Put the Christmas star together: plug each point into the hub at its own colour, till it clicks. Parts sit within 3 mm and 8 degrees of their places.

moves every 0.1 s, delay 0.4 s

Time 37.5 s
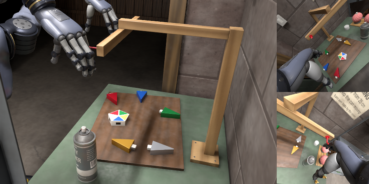C528 R466560394500600500590500456096t515488623i521606624m504606625r487607622l472604602e412525332 L471563484500600500410500544096t515512623i521394624m504394625r487393622l472396602e398544549

hold
R494502500e496496498
R485505500500498500500e490490495
R479515501500496500500e490494491
R478528502500493500500
R482534503500492500500
R489532505500492500500
R494522505500495500500
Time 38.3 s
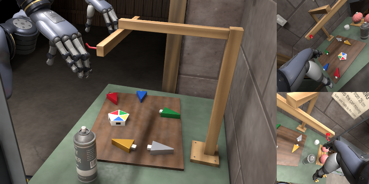C528 R461563395500600500591500458096t515488623i521606624m504606625r487607622l472604602e409522330 L471563484500600500410500544096t515512623i521394624m504394625r487393622l472396602e398544549

R497509503500498501500
hold
hold
R500500499
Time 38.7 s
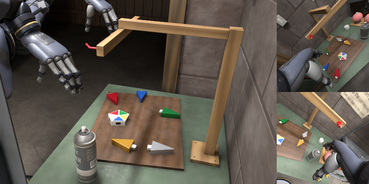C528 R455576397501600500595499468096t515488623i521606624m504606625r487607622l472604602e410528326 L471563484500600500410500544096t515512623i521394624m504394625r487393622l472396602e398544549

B500500506
B500500521
B500500538
R500499502 L499500502 B500500546
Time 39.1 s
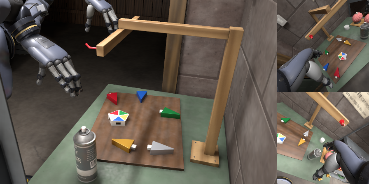C528 R455576397500600500595500469096t515488623i521606624m504606625r487607622l472604602e411528326 L471563484500600500410500544096t515512623i521394624m504394625r487393622l472396602e398544549

B500500541
B500500525
hold
L501499497
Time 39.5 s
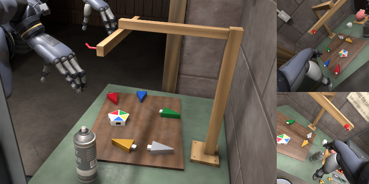C528 R457576406500600500598500478096t515488623i521606624m504606625r487607622l472604602e420528331 L465563494500600500406500535096t515512623i521394624m504394625r487393622l472396602e386544552

R500500498
hold
hold
hold
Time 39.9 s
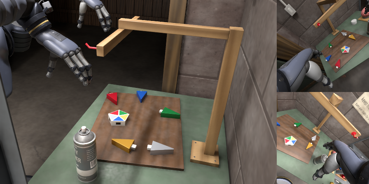C528 R458576410500600500598500482096t515488623i521606624m504606625r487607622l472604602e424528334 L461563499500600500405500531096t515512623i521394624m504394625r487393622l472396602e380544553

hold
hold
Lr500502500
Li501500500m501500500r500520501l501508504
Li502500500r501551487l503537506
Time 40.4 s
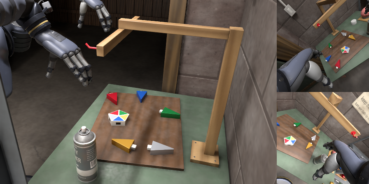C528 R458576410500600500598500482096t515488623i521606624m504606625r487607622l472604602e424528334 L462563499500600500405500531096t515512623i521394624m504394625r487393622l472396602e380544553

Li502500500m502500500r502561457l507561486
Lr502540448l506552460
Lr502513464l504525456
Lr501501488l500503472
Lr500500498l500500492
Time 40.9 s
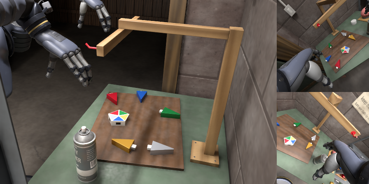C528 R458576410500600500598500482096t515488623i521606624m504606625r487607622l472604602e424528334 L462563499500600500405500531096t515512623i523395624m505394625r488434615l474423609e380544553

Lr500500496l500499496
Rt517509502i501507497m500503500r500501500 Lr500499497
Rt548539497i502520490m500516497r499508497l499502499 Lr500500498
Rt559569479i504529482m500529491r498521491l496506496 Lr500500499
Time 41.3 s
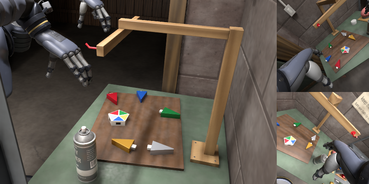C528 R458576410500600500598500482096t515488623i521606624m504606625r487607622l472604602e424528334 L462563499500600500405500531096t515512623i523394624m506394625r490460570l478461562e380544553

Rt536587459i505530476m500537482r497525486l492512490
Rt496577456m501528481r496526482l491514488
Rl492513487
Rt482520488m500506493r498509491
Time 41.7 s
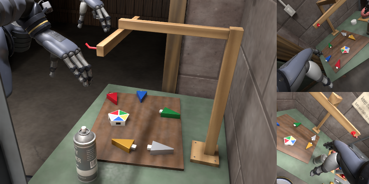C528 R458576410500600500598500482092t551511624i522618618m504618624r487612620l471606602e424528334 L462563499500600500405500531096t515512623i523394624m506394625r490460567l478461560e380544553

Rt491507497r499504495
R500502500500499500500t494504499r500502497l499502498 L501501499500501500500t500496501i500507501m500504500
R501511503500495499500t496502500 L509508496501507500500t500488501i500515501m500512500
R502523505500490498500t497501499 L520516492502514499500i501514500m500512500
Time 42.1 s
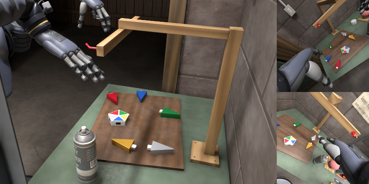C528 R458576410500600500598500482032t564598577i526640601m505651604r483642601l461621588e424528334 L462563499500600500405500531096t515512623i523394624m506394625r490460566l478461560e380544553

R504536508500486497500t499501499 L531524487502519499500t500487500i501511500m500512500
R506543510500483497500 L538530484503522499500t500488500i500505500m500512500
R505545511501481496500 L541533483503524498500t500494500i500506500m500510500
R504545510501480496500 L541533482502524497500t500494500m500505500
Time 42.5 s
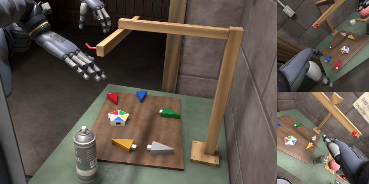C528 R458580411501600500599499487028t556603575i527640601m504653602r482645597l460623585e425531333 L464565497500600501408500538085t515504624i523406626m506402625r490460566l478461560e386545555

R504546510501481496500i500503496 L540533482502523497500t500495500i500502500
R505546510502481496500 L540533483502523497500t500484499i499506500m500506499r500500498l501500498
R505546510502481497500 L540533483502523497500t500497500i500502500m500502500r500500499l501500500
R505545510502481497500 L540533483502523497500t500503500i500499500m500499500r500500501
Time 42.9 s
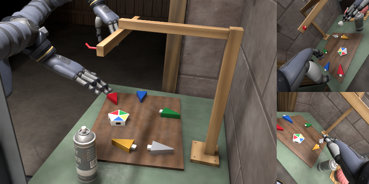C528 R461598415506600501599494514028t556604575i527640601m504653602r483645597l460623585e429544330 L481579490503600504426499567062t515492624i524416625m506416625r490460566l478461560e408554556

R505545510502481496500 L540533483501523496500i500498500m500498500r500500501l500500501
R505544509503482496500 L540532484501523496500m500499500
R504536507503485498500 L540532484501523496500
R503527504502490499500 L540532484501523496500
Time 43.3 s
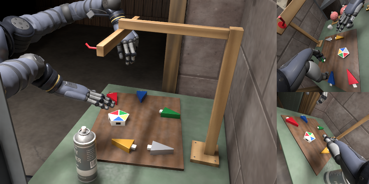C528 R463618420510599505590489542028t556604574i526640601m504653602r483645597l460623585e431559327 L499593483508600505454499589049t515483624i523420625m506419625r490460565l479461559e430569550

R502527502501495499500 L540533484500523496500
R501529501 L540532484500524496500e537515458
R500526500 L540532484500523496500
R500519499 L539530485500522496500
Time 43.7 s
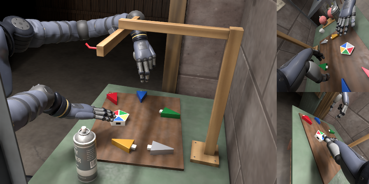C528 R465636424512599511576484563028t556604574i526640601m504653602r483645597l460623585e431570326 L517608475514599502487500599056t515488624i523418625m506418625r490460566l479461560e448583536

R500514499 L530525488500520496500
R499512500 L521517492500517497500
R499507501 L511508498500510498500
Rm500499502 L503502500
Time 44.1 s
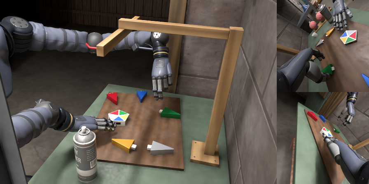C528 R465647425513599511574483565028t556604574i526640601m504653602r483645597l460623585e430579327 L534622467518598495522501597056t515488624i523418625m506418625r490460566l479461560e464589515

Ri501502497m501499502
Ri502502496
L500500501500500500500
Ri502502496 L500500500
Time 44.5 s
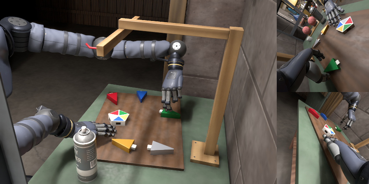C528 R465651425514598512574482564029t556604574i526642599m504654601r483645597l460623585e429582327 L542628464520598490542500591056t515488624i523418625m506418625r490460566l479461560e470587503

R500501500i502502495 L499505500t500494500i500505500m500505500
L497516501
Ri500501497m501498502 L497522501i500505500m500505500
Ri499500501 L499519501t500496500i500505500m500505500
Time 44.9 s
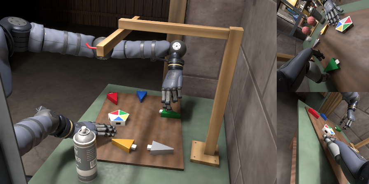C528 R465651425514598512574481564029t556604574i526642599m504654601r483645597l460623585e429582327 L542628464520597490542500591056t515488624i523418625m506418625r490460566l479461560e470587504

Ri499498504 L500514500t500497500i500505500m500505500
Ri499499502m501498503 L500509500t500497500i500505500m500505500
Rm501497503 L500506500t500496500i500505500m500505500
Lt500496500i500505500m500505500
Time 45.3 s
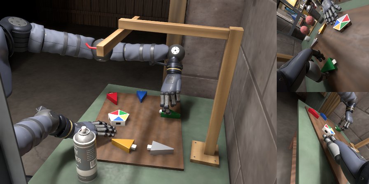C528 R465651425514598512574482564030t556604574i528644595m504654601r483645597l460623585e429582327 L541635464520597490542500591045t515483624i523423625m506423625r490460566l479461560e469590504

Lt500496500i500505500m500505500
Rm501497504 Lt500501500i500499500m500505500
Li500499500m500505500
Lm500505500
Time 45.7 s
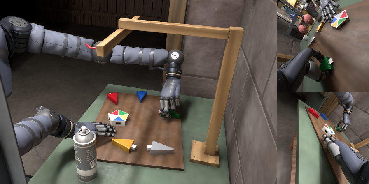C528 R465651425514598512574482564030t556604574i526643597m504654601r483645597l460623585e429582327 L541639464520597490542500591034t515479624i523430625m506430625r490460566l479461560e469591503

Rm502496504 Lm500505500
Lt501489498i500505499m500503498r500500499l500500499
Lt501480496i499509498m500505497r500500497l500500497
Lm500506497l501500497
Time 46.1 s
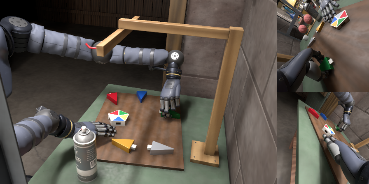C528 R465651425514598512574482564030t556604574i526643597m504654601r483645597l460623585e429582327 L541639464520597490542500591032t515480624i523430626m506436625r490460566l479461560e469591503

Lt501480495i499510497m500509496r500500497
R499499501m501496505 L500493500t502475492i499513496m499512494r500500497l501499498
R498493502 L500480500t502474492i499513496r500500497l500500498
R498491504 L497472500500496500500t502472491i498514496m499514494r500500497l500500498
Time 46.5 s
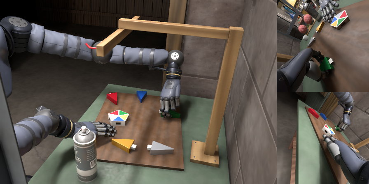C528 R466651425514598512574482564030t556604574i526643597m505654601r483645597l460623585e429582327 L541639464520597490542500591028t515477624i523431625m506437625r490460564l479461558e469591503

R502494507m501499502 L490473502500489500500t503472491i498515496r500500497l500500498
R504498507m499502497 L483481504500482500500t503471491l500499498e478503540
R502499505m499503496 L476489504500476500500t503469489i498516495m500515494r500499498l500499498
L471494504500472500500t504465487i498518495m500516493l500499498
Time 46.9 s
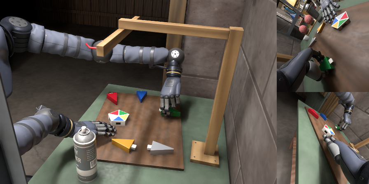C528 R465649425513598512575482564028t556604574i526643597m505651605r483645597l460623585e430580327 L541633464520597491541500591027t515476624i524432625m506437624r490460561l479460555e468590506

L470496503499470500500t504463485i498519494m500517492r500499498
L470498503499470500500r499499499l500499499
L470499503500470500500t504464486r499499499
L471500503499470500500r499498499
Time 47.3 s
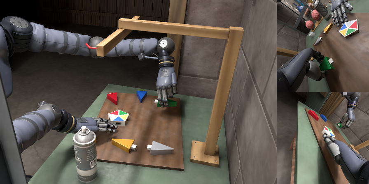C528 R466648428513599511574483565028t556604574i526643597m505650606r483645597l460623585e431580329 L533626466522597498512499599026t515476624i523432625m506437625r490460558l479459552e456591525

L471501503499470500500
L471502503499470501500
L471504503499470501500
L475508503500472501500
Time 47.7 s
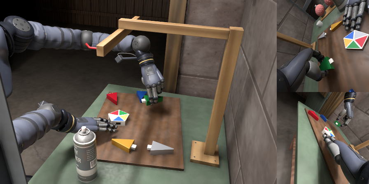C528 R466648427513599511574483564028t556604574i526643597m505650606r483645597l460623585e431580329 L520626469522597508467499594026t515476624i524432625m508437625r490458556l478458551e443586540

L482516503500477501500
L490520502500484500500
L496520501
L499517500500498500500
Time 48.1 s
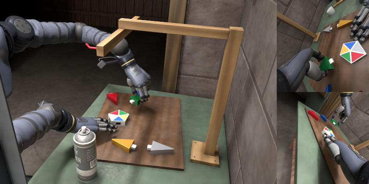C528 R466648427513598512574483564028t556604574i526643597m505650606r483645597l460623585e431580329 L507627471516597516429500571026t515476624i524433625m508437625r490457556l478458551e436581546

L500513500
L500508499t505464486m497518492
hold
hold
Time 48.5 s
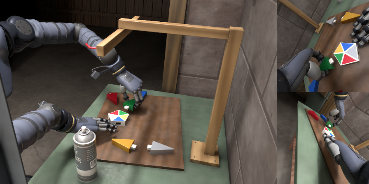C528 R466648427513599511574483564028t556604574i526643597m505650606r483645597l460623585e431580329 L503635472513597519417500556026t515476624i524433625m508437625r490457556l478458551e435584545

hold
R501500501 L499499499500502500500t504463485m501516492
R502500502 L498500498500504500500
L498502497
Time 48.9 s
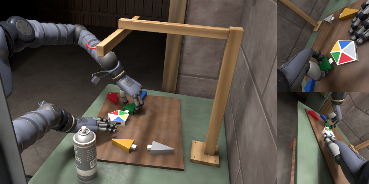C528 R466648427513598511574483564028t556604574i526643597m505650606r483645597l460623585e431580329 L503638472513597519417500556026t515476624i523432625m505438625r490457556l478458551e435584545

L498504497
L498502497
L497501496
L497501495
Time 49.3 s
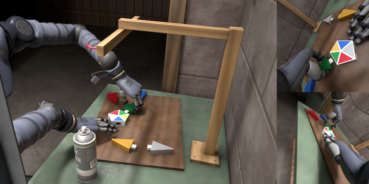C528 R467648428513599511575483564028t556604574i526643597m505650606r483645597l460623585e432580330 L503638471513597519419500559026t516476624i523432625m507438625r490457556l478458551e435584545

L497501495
L497501495
R501500501 L496501494
R502500503 L495501494
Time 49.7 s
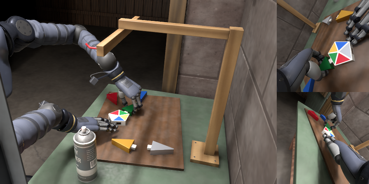C528 R467648428513598511574483564028t556604574i526643597m505650606r483645597l460623585e432580330 L502639470513597518419500559026t516476624i523432625m507438625r490457556l478458551e436585545

R503499505 L495501493
R504499506i500501499 L495501492
R505500507 L494501491
R506500508i500504496m504505493 L493501489
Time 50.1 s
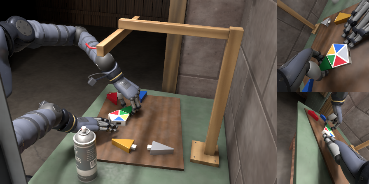C528 R467648428513599511574483564028t556604574i526643597m505650606r483645597l460623585e432580330 L500639467513597519419500559026t516476624i523432625m507438625r490457556l478458551e437587544

R506501509m505507491 L492501488
R505501509m506508490 L491501487
R505501509m507509488 L490501486
Ri502508492m512510487
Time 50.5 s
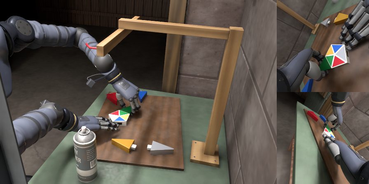C528 R468648430514598512575481563024t556604574i526639602m499647609r483645597l460623585e432581331 L500639467514597520418500557026t515476624i522432625m506438625r490457556l478458551e437588543

R503501507i503509490m510510486
R500500502i503510489m516511485 L494501490
R496500496i504510488m517511484 L497501495
R493500492i503511487m517511485 L500501501
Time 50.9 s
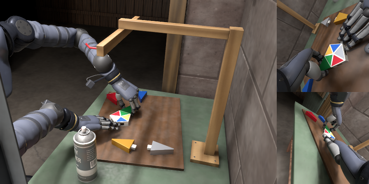C528 R469648431516598514576479562022t556604574i524637604m495646610r483645597l460623585e432583332 L500639467514597521417500556026t516476624i521431626m506438625r490457556l478458551e437589543

R492496490i499508489m514511485e500483494 L502501505
R494483491i498507491m511506492e500477493 L504501508
R496473494i498499501m499499503e500474493 L505500508
R498480498i498496506m493495510e501481498 L504500505
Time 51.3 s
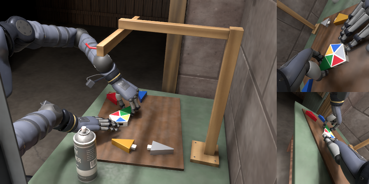C528 R467649428514598513576481562028t556604574i531642598m501651601r482645597l460623585e431582329 L500639466514597519418500558026t516475624i522431625m507438625r490457556l478458551e437587543

R499493499i498495507m491495509
Ri499497504m495496506
Ri500498502
L499500499500501500500
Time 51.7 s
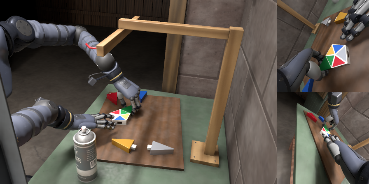C528 R465641425513598512575482564034t556604574i528648591m512658594r483645597l460623585e431573327 L501639469513597518419500559026t516475624i523432625m507438625r490457556l478458551e436586545

R497500499m499500501 L498501496500509500500
R494500497 L495501492500517500500
R491500495 L493500489500522500500
R489500494 L493500487500526500500
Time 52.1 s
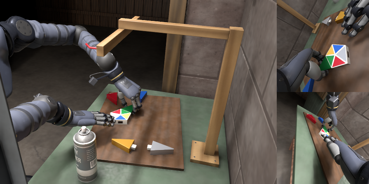C528 R465640425513598512574483564030t556604574i527643597m505653601r483645597l460623585e431573327 L502639469513597518419500559026t516475624i523432625m507438625r490457556l478458551e436586545

R488500493 L496501486500527500500
R489500493 L500501487500527500500
R489500494 L502501486500527500500
R489500494 L504501486500527500500
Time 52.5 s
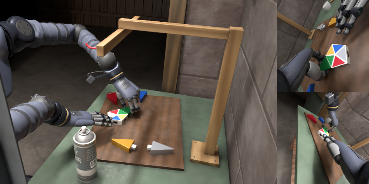C528 R462640424513598512574483564030t556604574i527643597m504654602r483645597l460623585e429573324 L499639465518597514438500578026t516475624i523432625m507438625r490457556l478458551e435583546

R488500494 L503501486500528500500e515508488
R488500494 L502501486500528500500
R491500495 L500500486500527500500
R494500496 L499500485500527500500t505463485
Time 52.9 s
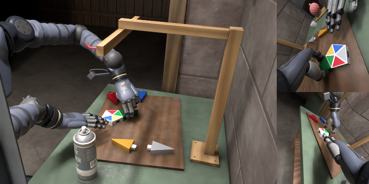C528 R457640421513598512575483564029t556604574i527643597m504653602r483645597l460623585e427574321 L499639459522597506474500597026t516475624i523432625m507438625r490457556l478458551e439586543

L498501486500527500500
L496501487500526500500t503472491i498514496m498513494
L496501490500521500500t500490498i499505499m499504498
L497501493500515500500t499501500i500499500m500499500
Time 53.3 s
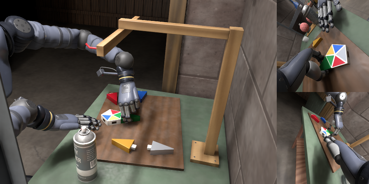C528 R452640419513598512575483564029t556604574i527643597m504653602r483645597l460623585e425575319 L500639452522597497515500599026t516475624i523432625m507438625r490457556l478458551e446591536

Lt499502500i501498500m501498500
L499501499500502500500t499503500i500497500m501497500
L500500500t500503500i500496500m501496500
Lt499505500i500491500m500489500r500502504l500502504
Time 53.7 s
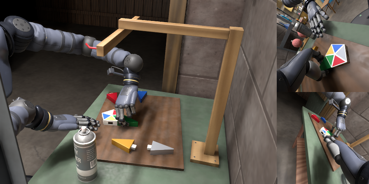C528 R452640418513598511575483564029t556604574i527643597m504653602r483645597l460623585e425575319 L498639447520597489548500588028t517476624i523431625m506437625r490457556l478458551e451595529

Lt499503500i501491500m499491500r500501504l500501503
L500500500t499501500i501492500r500502507l501502505
R499500501 L500498500t499503500i501492500m500495500l501500503
R499500508500503500500 L500486500i501492499m500495500r500501505l500500503
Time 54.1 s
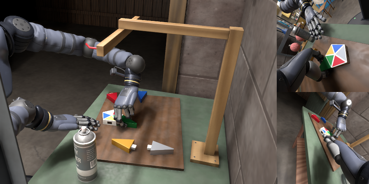C528 R452640418513599511574483564029t556604574i527643597m504653602r483645597l460623585e425575319 L498639446519597488552500586035t516480624i523428625m507433625r490457556l478458551e452595529

R500500515500506500500 L499473502501501500500t500503500i500499500r500500502l500500502
R501500522500509500500 L496472511502506502500i500505500r500500502
R502500526500511500500 L493478520502511503500i499506501l501500501
R503501523500509500500 L490486530502514504500l501500501
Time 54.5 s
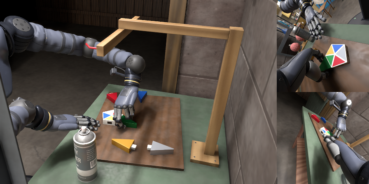C528 R452640419513599511575483564029t556604574i527643597m504653602r482645597l460623585e426576320 L498638446519597488552500586049t515484624i524416625m507423625r490460564l478460557e452594529

R503501516500506499500 L487493538503514504500i500502500
R502500508500504499500 L485496541504514504500l500501501
R500499502 L484498542504515504500
L484500542504515504500
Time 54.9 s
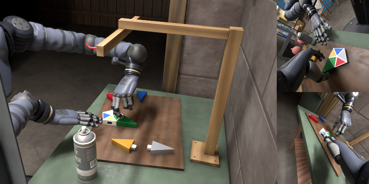C528 R452640428514599510583483553029t556604574i527643597m504653602r483645597l460623585e432582332 L496627452515598488561500579051t515486624i524419626m506420625r490460566l479460558e452590531

L485502541505514504500
L485504541505514503500
L485506540505514503500
L488509531505514503500e494493506
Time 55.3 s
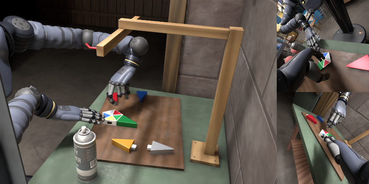C528 R453640431515598509586482549029t556604574i527643597m504653602r483645597l460623585e434583335 L489626471508599491577500564050t515486624i524421625m506420625r490460566l478461559e446586537

L492511520504513502500
L497507509503509501500
L499502503502503501500
hold
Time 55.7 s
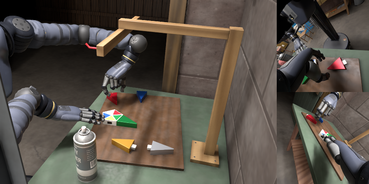C528 R453640431515598509585482549029t556604574i527643597m504653602r483645597l460623585e434583335 L483628489502600497589500546050t515486624i524421625m506420625r490460566l478461560e442582542

hold
L500508499
L500516500t500496500i500504500m500504500
L500517500t500495500i500505500m500505500
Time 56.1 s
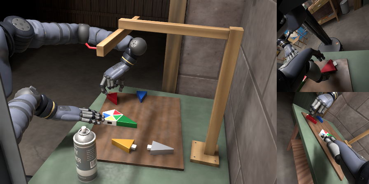C528 R453640431515598509585482549029t556604574i527643597m504653602r483645597l460623585e434583335 L481630493500600500593500536050t515486624i524421625m506420625r490460566l478461560e442582541

L500514500i500505500m500505500
L499511500t500496500i500505500m500505500
L500507499t500496500i500505500m500505500
L500504499t500496500i500505500m500505500
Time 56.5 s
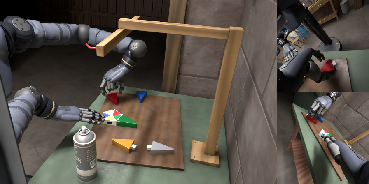C528 R453640431515598509585482549029t556604574i527643597m504653602r483645597l460623585e434583335 L481634493500600500593500537046t515484624i524423625m506422625r490460566l478461560e442584541

Lt500496500i500505500m500505500
Lt500501500i499500500m500505500
Li500499500m500505500
Lm500505500
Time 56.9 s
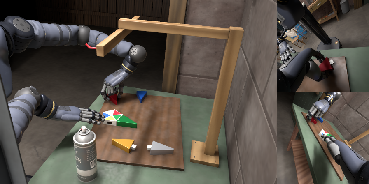C528 R453640431515598509585482549029t556604574i527643597m504653602r483645597l460623585e434583335 L481639492500600500593500537035t515479624i524429625m506429625r490460566l478461560e442585541

Lm500505500
Lt500492499i500504499m500502499
Lt501482496i499509498m500505497r500500497l501499498
Lt501480496i499509498m499506497
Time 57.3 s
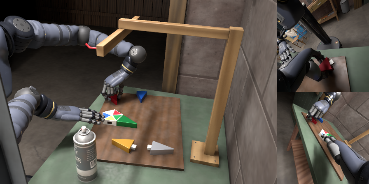C528 R453640431515598509585482549029t556604574i527643597m504653602r483645597l460623585e434583335 L481639492500600500593500537033t515480625i524429626m506435625r490460566l478461560e442585541

Lt502479494i498511497m499509496r500500497l501499497
R500501500 L500497500t502474492i498513496m499512494r500500497
R500506501 L500485500t502474492i498514496r500500497l500500498
R501511503 L500473500500499500500t502473492i499515496m500513495r500500497l500500498
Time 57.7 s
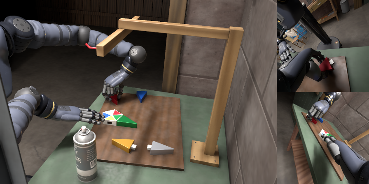C528 R453640431515598509585482549029t556604574i527643597m504653602r483645597l460623585e434583335 L481639493500600500593500537029t515478624i524431625m507436625r490460565l479461558e442585541

R502514504 L502473497500493500500t503472491i499515496m500513495r500500497l500500498
R503514503 L505480493500485500500t503472491i499515496m499513495r500499497l500499498
R503512502 L508488490500476500500t503471490i498515496m499514494r500499497l500499498
R502508502 L510494489500471500500t503470490l500499498
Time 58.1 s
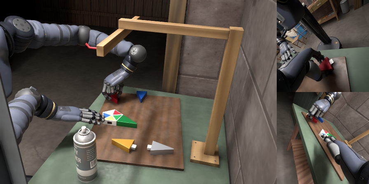C528 R453642432515598509585483549030t556604574i527643597m504653602r483645597l460623585e434584336 L481635493500600500593500537026t515476624i523432625m506437624r490460561l479460555e442583541

R501504501 L511497488500469500500t504468488i498516495m500514494r500499498l500499498
L510498487500468500500t504467488i498517495m499515494
R500500500 L510498487499468500500t504464486i498519494m499517492r500498499
L510499487499468499500
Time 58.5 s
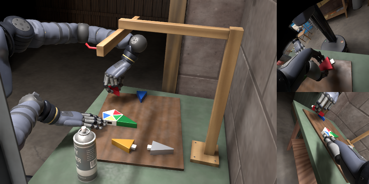C528 R455648433515598509585483549029t556604574i527643597m504653602r483645597l460623585e433588337 L484627489500600500580500561026t515476624i524432625m506438624r490459558l478459553e440581543

L510500487500468499500
L510500487500468500500i497518494
L511500487500468500500
L511500487500468499500
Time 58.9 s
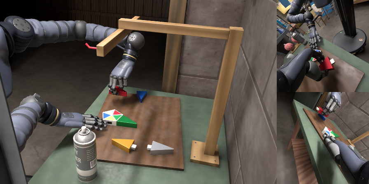C528 R455648433515598509585482549030t556604574i527643597m504653602r483645597l460623585e433588337 L489626484500600500542500591025t515476624i524433625m507438625r490458556l478458551e436578546

L510501487500468499500
L509502487500468500500
L510503487499468500500
L510504488499468499500
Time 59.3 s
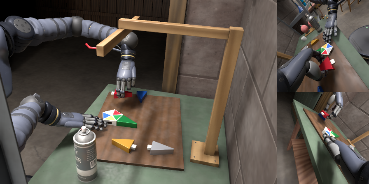C528 R455648433515598509585482549030t556604574i527643597m504653602r483645597l460623585e433588337 L493626478500600501494499600025t515476624i524433625m508438625r490457556l478458551e432574549

L508510490500474500500
L505516493500481500500
L502519496500489500500t505464485
L500518499
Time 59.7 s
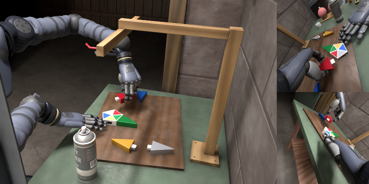C528 R455648433515598509585482549030t556604574i527643597m504653602r483645597l460623585e433588337 L498627472500600500449500586025t515476624i524433625m508438625r490457556l478458551e431574549

L500514500
L500510500e502499499
L500505500
hold
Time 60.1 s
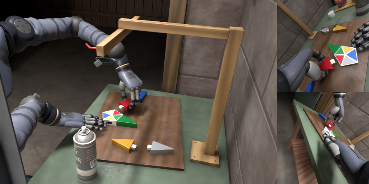C528 R455648433515598509585482549030t556604574i527643597m504653602r483645597l460623585e433588337 L500634470500600500430500571025t515475624i524433625m508438625r490457556l478458551e433577548

hold
hold
R501502501
R502504501 L499501499500499500500
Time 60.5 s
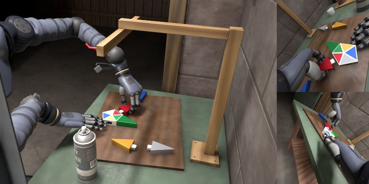C528 R455648433515598509585482549030t556604574i527643597m504653602r483645597l460623585e433588337 L500638470500600500429500571025t515475624i524433625m508438625r490457556l478458551e433577548

L499503498
L499504498
R500500500 L498503498
L496502497
L495502496
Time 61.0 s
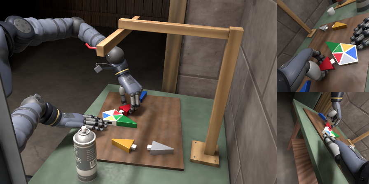C528 R455649434515598509585482549029t556604574i527643597m504653602r483645597l460623585e433588338 L500638470500600500429500570025t515475624i524433625m508438625r490457556l478458551e433577548

L495502495t506464486
R501500501 L495502495
L494501495
R503500502 L494501494
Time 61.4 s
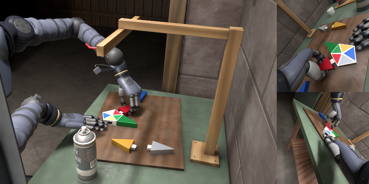C528 R455649434515598509585482549029t556604574i527643597m504653602r483645597l460623585e433588338 L499639468500600500429500570025t515475624i524433625m508438625r490457556l478458551e433577548

R504500504 L494502494
R505499506m502500500 L493502493
R506499506i499502498 L492502492
R507500506i499505495m505502498 L491502491
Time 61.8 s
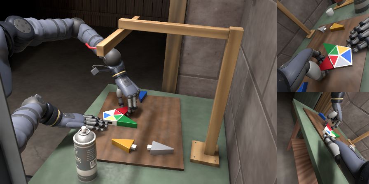C528 R456650434515598509585482549029t556604574i527643597m503653602r483645597l460623585e433588338 L497639466500600500429500570025t516476624i524433625m507438625r490457556l478458551e433577548

R508500506 L490502490t504463485m498516492
R508500506i498507493m508504496 L489502489
R508500506m510504496 L489502489
R508501505i497509490m511505495
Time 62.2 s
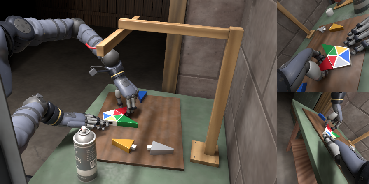C528 R457649435516598510585481548025t556604574i528637603m498651605r483645597l460623585e434589339 L496639466501600501428500570025t514476624i523433625m507438625r490457556l478458551e433578548

R507501503i497511489m513506494 L490502490
R503501499i497512487m514507493 L493502493
R498501494i497513486m515507492 L497502497
R494500490i496513485m516506492 L500501502
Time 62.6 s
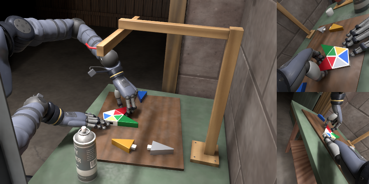C528 R457649437517598511586479548023t556604574i528635605m495648607r482645597l460623585e434590340 L495639465502600501427500569026t511475624i522432625m504437625r490457556l478458551e434578547

R491496489i494512485m515505493 L504501506
R493483492i494509487m514503496 L506501507
R495473495i499500500m500500501 L506501507
R498480498i501495507m495498503 L504501505
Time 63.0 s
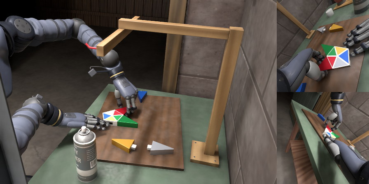C528 R456650434516598510586481548028t556604574i531641599m499653602r482645597l460623585e433589338 L496639465500600500428500570025t513475624i523432625m505438625r490457556l478458551e433578548

R499493499i502494508m493498503
Ri502495506m494497503
hold
L500501498500501500500
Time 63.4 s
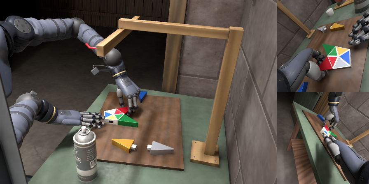C528 R453642432516598509585482549034t556604574i525650588m511657598r482645597l460623585e433584335 L498639468500600500429500570025t513475624i524433625m505438624r490457556l478458551e433577548

R500500499 L500501492500508500500
R499500498 L500501484500517500500
R499500497 L503501483501523500500
R498500497 L506501484501525500500
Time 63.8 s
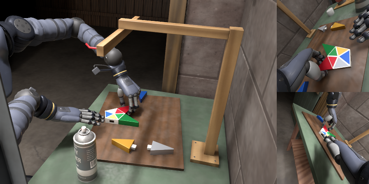C528 R453641431515598509585482549030t556604574i527644596m504653602r482645597l460623585e433583335 L498639468500600500429500570025t513475624i524433625m505438624r490457556l478458551e433577548

R498500497 L506501485500526500500
R498500497 L505501485499527500500
R498500497 L503501485500527500500
L501501484500527500500
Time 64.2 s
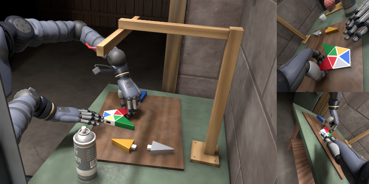C528 R453641430515598509585482549029t556604574i527644596m504653602r482645597l460623585e433583334 L499639462500600500450500586025t513475624i524433625m505438624r490457556l478458551e439583544

R499500499 L500501484500527500500
L499501485500526500500t503472491i498514496m500512495
L498501488500521500500t501490498i499505499m500504499
L498501491501515500500t500501500i500499500m500499500
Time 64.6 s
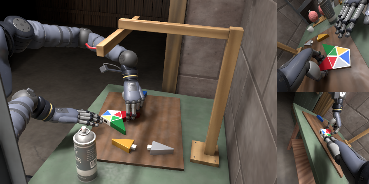C528 R452641429515598509585482549029t556604574i527644596m504653602r482645597l460623585e433583333 L500639456500600500487500599025t514475624i524433625m505438624r490457556l478458551e447589536

R500500500 L499501495501508500500t500502500i500498500m500498500
Lt500502500i500497500m500497500
Lt500503499i500496500m500496500
Lt501506500i500492500m500491500r500500503l501502502
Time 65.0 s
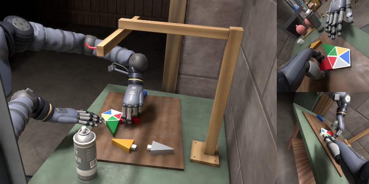C528 R451641429515598509585482549029t556604574i527644596m504653602r483645597l460623585e433583333 L500639450500600500521500598027t513477624i523432625m505437625r490457556l478458551e453593528

Lt501503500i500496500m501491500r500501504l500501503
Lr500502507l501502506
R500500500500499500500 L500497500t501503500i500497500m501494500r500501504
R501499502500497500500 L500485500m500495500r500499503l500500502
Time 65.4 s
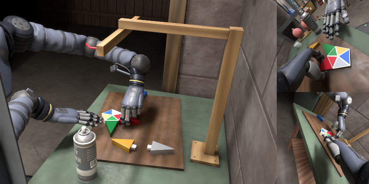C528 R452641429515598509585482549029t556604574i527644596m504653602r482645597l460623585e433583333 L500639449500600500525500597035t513480624i523428625m505433625r490457556l478458551e454593527

R501499503500494500500 L501473498r500500502l500500502e504489501
R501498505500490500500 L507471490e511490492
R502498505500488500500 L515477479500499500500e518496480
R501498504500490500500 L524486467r500501501l500500501e525501467
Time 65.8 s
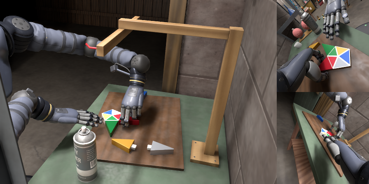C528 R452641429515598509585482550029t556604574i527644596m504653602r483645597l460623585e433583333 L500638449500600500525500597046t515484624i523423625m506423625r490459563l479461557e454592527

R500498503500493500500 L530493459500498500500r500501501e528502457
R500499502500496500500 L532496455r500501501e527500452
L532499455
L532503456500499499500
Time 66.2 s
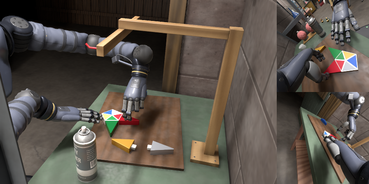C528 R452641432514598511576483562029t556604574i527644596m504653602r483645597l460623585e433579332 L504627443500600500524500597049t515485624i523421625m506421625r490459564l478461559e461590519

L531506458500498499500
L525509467500498499500
L516511478500498499500
L508509489
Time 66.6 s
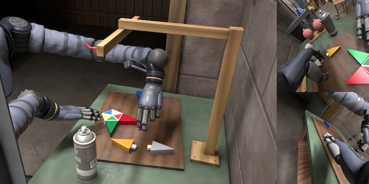C528 R452640432513599511573483566029t556604574i527644596m504653602r483645597l460623585e433578332 L520626421500600500522500597050t515486624i523421625m506421625r490460566l478461559e472590496

hold
hold
hold
L500508500
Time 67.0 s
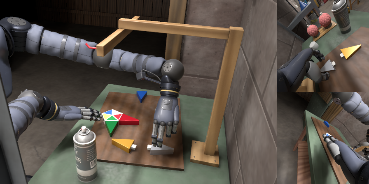C528 R452640432513598511573483566029t556604574i527644596m504653602r483645597l460623585e433578332 L527630410500600500520500598050t515486624i523421625m506421625r490460566l478461559e474589482

L500515500t500496500i500504500m500503500
L500517501t500495500i500505500m500504500
L500514501t500495500m500504500
L500510500t500496500i500505500m500504500
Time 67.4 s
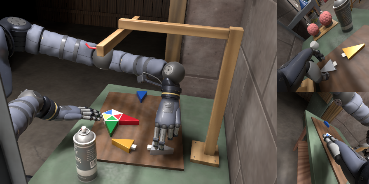C528 R452640432513598511573483566029t556604574i527644596m504653602r483645597l460623585e433578332 L527631410500600500520500598050t515486624i523421625m506421625r490460566l478461559e474589482

L499507500t500497500i500505500m500504500
L499504500t500497500i500505500m500504500
Lt500497500i500505500m500504500
Lt500502500i500499500m500504500
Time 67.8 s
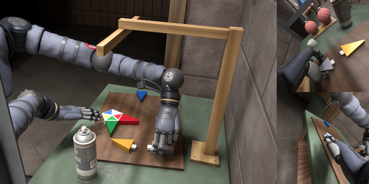C528 R452640432513598511573483566029t556604574i527644596m504653602r483645597l460623585e433578332 L527637410500600500520500598040t515481624i523426625m506425625r490460566l478461559e474592481

Lm500504501
Lt500501500m500504500
Lm500505500
Lm500505500
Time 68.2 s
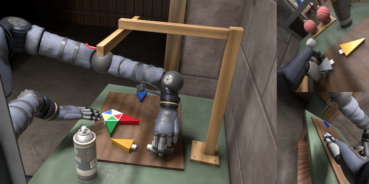C528 R452640432513598511573483566029t556604574i527644596m504653602r483645597l460623585e433578332 L527639410500600500520500598034t515479624i523431626m506430625r490460566l478461559e473593481

Lm500505500
Lt500499500m501500500
Lt501487498i500506499m500504498r500499499l501500499
Lt501480496i499509498m500507496r500500497l501500497
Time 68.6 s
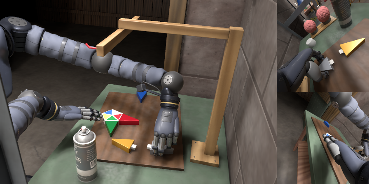C528 R452640432513598511573483566029t556604574i527644596m504653602r483645597l460623585e433578332 L527639410500600500520500598034t515481624i523429625m506436625r490460566l478461559e473593481

Lt501483496m499508496
L500500500t501481496i499509498m499510496r500500497l501500497
Lt501477494i499511497m499512495r500500497
Lt502475493i499512497m500513495r500500497l500500498
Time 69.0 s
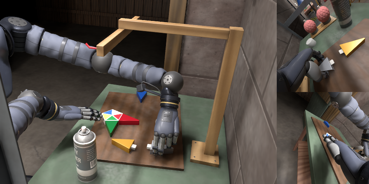C528 R452640432513598511573483566029t556604574i527644596m504653602r483645597l460623585e433578332 L527639410500600500520500598029t515478624i523431625m506437625r490460565l479461559e473593481

Lt502473492i499514497m500515494r500500497l500500498
Lt502472491i499514496r500500497l500500498
L500497500t502471490i499514496m499516493l500499498
R500505501 L500485500t503470490r499499498
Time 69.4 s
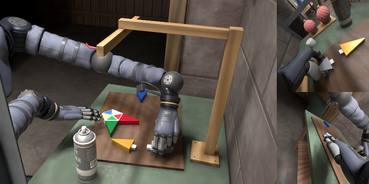C528 R452640432513598511573483566029t556604574i527644596m504653602r483645597l460623585e433578332 L527639410500600500520500598028t515477624i523432625m506437625r491460561l479461555e473593481

R501511502 L499473502500499500500t503469490i498514496l500499499e503488507
R502515504 L495471511500493500500m498517492l500499499e499490525
R502515504 L489476522500486500500t503468489i498515496r500498499e493496543
R502512504 L482485536500480500500t503466487i498516495m497518491l500499499
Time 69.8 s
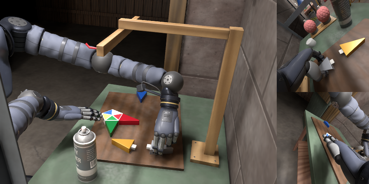C528 R452640432513598511573483566029t556604574i527644596m504653602r483645597l460623585e433578332 L527638410500600500520500598027t515477624i524433625m508438625r491460558l479460552e474592481

R501508504 L477492544500477501500t504463485i498517494m497519490
L475496547499476501500t504463486r500499499
R500501500 L474497546499476500500i498518494m499519491
L474498546500476500500
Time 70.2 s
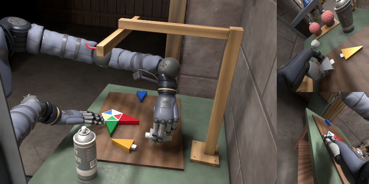C528 R453647434513599511573483566029t556604574i527644596m504653602r483645597l460623585e433583334 L524627417501600500505500600027t515477624i524433625m508438625r490458556l478459551e471589499

L475500546500476501500
L475501547500475501500
L475502547500475501500
L475503547500476501500
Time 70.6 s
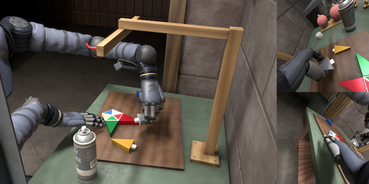C528 R453648434513598511573483566029t556604574i527644596m504653602r483645597l460623585e433584334 L514625438501600500469500595026t515477624i523433625m504439625r490457556l478458551e457588525

L477506545500477501500
L482514535500479500500
L488521523500482500500
L494522511500490501500
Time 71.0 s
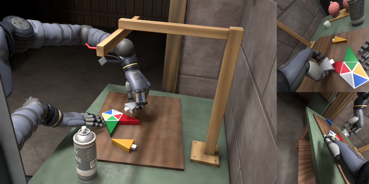C528 R453648434513598511573483566029t556604574i527644596m504653602r483645597l460623585e433584334 L503626459500600500436500577026t515477624i523433625m503439625r490457556l478458551e439578544

L499518503
L500514500
L500510500t503463486m502517492
L500505500
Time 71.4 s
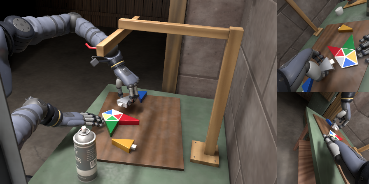C528 R453648434513598511573483566029t556604574i527644596m504653602r483645597l460623585e433584334 L496632473500600500417500555026t515477624i523433625m503439625r490457556l478458551e429571550

hold
hold
R500502502 L500500497
R500504503 L500500495
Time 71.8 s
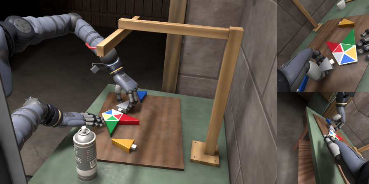C528 R453648434513598511573483566029t556604574i527644596m504653602r483645597l460623585e433584334 L496638473500600500416500555026t514477624i523433625m503439625r490457556l478458551e430573550

R500504502 L500502496
L499504496
L497503496
L496502496
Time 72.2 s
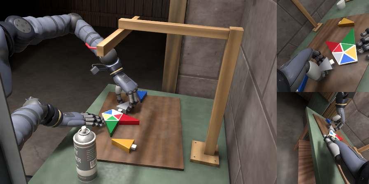C528 R453649435513598511573483566029t556604574i527644596m504653602r483645597l460623585e433584335 L496638472500600500416500555026t514477624i523433625m504439625r490457556l478458551e430573550

L497502495
L497502495
L496502495
R501500501 L495502494
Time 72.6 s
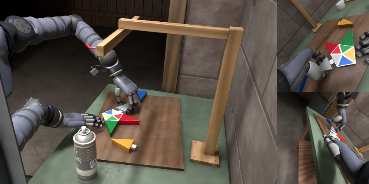C528 R453650435513598511573483566029t556604574i527644596m504653602r483645597l460623585e433585335 L496639471500600500416500555026t514477624i523433625m504439625r490457556l478458551e431574549

R502500503 L495502493
R504499506 L495502492
R505499507r500501500 L494502492500501500500
R506500508m501500501r500501499 L493502490
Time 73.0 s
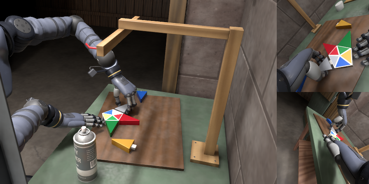C528 R453650435513598511573483566029t556604574i527644596m504653602r483645597l460623585e433585335 L494639468500600500416500555026t514477624i523433625m504439625r490457556l478458551e432575549

R507501508r499504496 L491502488
R508501508m502503497r499504496 L489502487
R508502507m502505495r498506494 L488502487
R508503507m503509490r497508491 L488502486
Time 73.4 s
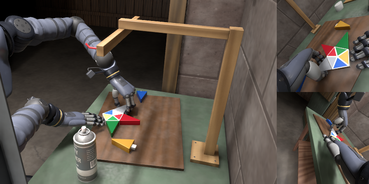C528 R454649437514598512573481565028t556604574i527644596m503650605r483641602l460623585e434586337 L494639467501600501416501554027t512476624i522432625m503438626r490457556l478458551e433576548

R508503506m503511488r496510489
R508503503m504513487r495512487 L488502489
R505503497r494512487 L490502494
R501502491m505512487r493513486 L494502498
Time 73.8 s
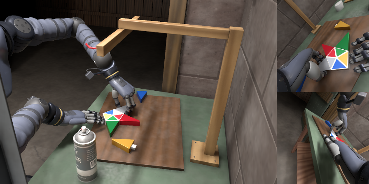C528 R455649439516598514574478564025t556604574i527644596m502645610r485636607l460623585e433587338 L494639466503600502415501553027t508475623i522431625m502435626r490457556l478458551e433577548

R498500487m504512485r493511487 L497502503
R495497486m504509489r492510486 L501502507
R495484490m502506491r494508488 L504501509
R496473494m499499502r500499501 L505501509t504464485m502518491
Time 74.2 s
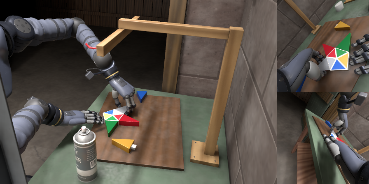C528 R454650438516598514573479565027t556604574i527644596m503649607r487640603l460623585e433587336 L494639466502600501416501554026t509474623i522431625m503435626r490457556l478458551e433577548

R498480498m497497505r503495507 L503501506
R499493499m497497504r504493509
Rr502496505
Rm499498502
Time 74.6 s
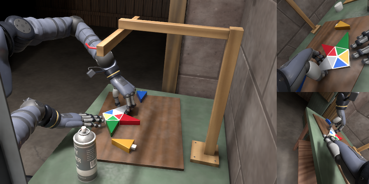C528 R452645433514598512573482566032t556604574i527644596m508659595r478652587l460623585e433581332 L495639469500600500417500555026t513475624i523431625m504437626r490457556l478458551e431575549

Rm500498502 L500501499500501500500t503464485i497518494
L501501492500509500500
R500500499 L503501485500517501500
R500501498 L507501484500524501500
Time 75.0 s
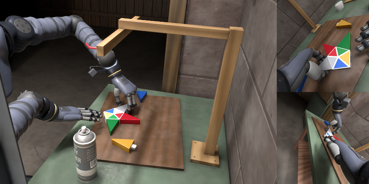C528 R452641432513598511573483566031t556604574i527644596m505655600r482645597l460623585e433579332 L495639470500600500417500555026t513476624i524432625m507437626r490457556l478458551e431575549

R499501497 L509501486500527500500e515508491
R499500498 L509501486500528500500i498516495
R499499498 L508501485500529500500
R499500498 L506501485500529500500
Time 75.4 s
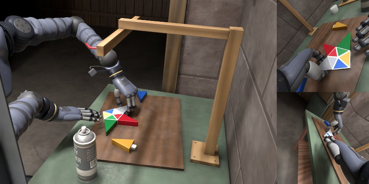C528 R452641432513598511573483566030t556604574i527644596m505653602r482645597l460623585e433579331 L496639466500600500427500569026t513476624i523432625m507437626r490457556l478458551e434578547

R499501498 L504501485500528500500
R499500498 L502501484500528500500
R499500498 L501501483500529500500
R499500498 L499501483500529500500
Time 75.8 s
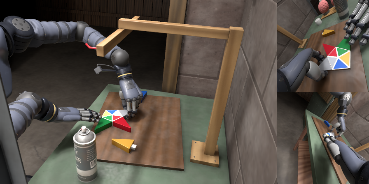C528 R451641431513598511573483566030t556604574i527644596m505653602r482645597l460623585e432579330 L499639460500600500462500593026t513476624i524432625m507437626r490457556l478458551e442583541

L497501484500529500500
R500500499 L496501485500529500500
L495501485500527500500t501472491i499512497m498514494
L495501488501522500500t500490498i500504499m499505498
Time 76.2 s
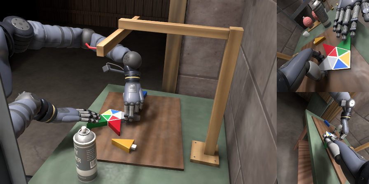C528 R451642430513598511573483566030t556604574i527644596m505653602r482645597l460623585e432579330 L500639453500600500504500600026t513476624i524432625m507437626r490457556l478458551e451589532

L495501492501515500500t500501500i500499500m501500500
L497501497500508500500t501502500i500498500m501498500
Lt501502500i500497500m501497500
Lt500503500i500496500m500496500
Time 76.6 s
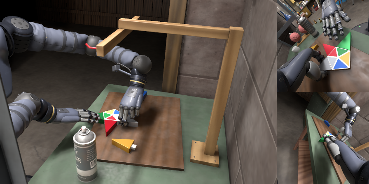C528 R451642430513598511573483566030t556604574i527644596m505653602r482645597l460623585e432579329 L498639446500600499543500590027t512476624i524432625m506437626r490457556l478458551e458592522

Lt502505500i500493500m500489500r500501504l500502504
L500500499t502503500i500496500m499491499r500501503l500501503
Lt502501500i500499500m499495499r500502506l501502506
L500497500t501502500i500498500m500496500r500501504l501500503
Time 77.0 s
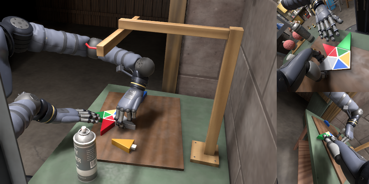C528 R451642430513598511573483566030t556604574i527644596m505653602r482645597l460623585e432579329 L497639445500600500552500585033t512479624i524429625m507434626r490457556l478458551e459593521

R498499500500502500500 L500485500t501503500i500496500m500496500l500500503e503490501
R497498501500503500500 L501473502500501500500r500500502l500500502e504487501
R495497501500504500500 L503472512501507502500r500500502
R495497501500505500500 L506478524502514503500r500500502
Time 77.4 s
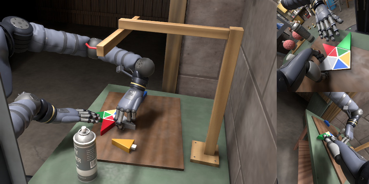C528 R451642430513598511573483566030t556604574i527644596m505653602r482645597l460623585e432579329 L497639445500600500552500585043t514483624i524425625m506425625r490459561l478460556e459593521

R496498502500504500500 L511486536504520504500r500500502l500500501
R497499502500502500500 L513492545505525505500
L514496548505527505500e511485489
R499500499500501500500 L514499548506527504500e510479491
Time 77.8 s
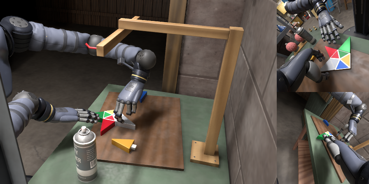C528 R449640430514598511577483561030t556604574i527644596m505653602r482645597l460623585e432580331 L499628450498600501561500579050t515485624i524421625m506421625r490459564l478460558e461588520

L512500544506525503500e510471493
R500500500 L510501540506523502500e508465495
L511502541506523501500e507464494
Re500500500 L512504545506524501500e506469492
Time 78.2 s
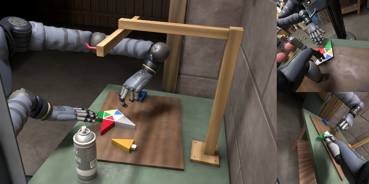C528 R448640431514598510579483559030t556604574i527644596m505653602r482645597l460623585e432581332 L504626468494599508584501555050t515485624i524421625m506421625r490459565l478460559e465581516

L511507543506524501500e503478493
L508510533506521500500e502489496
L505510519505515500500
L502505508502507500500
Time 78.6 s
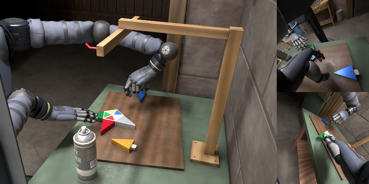C528 R448640431514598510579483559030t556604574i527644596m505653602r482645597l460623585e432581332 L509627487496598518598500521050t515485624i524421625m506421625r490459565l478460559e468567513

L500501502501502500500
L500500500
hold
hold
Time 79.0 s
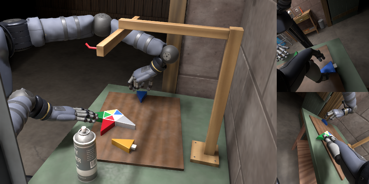C528 R448640431514598510579483559030t556604574i527644596m505653602r482645597l460623585e432581332 L513630500501597525600500495050t515485624i524421625m506421625r490459565l478460559e469564512

hold
L500508500
L500516499t500496500i500504500m500504500
L500518499t500495500i500505500m500505500
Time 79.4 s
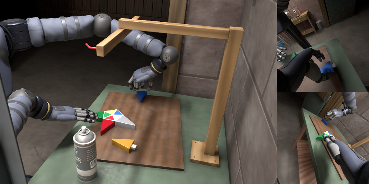C528 R448640431514598510579483559030t556604574i527644596m505653602r482645597l460623585e432581332 L513630500501597526600500494050t515485624i524421625m506421625r490459565l478460559e469564512

L500514500t500495500i500505500
L499510500t500496500i500505500m500505500
L500507500t500497500i500505500m500504500
Lt500497500i500505500m500504500
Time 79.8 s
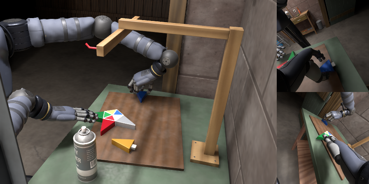C528 R448640431514598510579483559030t556604574i527644596m505653602r482645597l460623585e432581332 L513635500501597526600500494044t515483624i524424625m506424625r490459565l478460559e470567511

L500501500t500497500i500502500m500504500
Lt500501500i499499500m500504500
Lm500504500
Lm500504500
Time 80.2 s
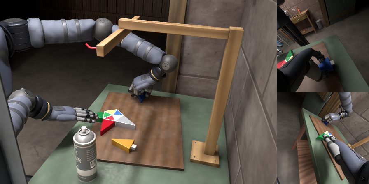C528 R448640431514598510579483559030t556604574i527644596m505653602r482645597l460623585e432581332 L513639500501597526600500494035t515479624i524429625m506429625r490459565l478460559e470569510

Lm500504500
Lm500505500
Lm500499500
Lt501485498i500507499m500505498r500500499l501500499
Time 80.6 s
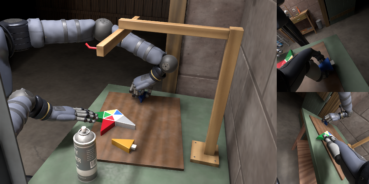C528 R448640431514598510579483559030t556604574i527644596m505653602r482645597l460623585e432581332 L513639500501597526600500494034t515480624i523428625m506434625r490459565l478460559e470569510

Lt502471492i499514497m499511495r500500497l501500498
Lt502472492m499513495l501500497
Lt501478494i499511497m499512495r500500497
Lt502477493i499512497r500500497l500500498
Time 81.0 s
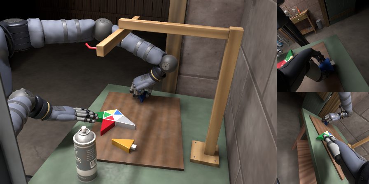C528 R448640431514598510579483559030t556604574i527644596m505653602r482645597l460623585e432581332 L513639500501597526600500494031t516479624i523430625m506436625r490459565l478460559e470569511

Ll500500498
Lr500500497l500499498
Ll500499498
Lr500499497l500499498
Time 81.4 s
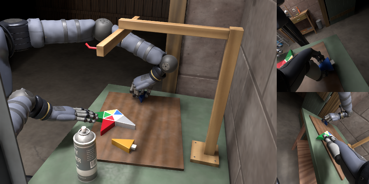C528 R448640431514598510579483559030t556604574i527644596m505653602r482645597l460623585e432581332 L513639500501597526600500494028t515476624i524431625m506436625r490460561l479460555e470569511

R500501500 L500498499
R501506501 L500486499l500499498
R501511502 L500473499500498500500r499499499
R502514502 L499472497500492500500
R503515503 L497479493500485500500e499491501
R503512503 L497488488500477500500r500499499e499496500
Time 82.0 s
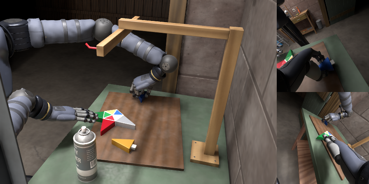C528 R448641431514598510579483559030t556604574i527644596m505653602r482645597l460623585e432582332 L513638500501597526600500494028t515476624i524431625m506436625r491459557l478459552e470568511

R503508502 L497494485500470500500e500500500
L496498485500467500500
L496498485500467500500t502475492i498513496m500513494
L496498485499467500500t502471490i498515495m500515493
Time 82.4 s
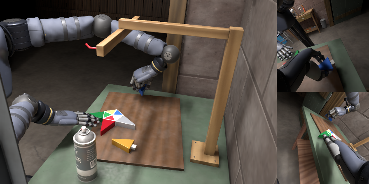C528 R449647432514599510579483559030t556604574i527644596m505653602r482645597l460623585e432586333 L512627497497597526599500511028t515476624i524431625m506436625r490458557l478458551e469564512

L496498485499467500500t502473491i498514496m499514494
R500500500 L495499485500467500500t502471490i499514496m499515493
Re500500499 L495500485500467500500t503468488i499516495m499516492e484498524
L495500485500467500500t503466487i499517495m499517492e481496525
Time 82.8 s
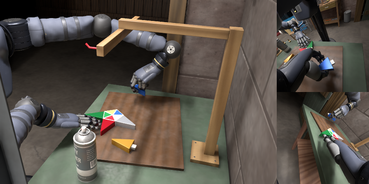C528 R450648432514599510579483559030t556604574i527644596m505653602r482645597l460623585e432587334 L510626490485597522583500556028t515476624i523431625m507436625r490457556l478458551e467566516

L495499485500467499500
L495500485499467499500
L495501486499467500500
L495502486500467500500
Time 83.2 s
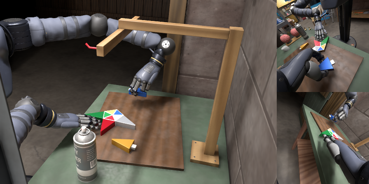C528 R450648432514598510579483559030t556604574i527644596m505653602r482645597l460623585e432587334 L508626483477596512545500589027t515476624i524431625m507436625r490457556l478458551e461566525

L495502485500468500500
L494502485500468499500
L494505486500468499500t504469489i498515496m499516493
L495511489500473500500t504468488i498516495m499517492
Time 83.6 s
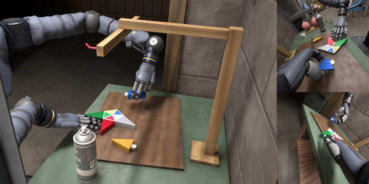C528 R450648432514599510579483559030t556604574i527644596m505653602r482645597l460623585e432587334 L505626476474596499496500600027t515476624i524431625m506436625r490457556l478458551e450566537

Re500501500 L497517492499480500500t505466487i498517495e491499506
L499519495499490500500t504469489i498516495m500516493
L500517499500497500500t503477493i498512497m500512495r500499499
L499515500
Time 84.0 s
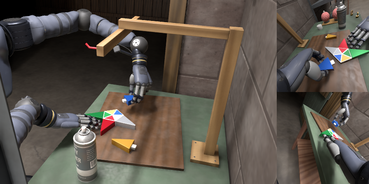C528 R450648432514598510579483559030t556604574i527644596m505653602r482645597l460623585e432587334 L503628470478597488451500587027t515476624i524431625m506436625r490457556l478458551e441566544

L499511500i499512497
L500505500
hold
hold
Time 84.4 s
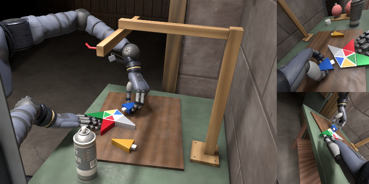C528 R450648432514598510579483559030t556604574i527644596m505653602r482645597l460623585e432587334 L502636468479597485440500580028t516476624i523431625m506436625r490457556l478458551e441567544

hold
R500502501 L499499499500502500500
R501503502 L498500497500504500500
R501502502 L498502497500503500500
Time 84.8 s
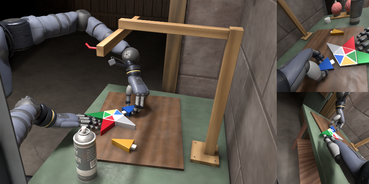C528 R450648432514598510579483559030t556604574i527644596m505653602r482645597l460623585e432587334 L502638468479597485440500580028t516476624i523431625m506436625r490457555l478458551e442567544

L498504498
L496503498
L495501497
L495501497t501477493
L495501497t501473491i499514496m500513494
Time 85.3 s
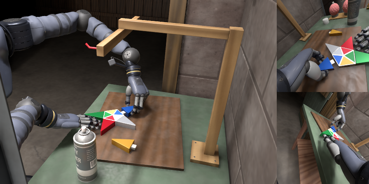C528 R450649433514598510579483559030t556604574i527644596m505653602r482645597l460623585e432587334 L502639467479597485443500582028t516476624i523431625m506436625r490457555l478458551e442567543

L495501496t502469489i499516495m500515493
R501500501 L494501496t502466487i498518495m499517492
R503500502 L493501495i498517495
R505500504 L493501495
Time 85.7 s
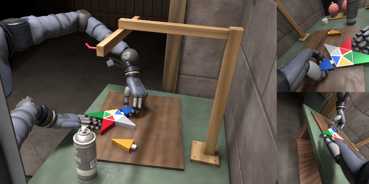C528 R450649433514598510579483559030t556604574i527644596m505653602r482645597l460623585e432587334 L500639466479597485443500582028t516476624i523431625m506437625r490457555l478458551e442567543

R506500505 L492501494t504466487
R508500505i502501499 L491501493
R509500505r496504496 L490502492
R509500505i504504496r495506494 L488502492
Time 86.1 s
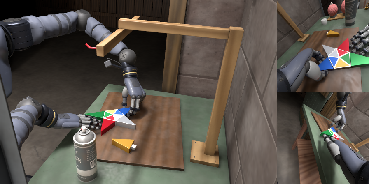C528 R451649434514598510579483559029t556604574i526642598m505653602r484643599l460623585e432588335 L498639464479597485443500582027t513476624i523431625m505436625r490457555l478458551e441567544

R510501505i505505494r494507493l500499501 L487502492
R511501505i505505495m500503497r493508492 L487502491
Ri506506494r490508491l500499500
R509501502i506506493m500504495r489509491l500501499
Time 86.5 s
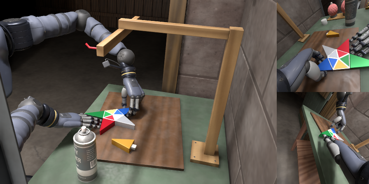C528 R452649435515598512578481559027t556604574i524639601m504652604r489639603l460623585e432588336 L497639464481597486442500581027t510475624i522431625m504436625r490457555l478458551e441567544

R504500498i507507492m500504495r488509490l500501498 L491503494
R499500494i507507491m500505494r487512486 L495502498
R495500492i508508491r488513483l500501499 L500502502
R492497491i509507491r487510486 L504502504
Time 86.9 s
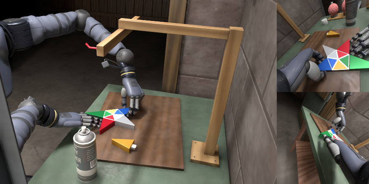C528 R452649436517598513578479559025t556604574i524638603m504650606r489638604l460622586e432589336 L497639464481597485441501581027t508475623i521431625m504435625r490457555l478458551e441567544

R492484493i507505492m500499501r489504493l500500501 L506501505m501516493
R494473496i499500500m500498502r498498502 L507500506
R497480498i495498503r505495507 L505500504
R499493499i495497503r507495507 Lt502473490i499512496m499513494
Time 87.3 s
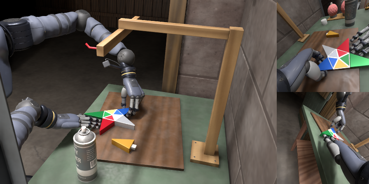C528 R450649433515598511579481559031t556604574i529645595m504655600r481648593l460624584e431588333 L498639464479597485442500582027t513475624i523431625m505436625r490457555l478458551e441568544

Rr505497504 Lt501476492i499510497m499511495
Ri499500500
Ri500499500
L500500497500503500500
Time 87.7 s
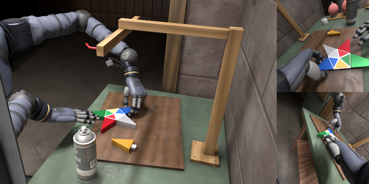C528 R448641431514598510579482559030t556604574i528644596m504653602r479647594l460623585e432583332 L500639466479597485443500582027t514476624i523431625m507436625r490457555l478458551e442568543

R499500498 L499500489500510500500
R498500496i500504495 L498500482500517500500
R496500494i500505494 L500500481500522500500e524499482
R496500494 L502500483500524500500e527500477
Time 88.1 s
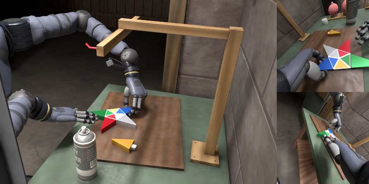C528 R448641431514598510579483559028t556604574i527640601m504653602r482645597l460623585e432582332 L500639466479597485443500582028t513475624i524431625m507435625r490457555l478458551e442568543

R496500496 L503500484500525500500t502476493i499512497m499513495e527502475
R497500497 L502501485500525500500t502477493i499511497
L501500485500525500500
Ri500499500 L500500486500523500500t501485496i499507498m500508497
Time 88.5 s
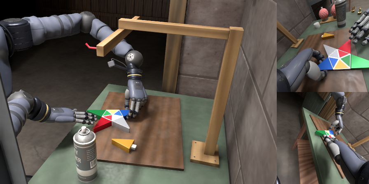C528 R447641429514598510579483559028t556604574i526640601m504653602r482645597l460623585e431582330 L500639459476597492468500595027t512475623i524431625m507435625r490457555l478458551e452568535

Ri501503496 L499501489500518500500t500496500i500502500m500502500
L499500493500511500500t500501500i500499500m500499500
L499501497500505500500t500502500i500497500m500497500
Lt500502500i500496500m500496500
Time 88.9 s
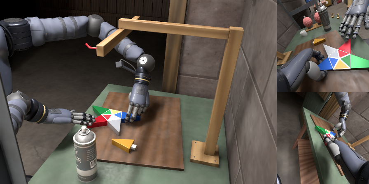C528 R446641428514598510579483559028t556604574i526640601m504653602r482645597l460623585e431582329 L500639453474597501505500600028t512476624i524431625m506435625r490457555l478458551e462570524

Ri500503496 Lt500504500i500495500m500493500r500501501l500500501
Ri500499500 L500500500t502503500i500497500m500491500r500502504l500502504
Ri500503496 Li500499500m500490500l500501503
Lm500493501r500502506l501502505
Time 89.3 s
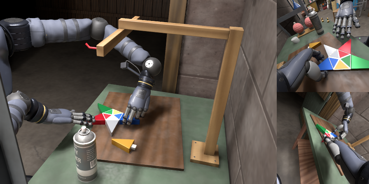C528 R446641428514598510579483559028t556604574i527641601m504653602r482645597l460623585e431582329 L500639450475597505520500598033t512479624i524429625m506434625r490457555l478458551e464571521

R502500499500499500500 L500496500t501504501i500496501m500491501r500501504l500500503
R507499495500496500500 L500483500m500492501l500500503
R514498490500492500500i500499500 L499472496500501498500t501503500i500497500m500498500r500500502l500500502e499485504
R520498487500489500500i500503496 L498472484499502493500m500503500r500500502
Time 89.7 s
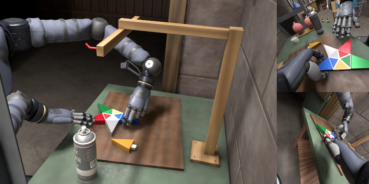C528 R446641428514598510579483559028t556604574i526640602m504653602r482645597l460623585e431582329 L500639450475597505520500598042t514482624i524425625m506424624r490459559l478460554e464571521

R522498486500488500500 L497479471498503489500r500500502l501500501
R519498489501490500500 L496488457497504487500r500500502l501500501
R514498493501493500500 L496495448497504487500e512494481
R507499496 L495500445496504487500l500501501e515494475
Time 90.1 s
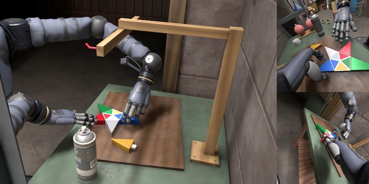C528 R450641425513599511573483566027t556604574i526639602m504653602r482645597l460623585e429576324 L500631449477597505520500598051t515485624i524421626m506418625r490460564l478460558e463566522

R502499499500499500500i500499500 L495504449496504486500
Ri501503496 L496509462496504486500
L497510476496503488500
L498507490
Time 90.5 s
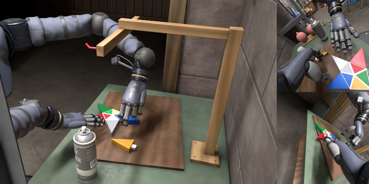C528 R457640421511598513564482575028t556604574i526641600m504653602r482645597l460623585e427569321 L499627429496600501526500597050t515486624i524421625m506420625r490460566l479460559e468563514

Ri500503496 L499502498
Ri500499500
Ri500503496
L500502500
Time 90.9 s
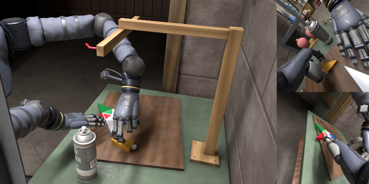C528 R457640421511598513564483575028t556604574i527641601m504653602r482645597l460623585e427569321 L497630414514599496531500595050t515486624i524421625m506420625r490460566l478461560e470564509

L500509500500501500500
L500515501t500495500i500505500m500505500
Ri500499500 L500516501
Ri500503496 L500513500i500505500m500505500
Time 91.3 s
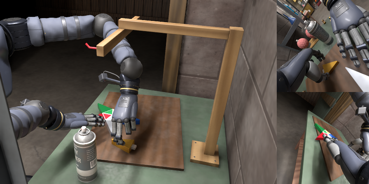C528 R457640421511598513564482575028t556604574i526640602m504653602r482645597l460623585e427569321 L497630414515599495531500595050t515486624i524421625m506420625r490460566l478461560e470564509

L500510499t500496500i500505500m500505500
L500507500i500505500m500505500e501499499
L500503500t500497500i500505500m500505500e500499499
Ri500499500 Lt500496500i500505500m500502500e500500500
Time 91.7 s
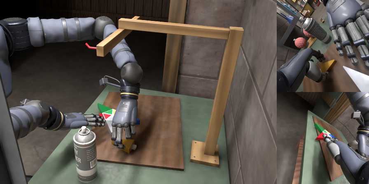C528 R457640421511598513564483575027t556604574i526639602m504653602r482645597l460623585e427569321 L498637415515599495532500595041t515481624i524426625m506425625r490460566l478461560e471567508

Ri501503497 Lt500501500i500505500m500499500
Li500505500
Li500505500
Ri500500499 Lt500497500i500501500m500502500
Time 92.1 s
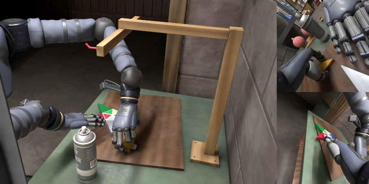C528 R457640421511598513564482575028t556604574i526641600m504653602r482645597l460623585e427569321 L498638414515599495532500595034t515479624i524432625m506430626r490460566l478461560e471568508

Ri500500499 Lt501485497i499505498m500507498r500500498l501499498
Ri500500499 Lt502480496i498507497m500509497r500500497
Ri500503496 Lt502480495i498509497m499509497l501500497
Lt502477494i498511496m499511496r500500497l500500497
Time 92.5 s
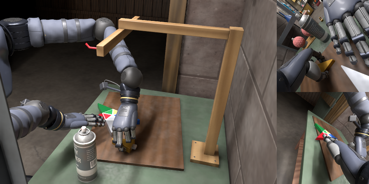C528 R457640421511598513564483575029t556604574i527643599m504653602r482645597l460623585e427569321 L498639414515599495532500595033t515481624i524437626m506429626r490460566l478461560e471568508

R500502500 L500496500t502474492i498513495m499512495r500500497
R500508501 L500482500i499514495m500513495r500500497l500500498
R501513503 L500472503500502500500t503471491i499515495m500514495r500500497l501499498
R502515504 L499472511500508500500l501499498
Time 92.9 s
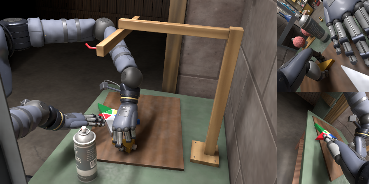C528 R457640421511598513564483575028t556604574i526640601m504653602r482645597l460623585e427569321 L498639414515599495532500595028t515477624i523436625m506431625r490460563l479461557e471568508

R502514504 L499478521500516500500t503470490r500499497l500499498
R502511503 L499487531500526500500t503467488i497516495m499516494l500500498e495500509
R502507502 L499494537500532500500t504463486i496517494m499517493l500499498
L499496539500534500500i496518493m499518493r499499499l500499499
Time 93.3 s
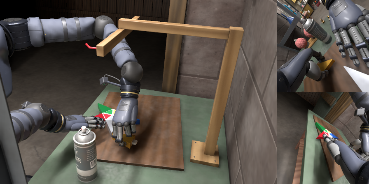C528 R458644422511598513564483575028t556604574i526640601m504653602r482645597l460623585e428574322 L498630415515599495534500594027t515477624i524438625m507432625r490460559l479460554e470565510

R500501501 L499498540500534500500
L499499539501534501500r499499499
L499500539501535501500e502499498
L499501539501535500500e502497497
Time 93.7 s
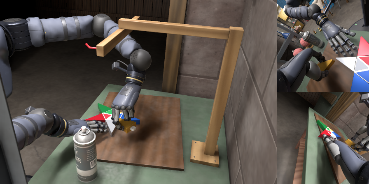C528 R459648423511598513564483575028t556604574i526640601m504653602r482645597l460623585e428577323 L497625429512599489568500573027t515476624i523437625m507432625r491459557l479459551e468566515

L499501539501534500500e501497498
L499503539501534500500e500498500
L499503539501534500500e499499502
L499505539501534500500e498499504
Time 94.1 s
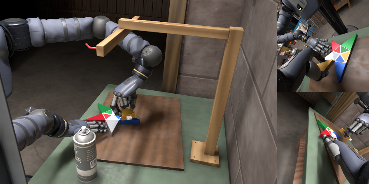C528 R459648423511598513564483575028t556604574i526640601m504653602r482645597l460623585e428577323 L497624446505599484596500530027t515476624i523437625m507432625r490458556l478458551e468566515

L499508536501533500500e497499505
L500515527502526499500
L500521517502518499500
L500522508501509500500
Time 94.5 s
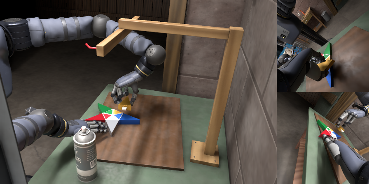C528 R459648423511598513564483575028t556604574i526640601m504653602r482645597l460623585e428577323 L496625463496599483598500479027t515476624i523437625m507432625r490458556l478458551e467566516

L500519503
L500513500
L500509500
hold
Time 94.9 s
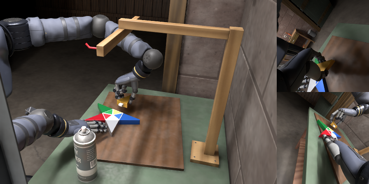C528 R459648423511598513564483575028t556604574i526640601m504653602r482645597l460623585e428577323 L496632474492599486585500447027t515476624i523437625m507432625r490458556l478458551e466568517

hold
hold
R499501502 L498500499500499500500
R499502504 L497500498500498500500
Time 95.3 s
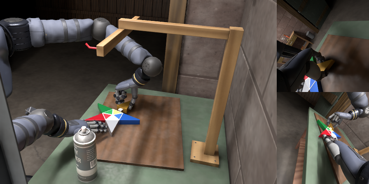C528 R459648423511598513564483575028t556604574i526640601m504653602r482645597l460623585e428577323 L496638474491599487585500447027t515476624i523437625m507432625r490458556l478458551e467570516

L497502498
L498504498
L498503496
L497501495
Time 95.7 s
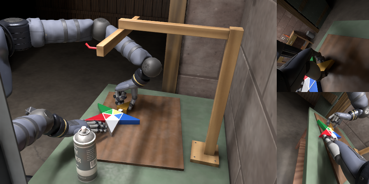C528 R458649424511598513564482575028t556604574i526640601m504653602r482645597l460623585e429578324 L495638474492599487585500448027t515476624i523437625m507432625r490458556l478458551e467570516

L497501495
L497501495
L497501494
R500500501 L496501493
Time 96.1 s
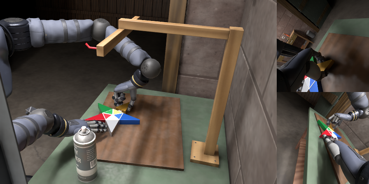C528 R458649424511598513564482575028t556604574i526640601m504653602r482645597l460623585e429578324 L494639472492599487586500448027t514476624i523437625m507432625r490458556l478458551e467571516

R502500503 L496501493
R503500506 L496501493e502497497
R504500507i502504495e506495509 L495501492
R504500508i504505493r499501499e507494511 L494501490
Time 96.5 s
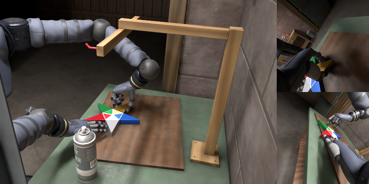C528 R458649425511598513564482575028t556604574i526640601m504653602r482645597l460623585e429578324 L493639470492599487586500448027t514476624i523437625m507432625r490458556l478458551e467571516

R505500509i505507491e507496512 L494502489
R504499511i507508490r498503497e507496511 L494502488
R503499511i512508489m498503497 L494502487
R503500511i515509489m499505496r498504495 L495502486
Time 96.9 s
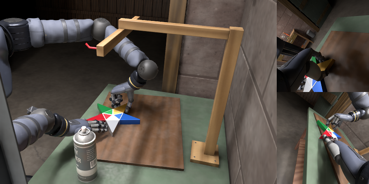C528 R460649426512598514565481574026t556604574i519637604m506652603r484642600l460623585e429578325 L492639469493599488586500449027t518476624i524436625m508432625r490458556l478458551e467570515

R502500511i517509488m499506494r499505494
R501500510i519510486m499505494 L496502488
R497499505i520510485m499506493 L498502492
R493499500i522511483m500507492r498504495 L501502497
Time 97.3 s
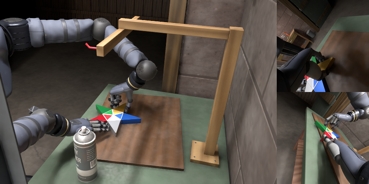C528 R461649426514598515566480572024t556604574i514636604m505649607r483642600l460623585e429580325 L491639468493599489586500449027t522475624i525435626m508431625r490458556l478458551e468570515

R491499495i521511485m499507491r497504495 L504502501
R491496491i517509488m498506492 L505502505
R493483492i514505492m499504494r495502497 L505501507t504465485r500499500
R496473495i501500501m501502497r499500501 L505501508
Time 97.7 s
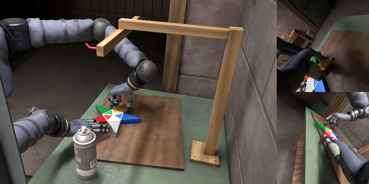C528 R459649425512598515566481572028t556604574i523641596m505653604r485645597l460623585e428580324 L492639469492599487585500448027t518474624i524435626m508431625r490458556l478458551e467570515

R498479498i493497508m501501498r501498503
Ri491496509 L501501502
Ri492497506m500501498r501498502
Ri495498504m500501498r501499501 Lt506464485i498519493
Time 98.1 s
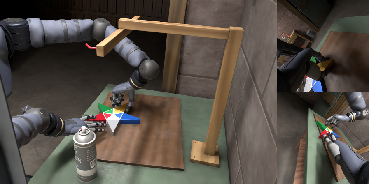C528 R457643422512598514564482575032t556604574i538648587m504654601r480648594l460623585e427572321 L494639471492599487585500448027t516475624i523436625m507431625r490457556l478458551e467570516

Rm500501498 Lt504472490i499515495m499514494
L501501501t501490498i499505499m499505499
Lt499501500i499499500m500499500
Lt499502500i499498500m500498500
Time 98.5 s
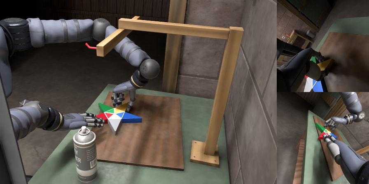C528 R456641422511598513564482575029t556604574i528644596m504652605r482645597l460623585e427570321 L494639471492599487586500448027t517475624i523436625m507431625r490457556l478458551e467570516

Lt500502500i500497500m500497500
Lt500503500i500496500m500496500
Lt499505500i500492500m500494500r500501502l500501501
Lt499503500m500498500r500502506l501502506
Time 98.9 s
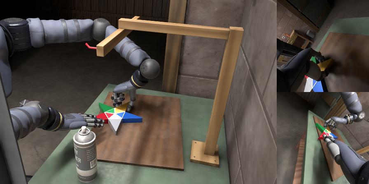C528 R456641422511598513564483575028t556604574i527644597m504650606r482645597l460623585e427570321 L494639471492599487586500448031t517478624i523434626m507429625r490457556l478458551e467570516

Lr500502506l500501504
R499499499 L500497500t499503500i500496500m499498500r500500502l500501502
R494496493 L500485500t499511500i500488500m499489500r500500502l500500502
R488492486 L499474502t499512500i500487500m500487500r500500502
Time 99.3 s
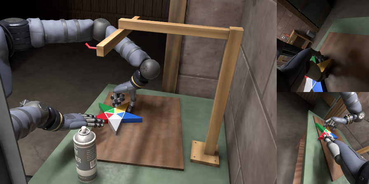C528 R456641422511598513564483575028t556604574i527644597m504650606r482645597l460623585e427570321 L494639472492599487586500448042t516482624i523426626m507424625r490459559l478460553e467570516

R482489478 L496475509t500509500
R478486473 L494482517r500500502l500500502
R476485472 L491484526m500499500r500500502
R477486474 L490482533e480489525
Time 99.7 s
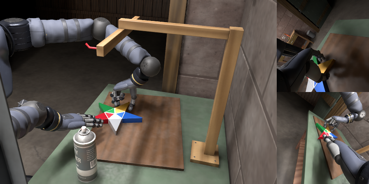C528 R454639419511598513564482575028t556604574i527644597m504650606r482645597l460623585e425569318 L494633472492599487585500448060t515490624i523415626m506415626r490459563l478460557e466568517

R481489479 L489480535r500500501l501501501e479486525
R487492484 L489480534e479482522
R494496492 L491485527e483481516
R498499498 L494490519e487486511
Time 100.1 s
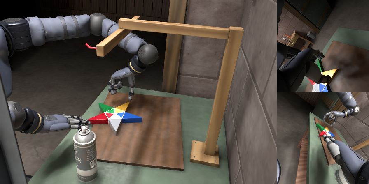C528 R444633407512598514564482575028t556604574i527644597m504650606r482645597l460623585e414564306 L491625483492599486586500448068t515495624i523412626m507412625r490459565l478460559e460564526

L497495510e494494505
Le498497501
hold
hold
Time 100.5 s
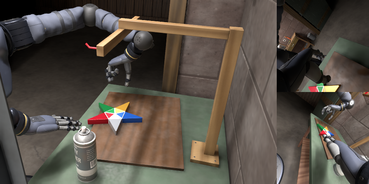C528 R440631403511598514564482575028t556604574i527644597m504650606r482645597l460623585e409562302 L487618495492599486586500448068t515495624i523412626m507412625r490459566l479461560e453557534

L500499500
R500500500
L500500500
hold
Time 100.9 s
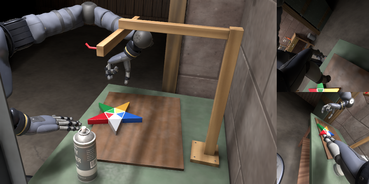C528 R440631403511598513564482575028t556604574i527644597m504650606r482645597l460623585e409562302 L487618495492599486586500448068t515495624i523412626m507412625r490459566l479461560e452557534

hold
hold
hold
hold
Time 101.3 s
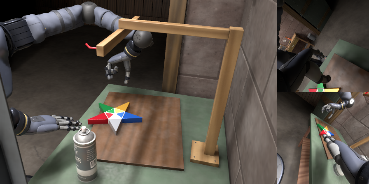C528 R440631403511598513564482575028t556604574i527644597m504650606r482645597l460623585e409562302 L487618496492599487586500448068t515495624i523412626m507412625r490459566l479461560e452557534

hold
hold
hold
hold
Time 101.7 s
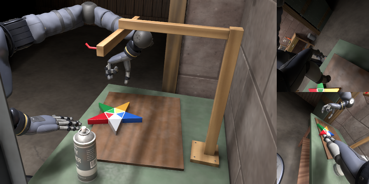C528 R440631403511598513564483575028t556604574i527644597m504650606r482645597l460623585e409562302 L487618496492599487586500448068t515495624i523412626m507412625r490459566l479461560e452557534

done
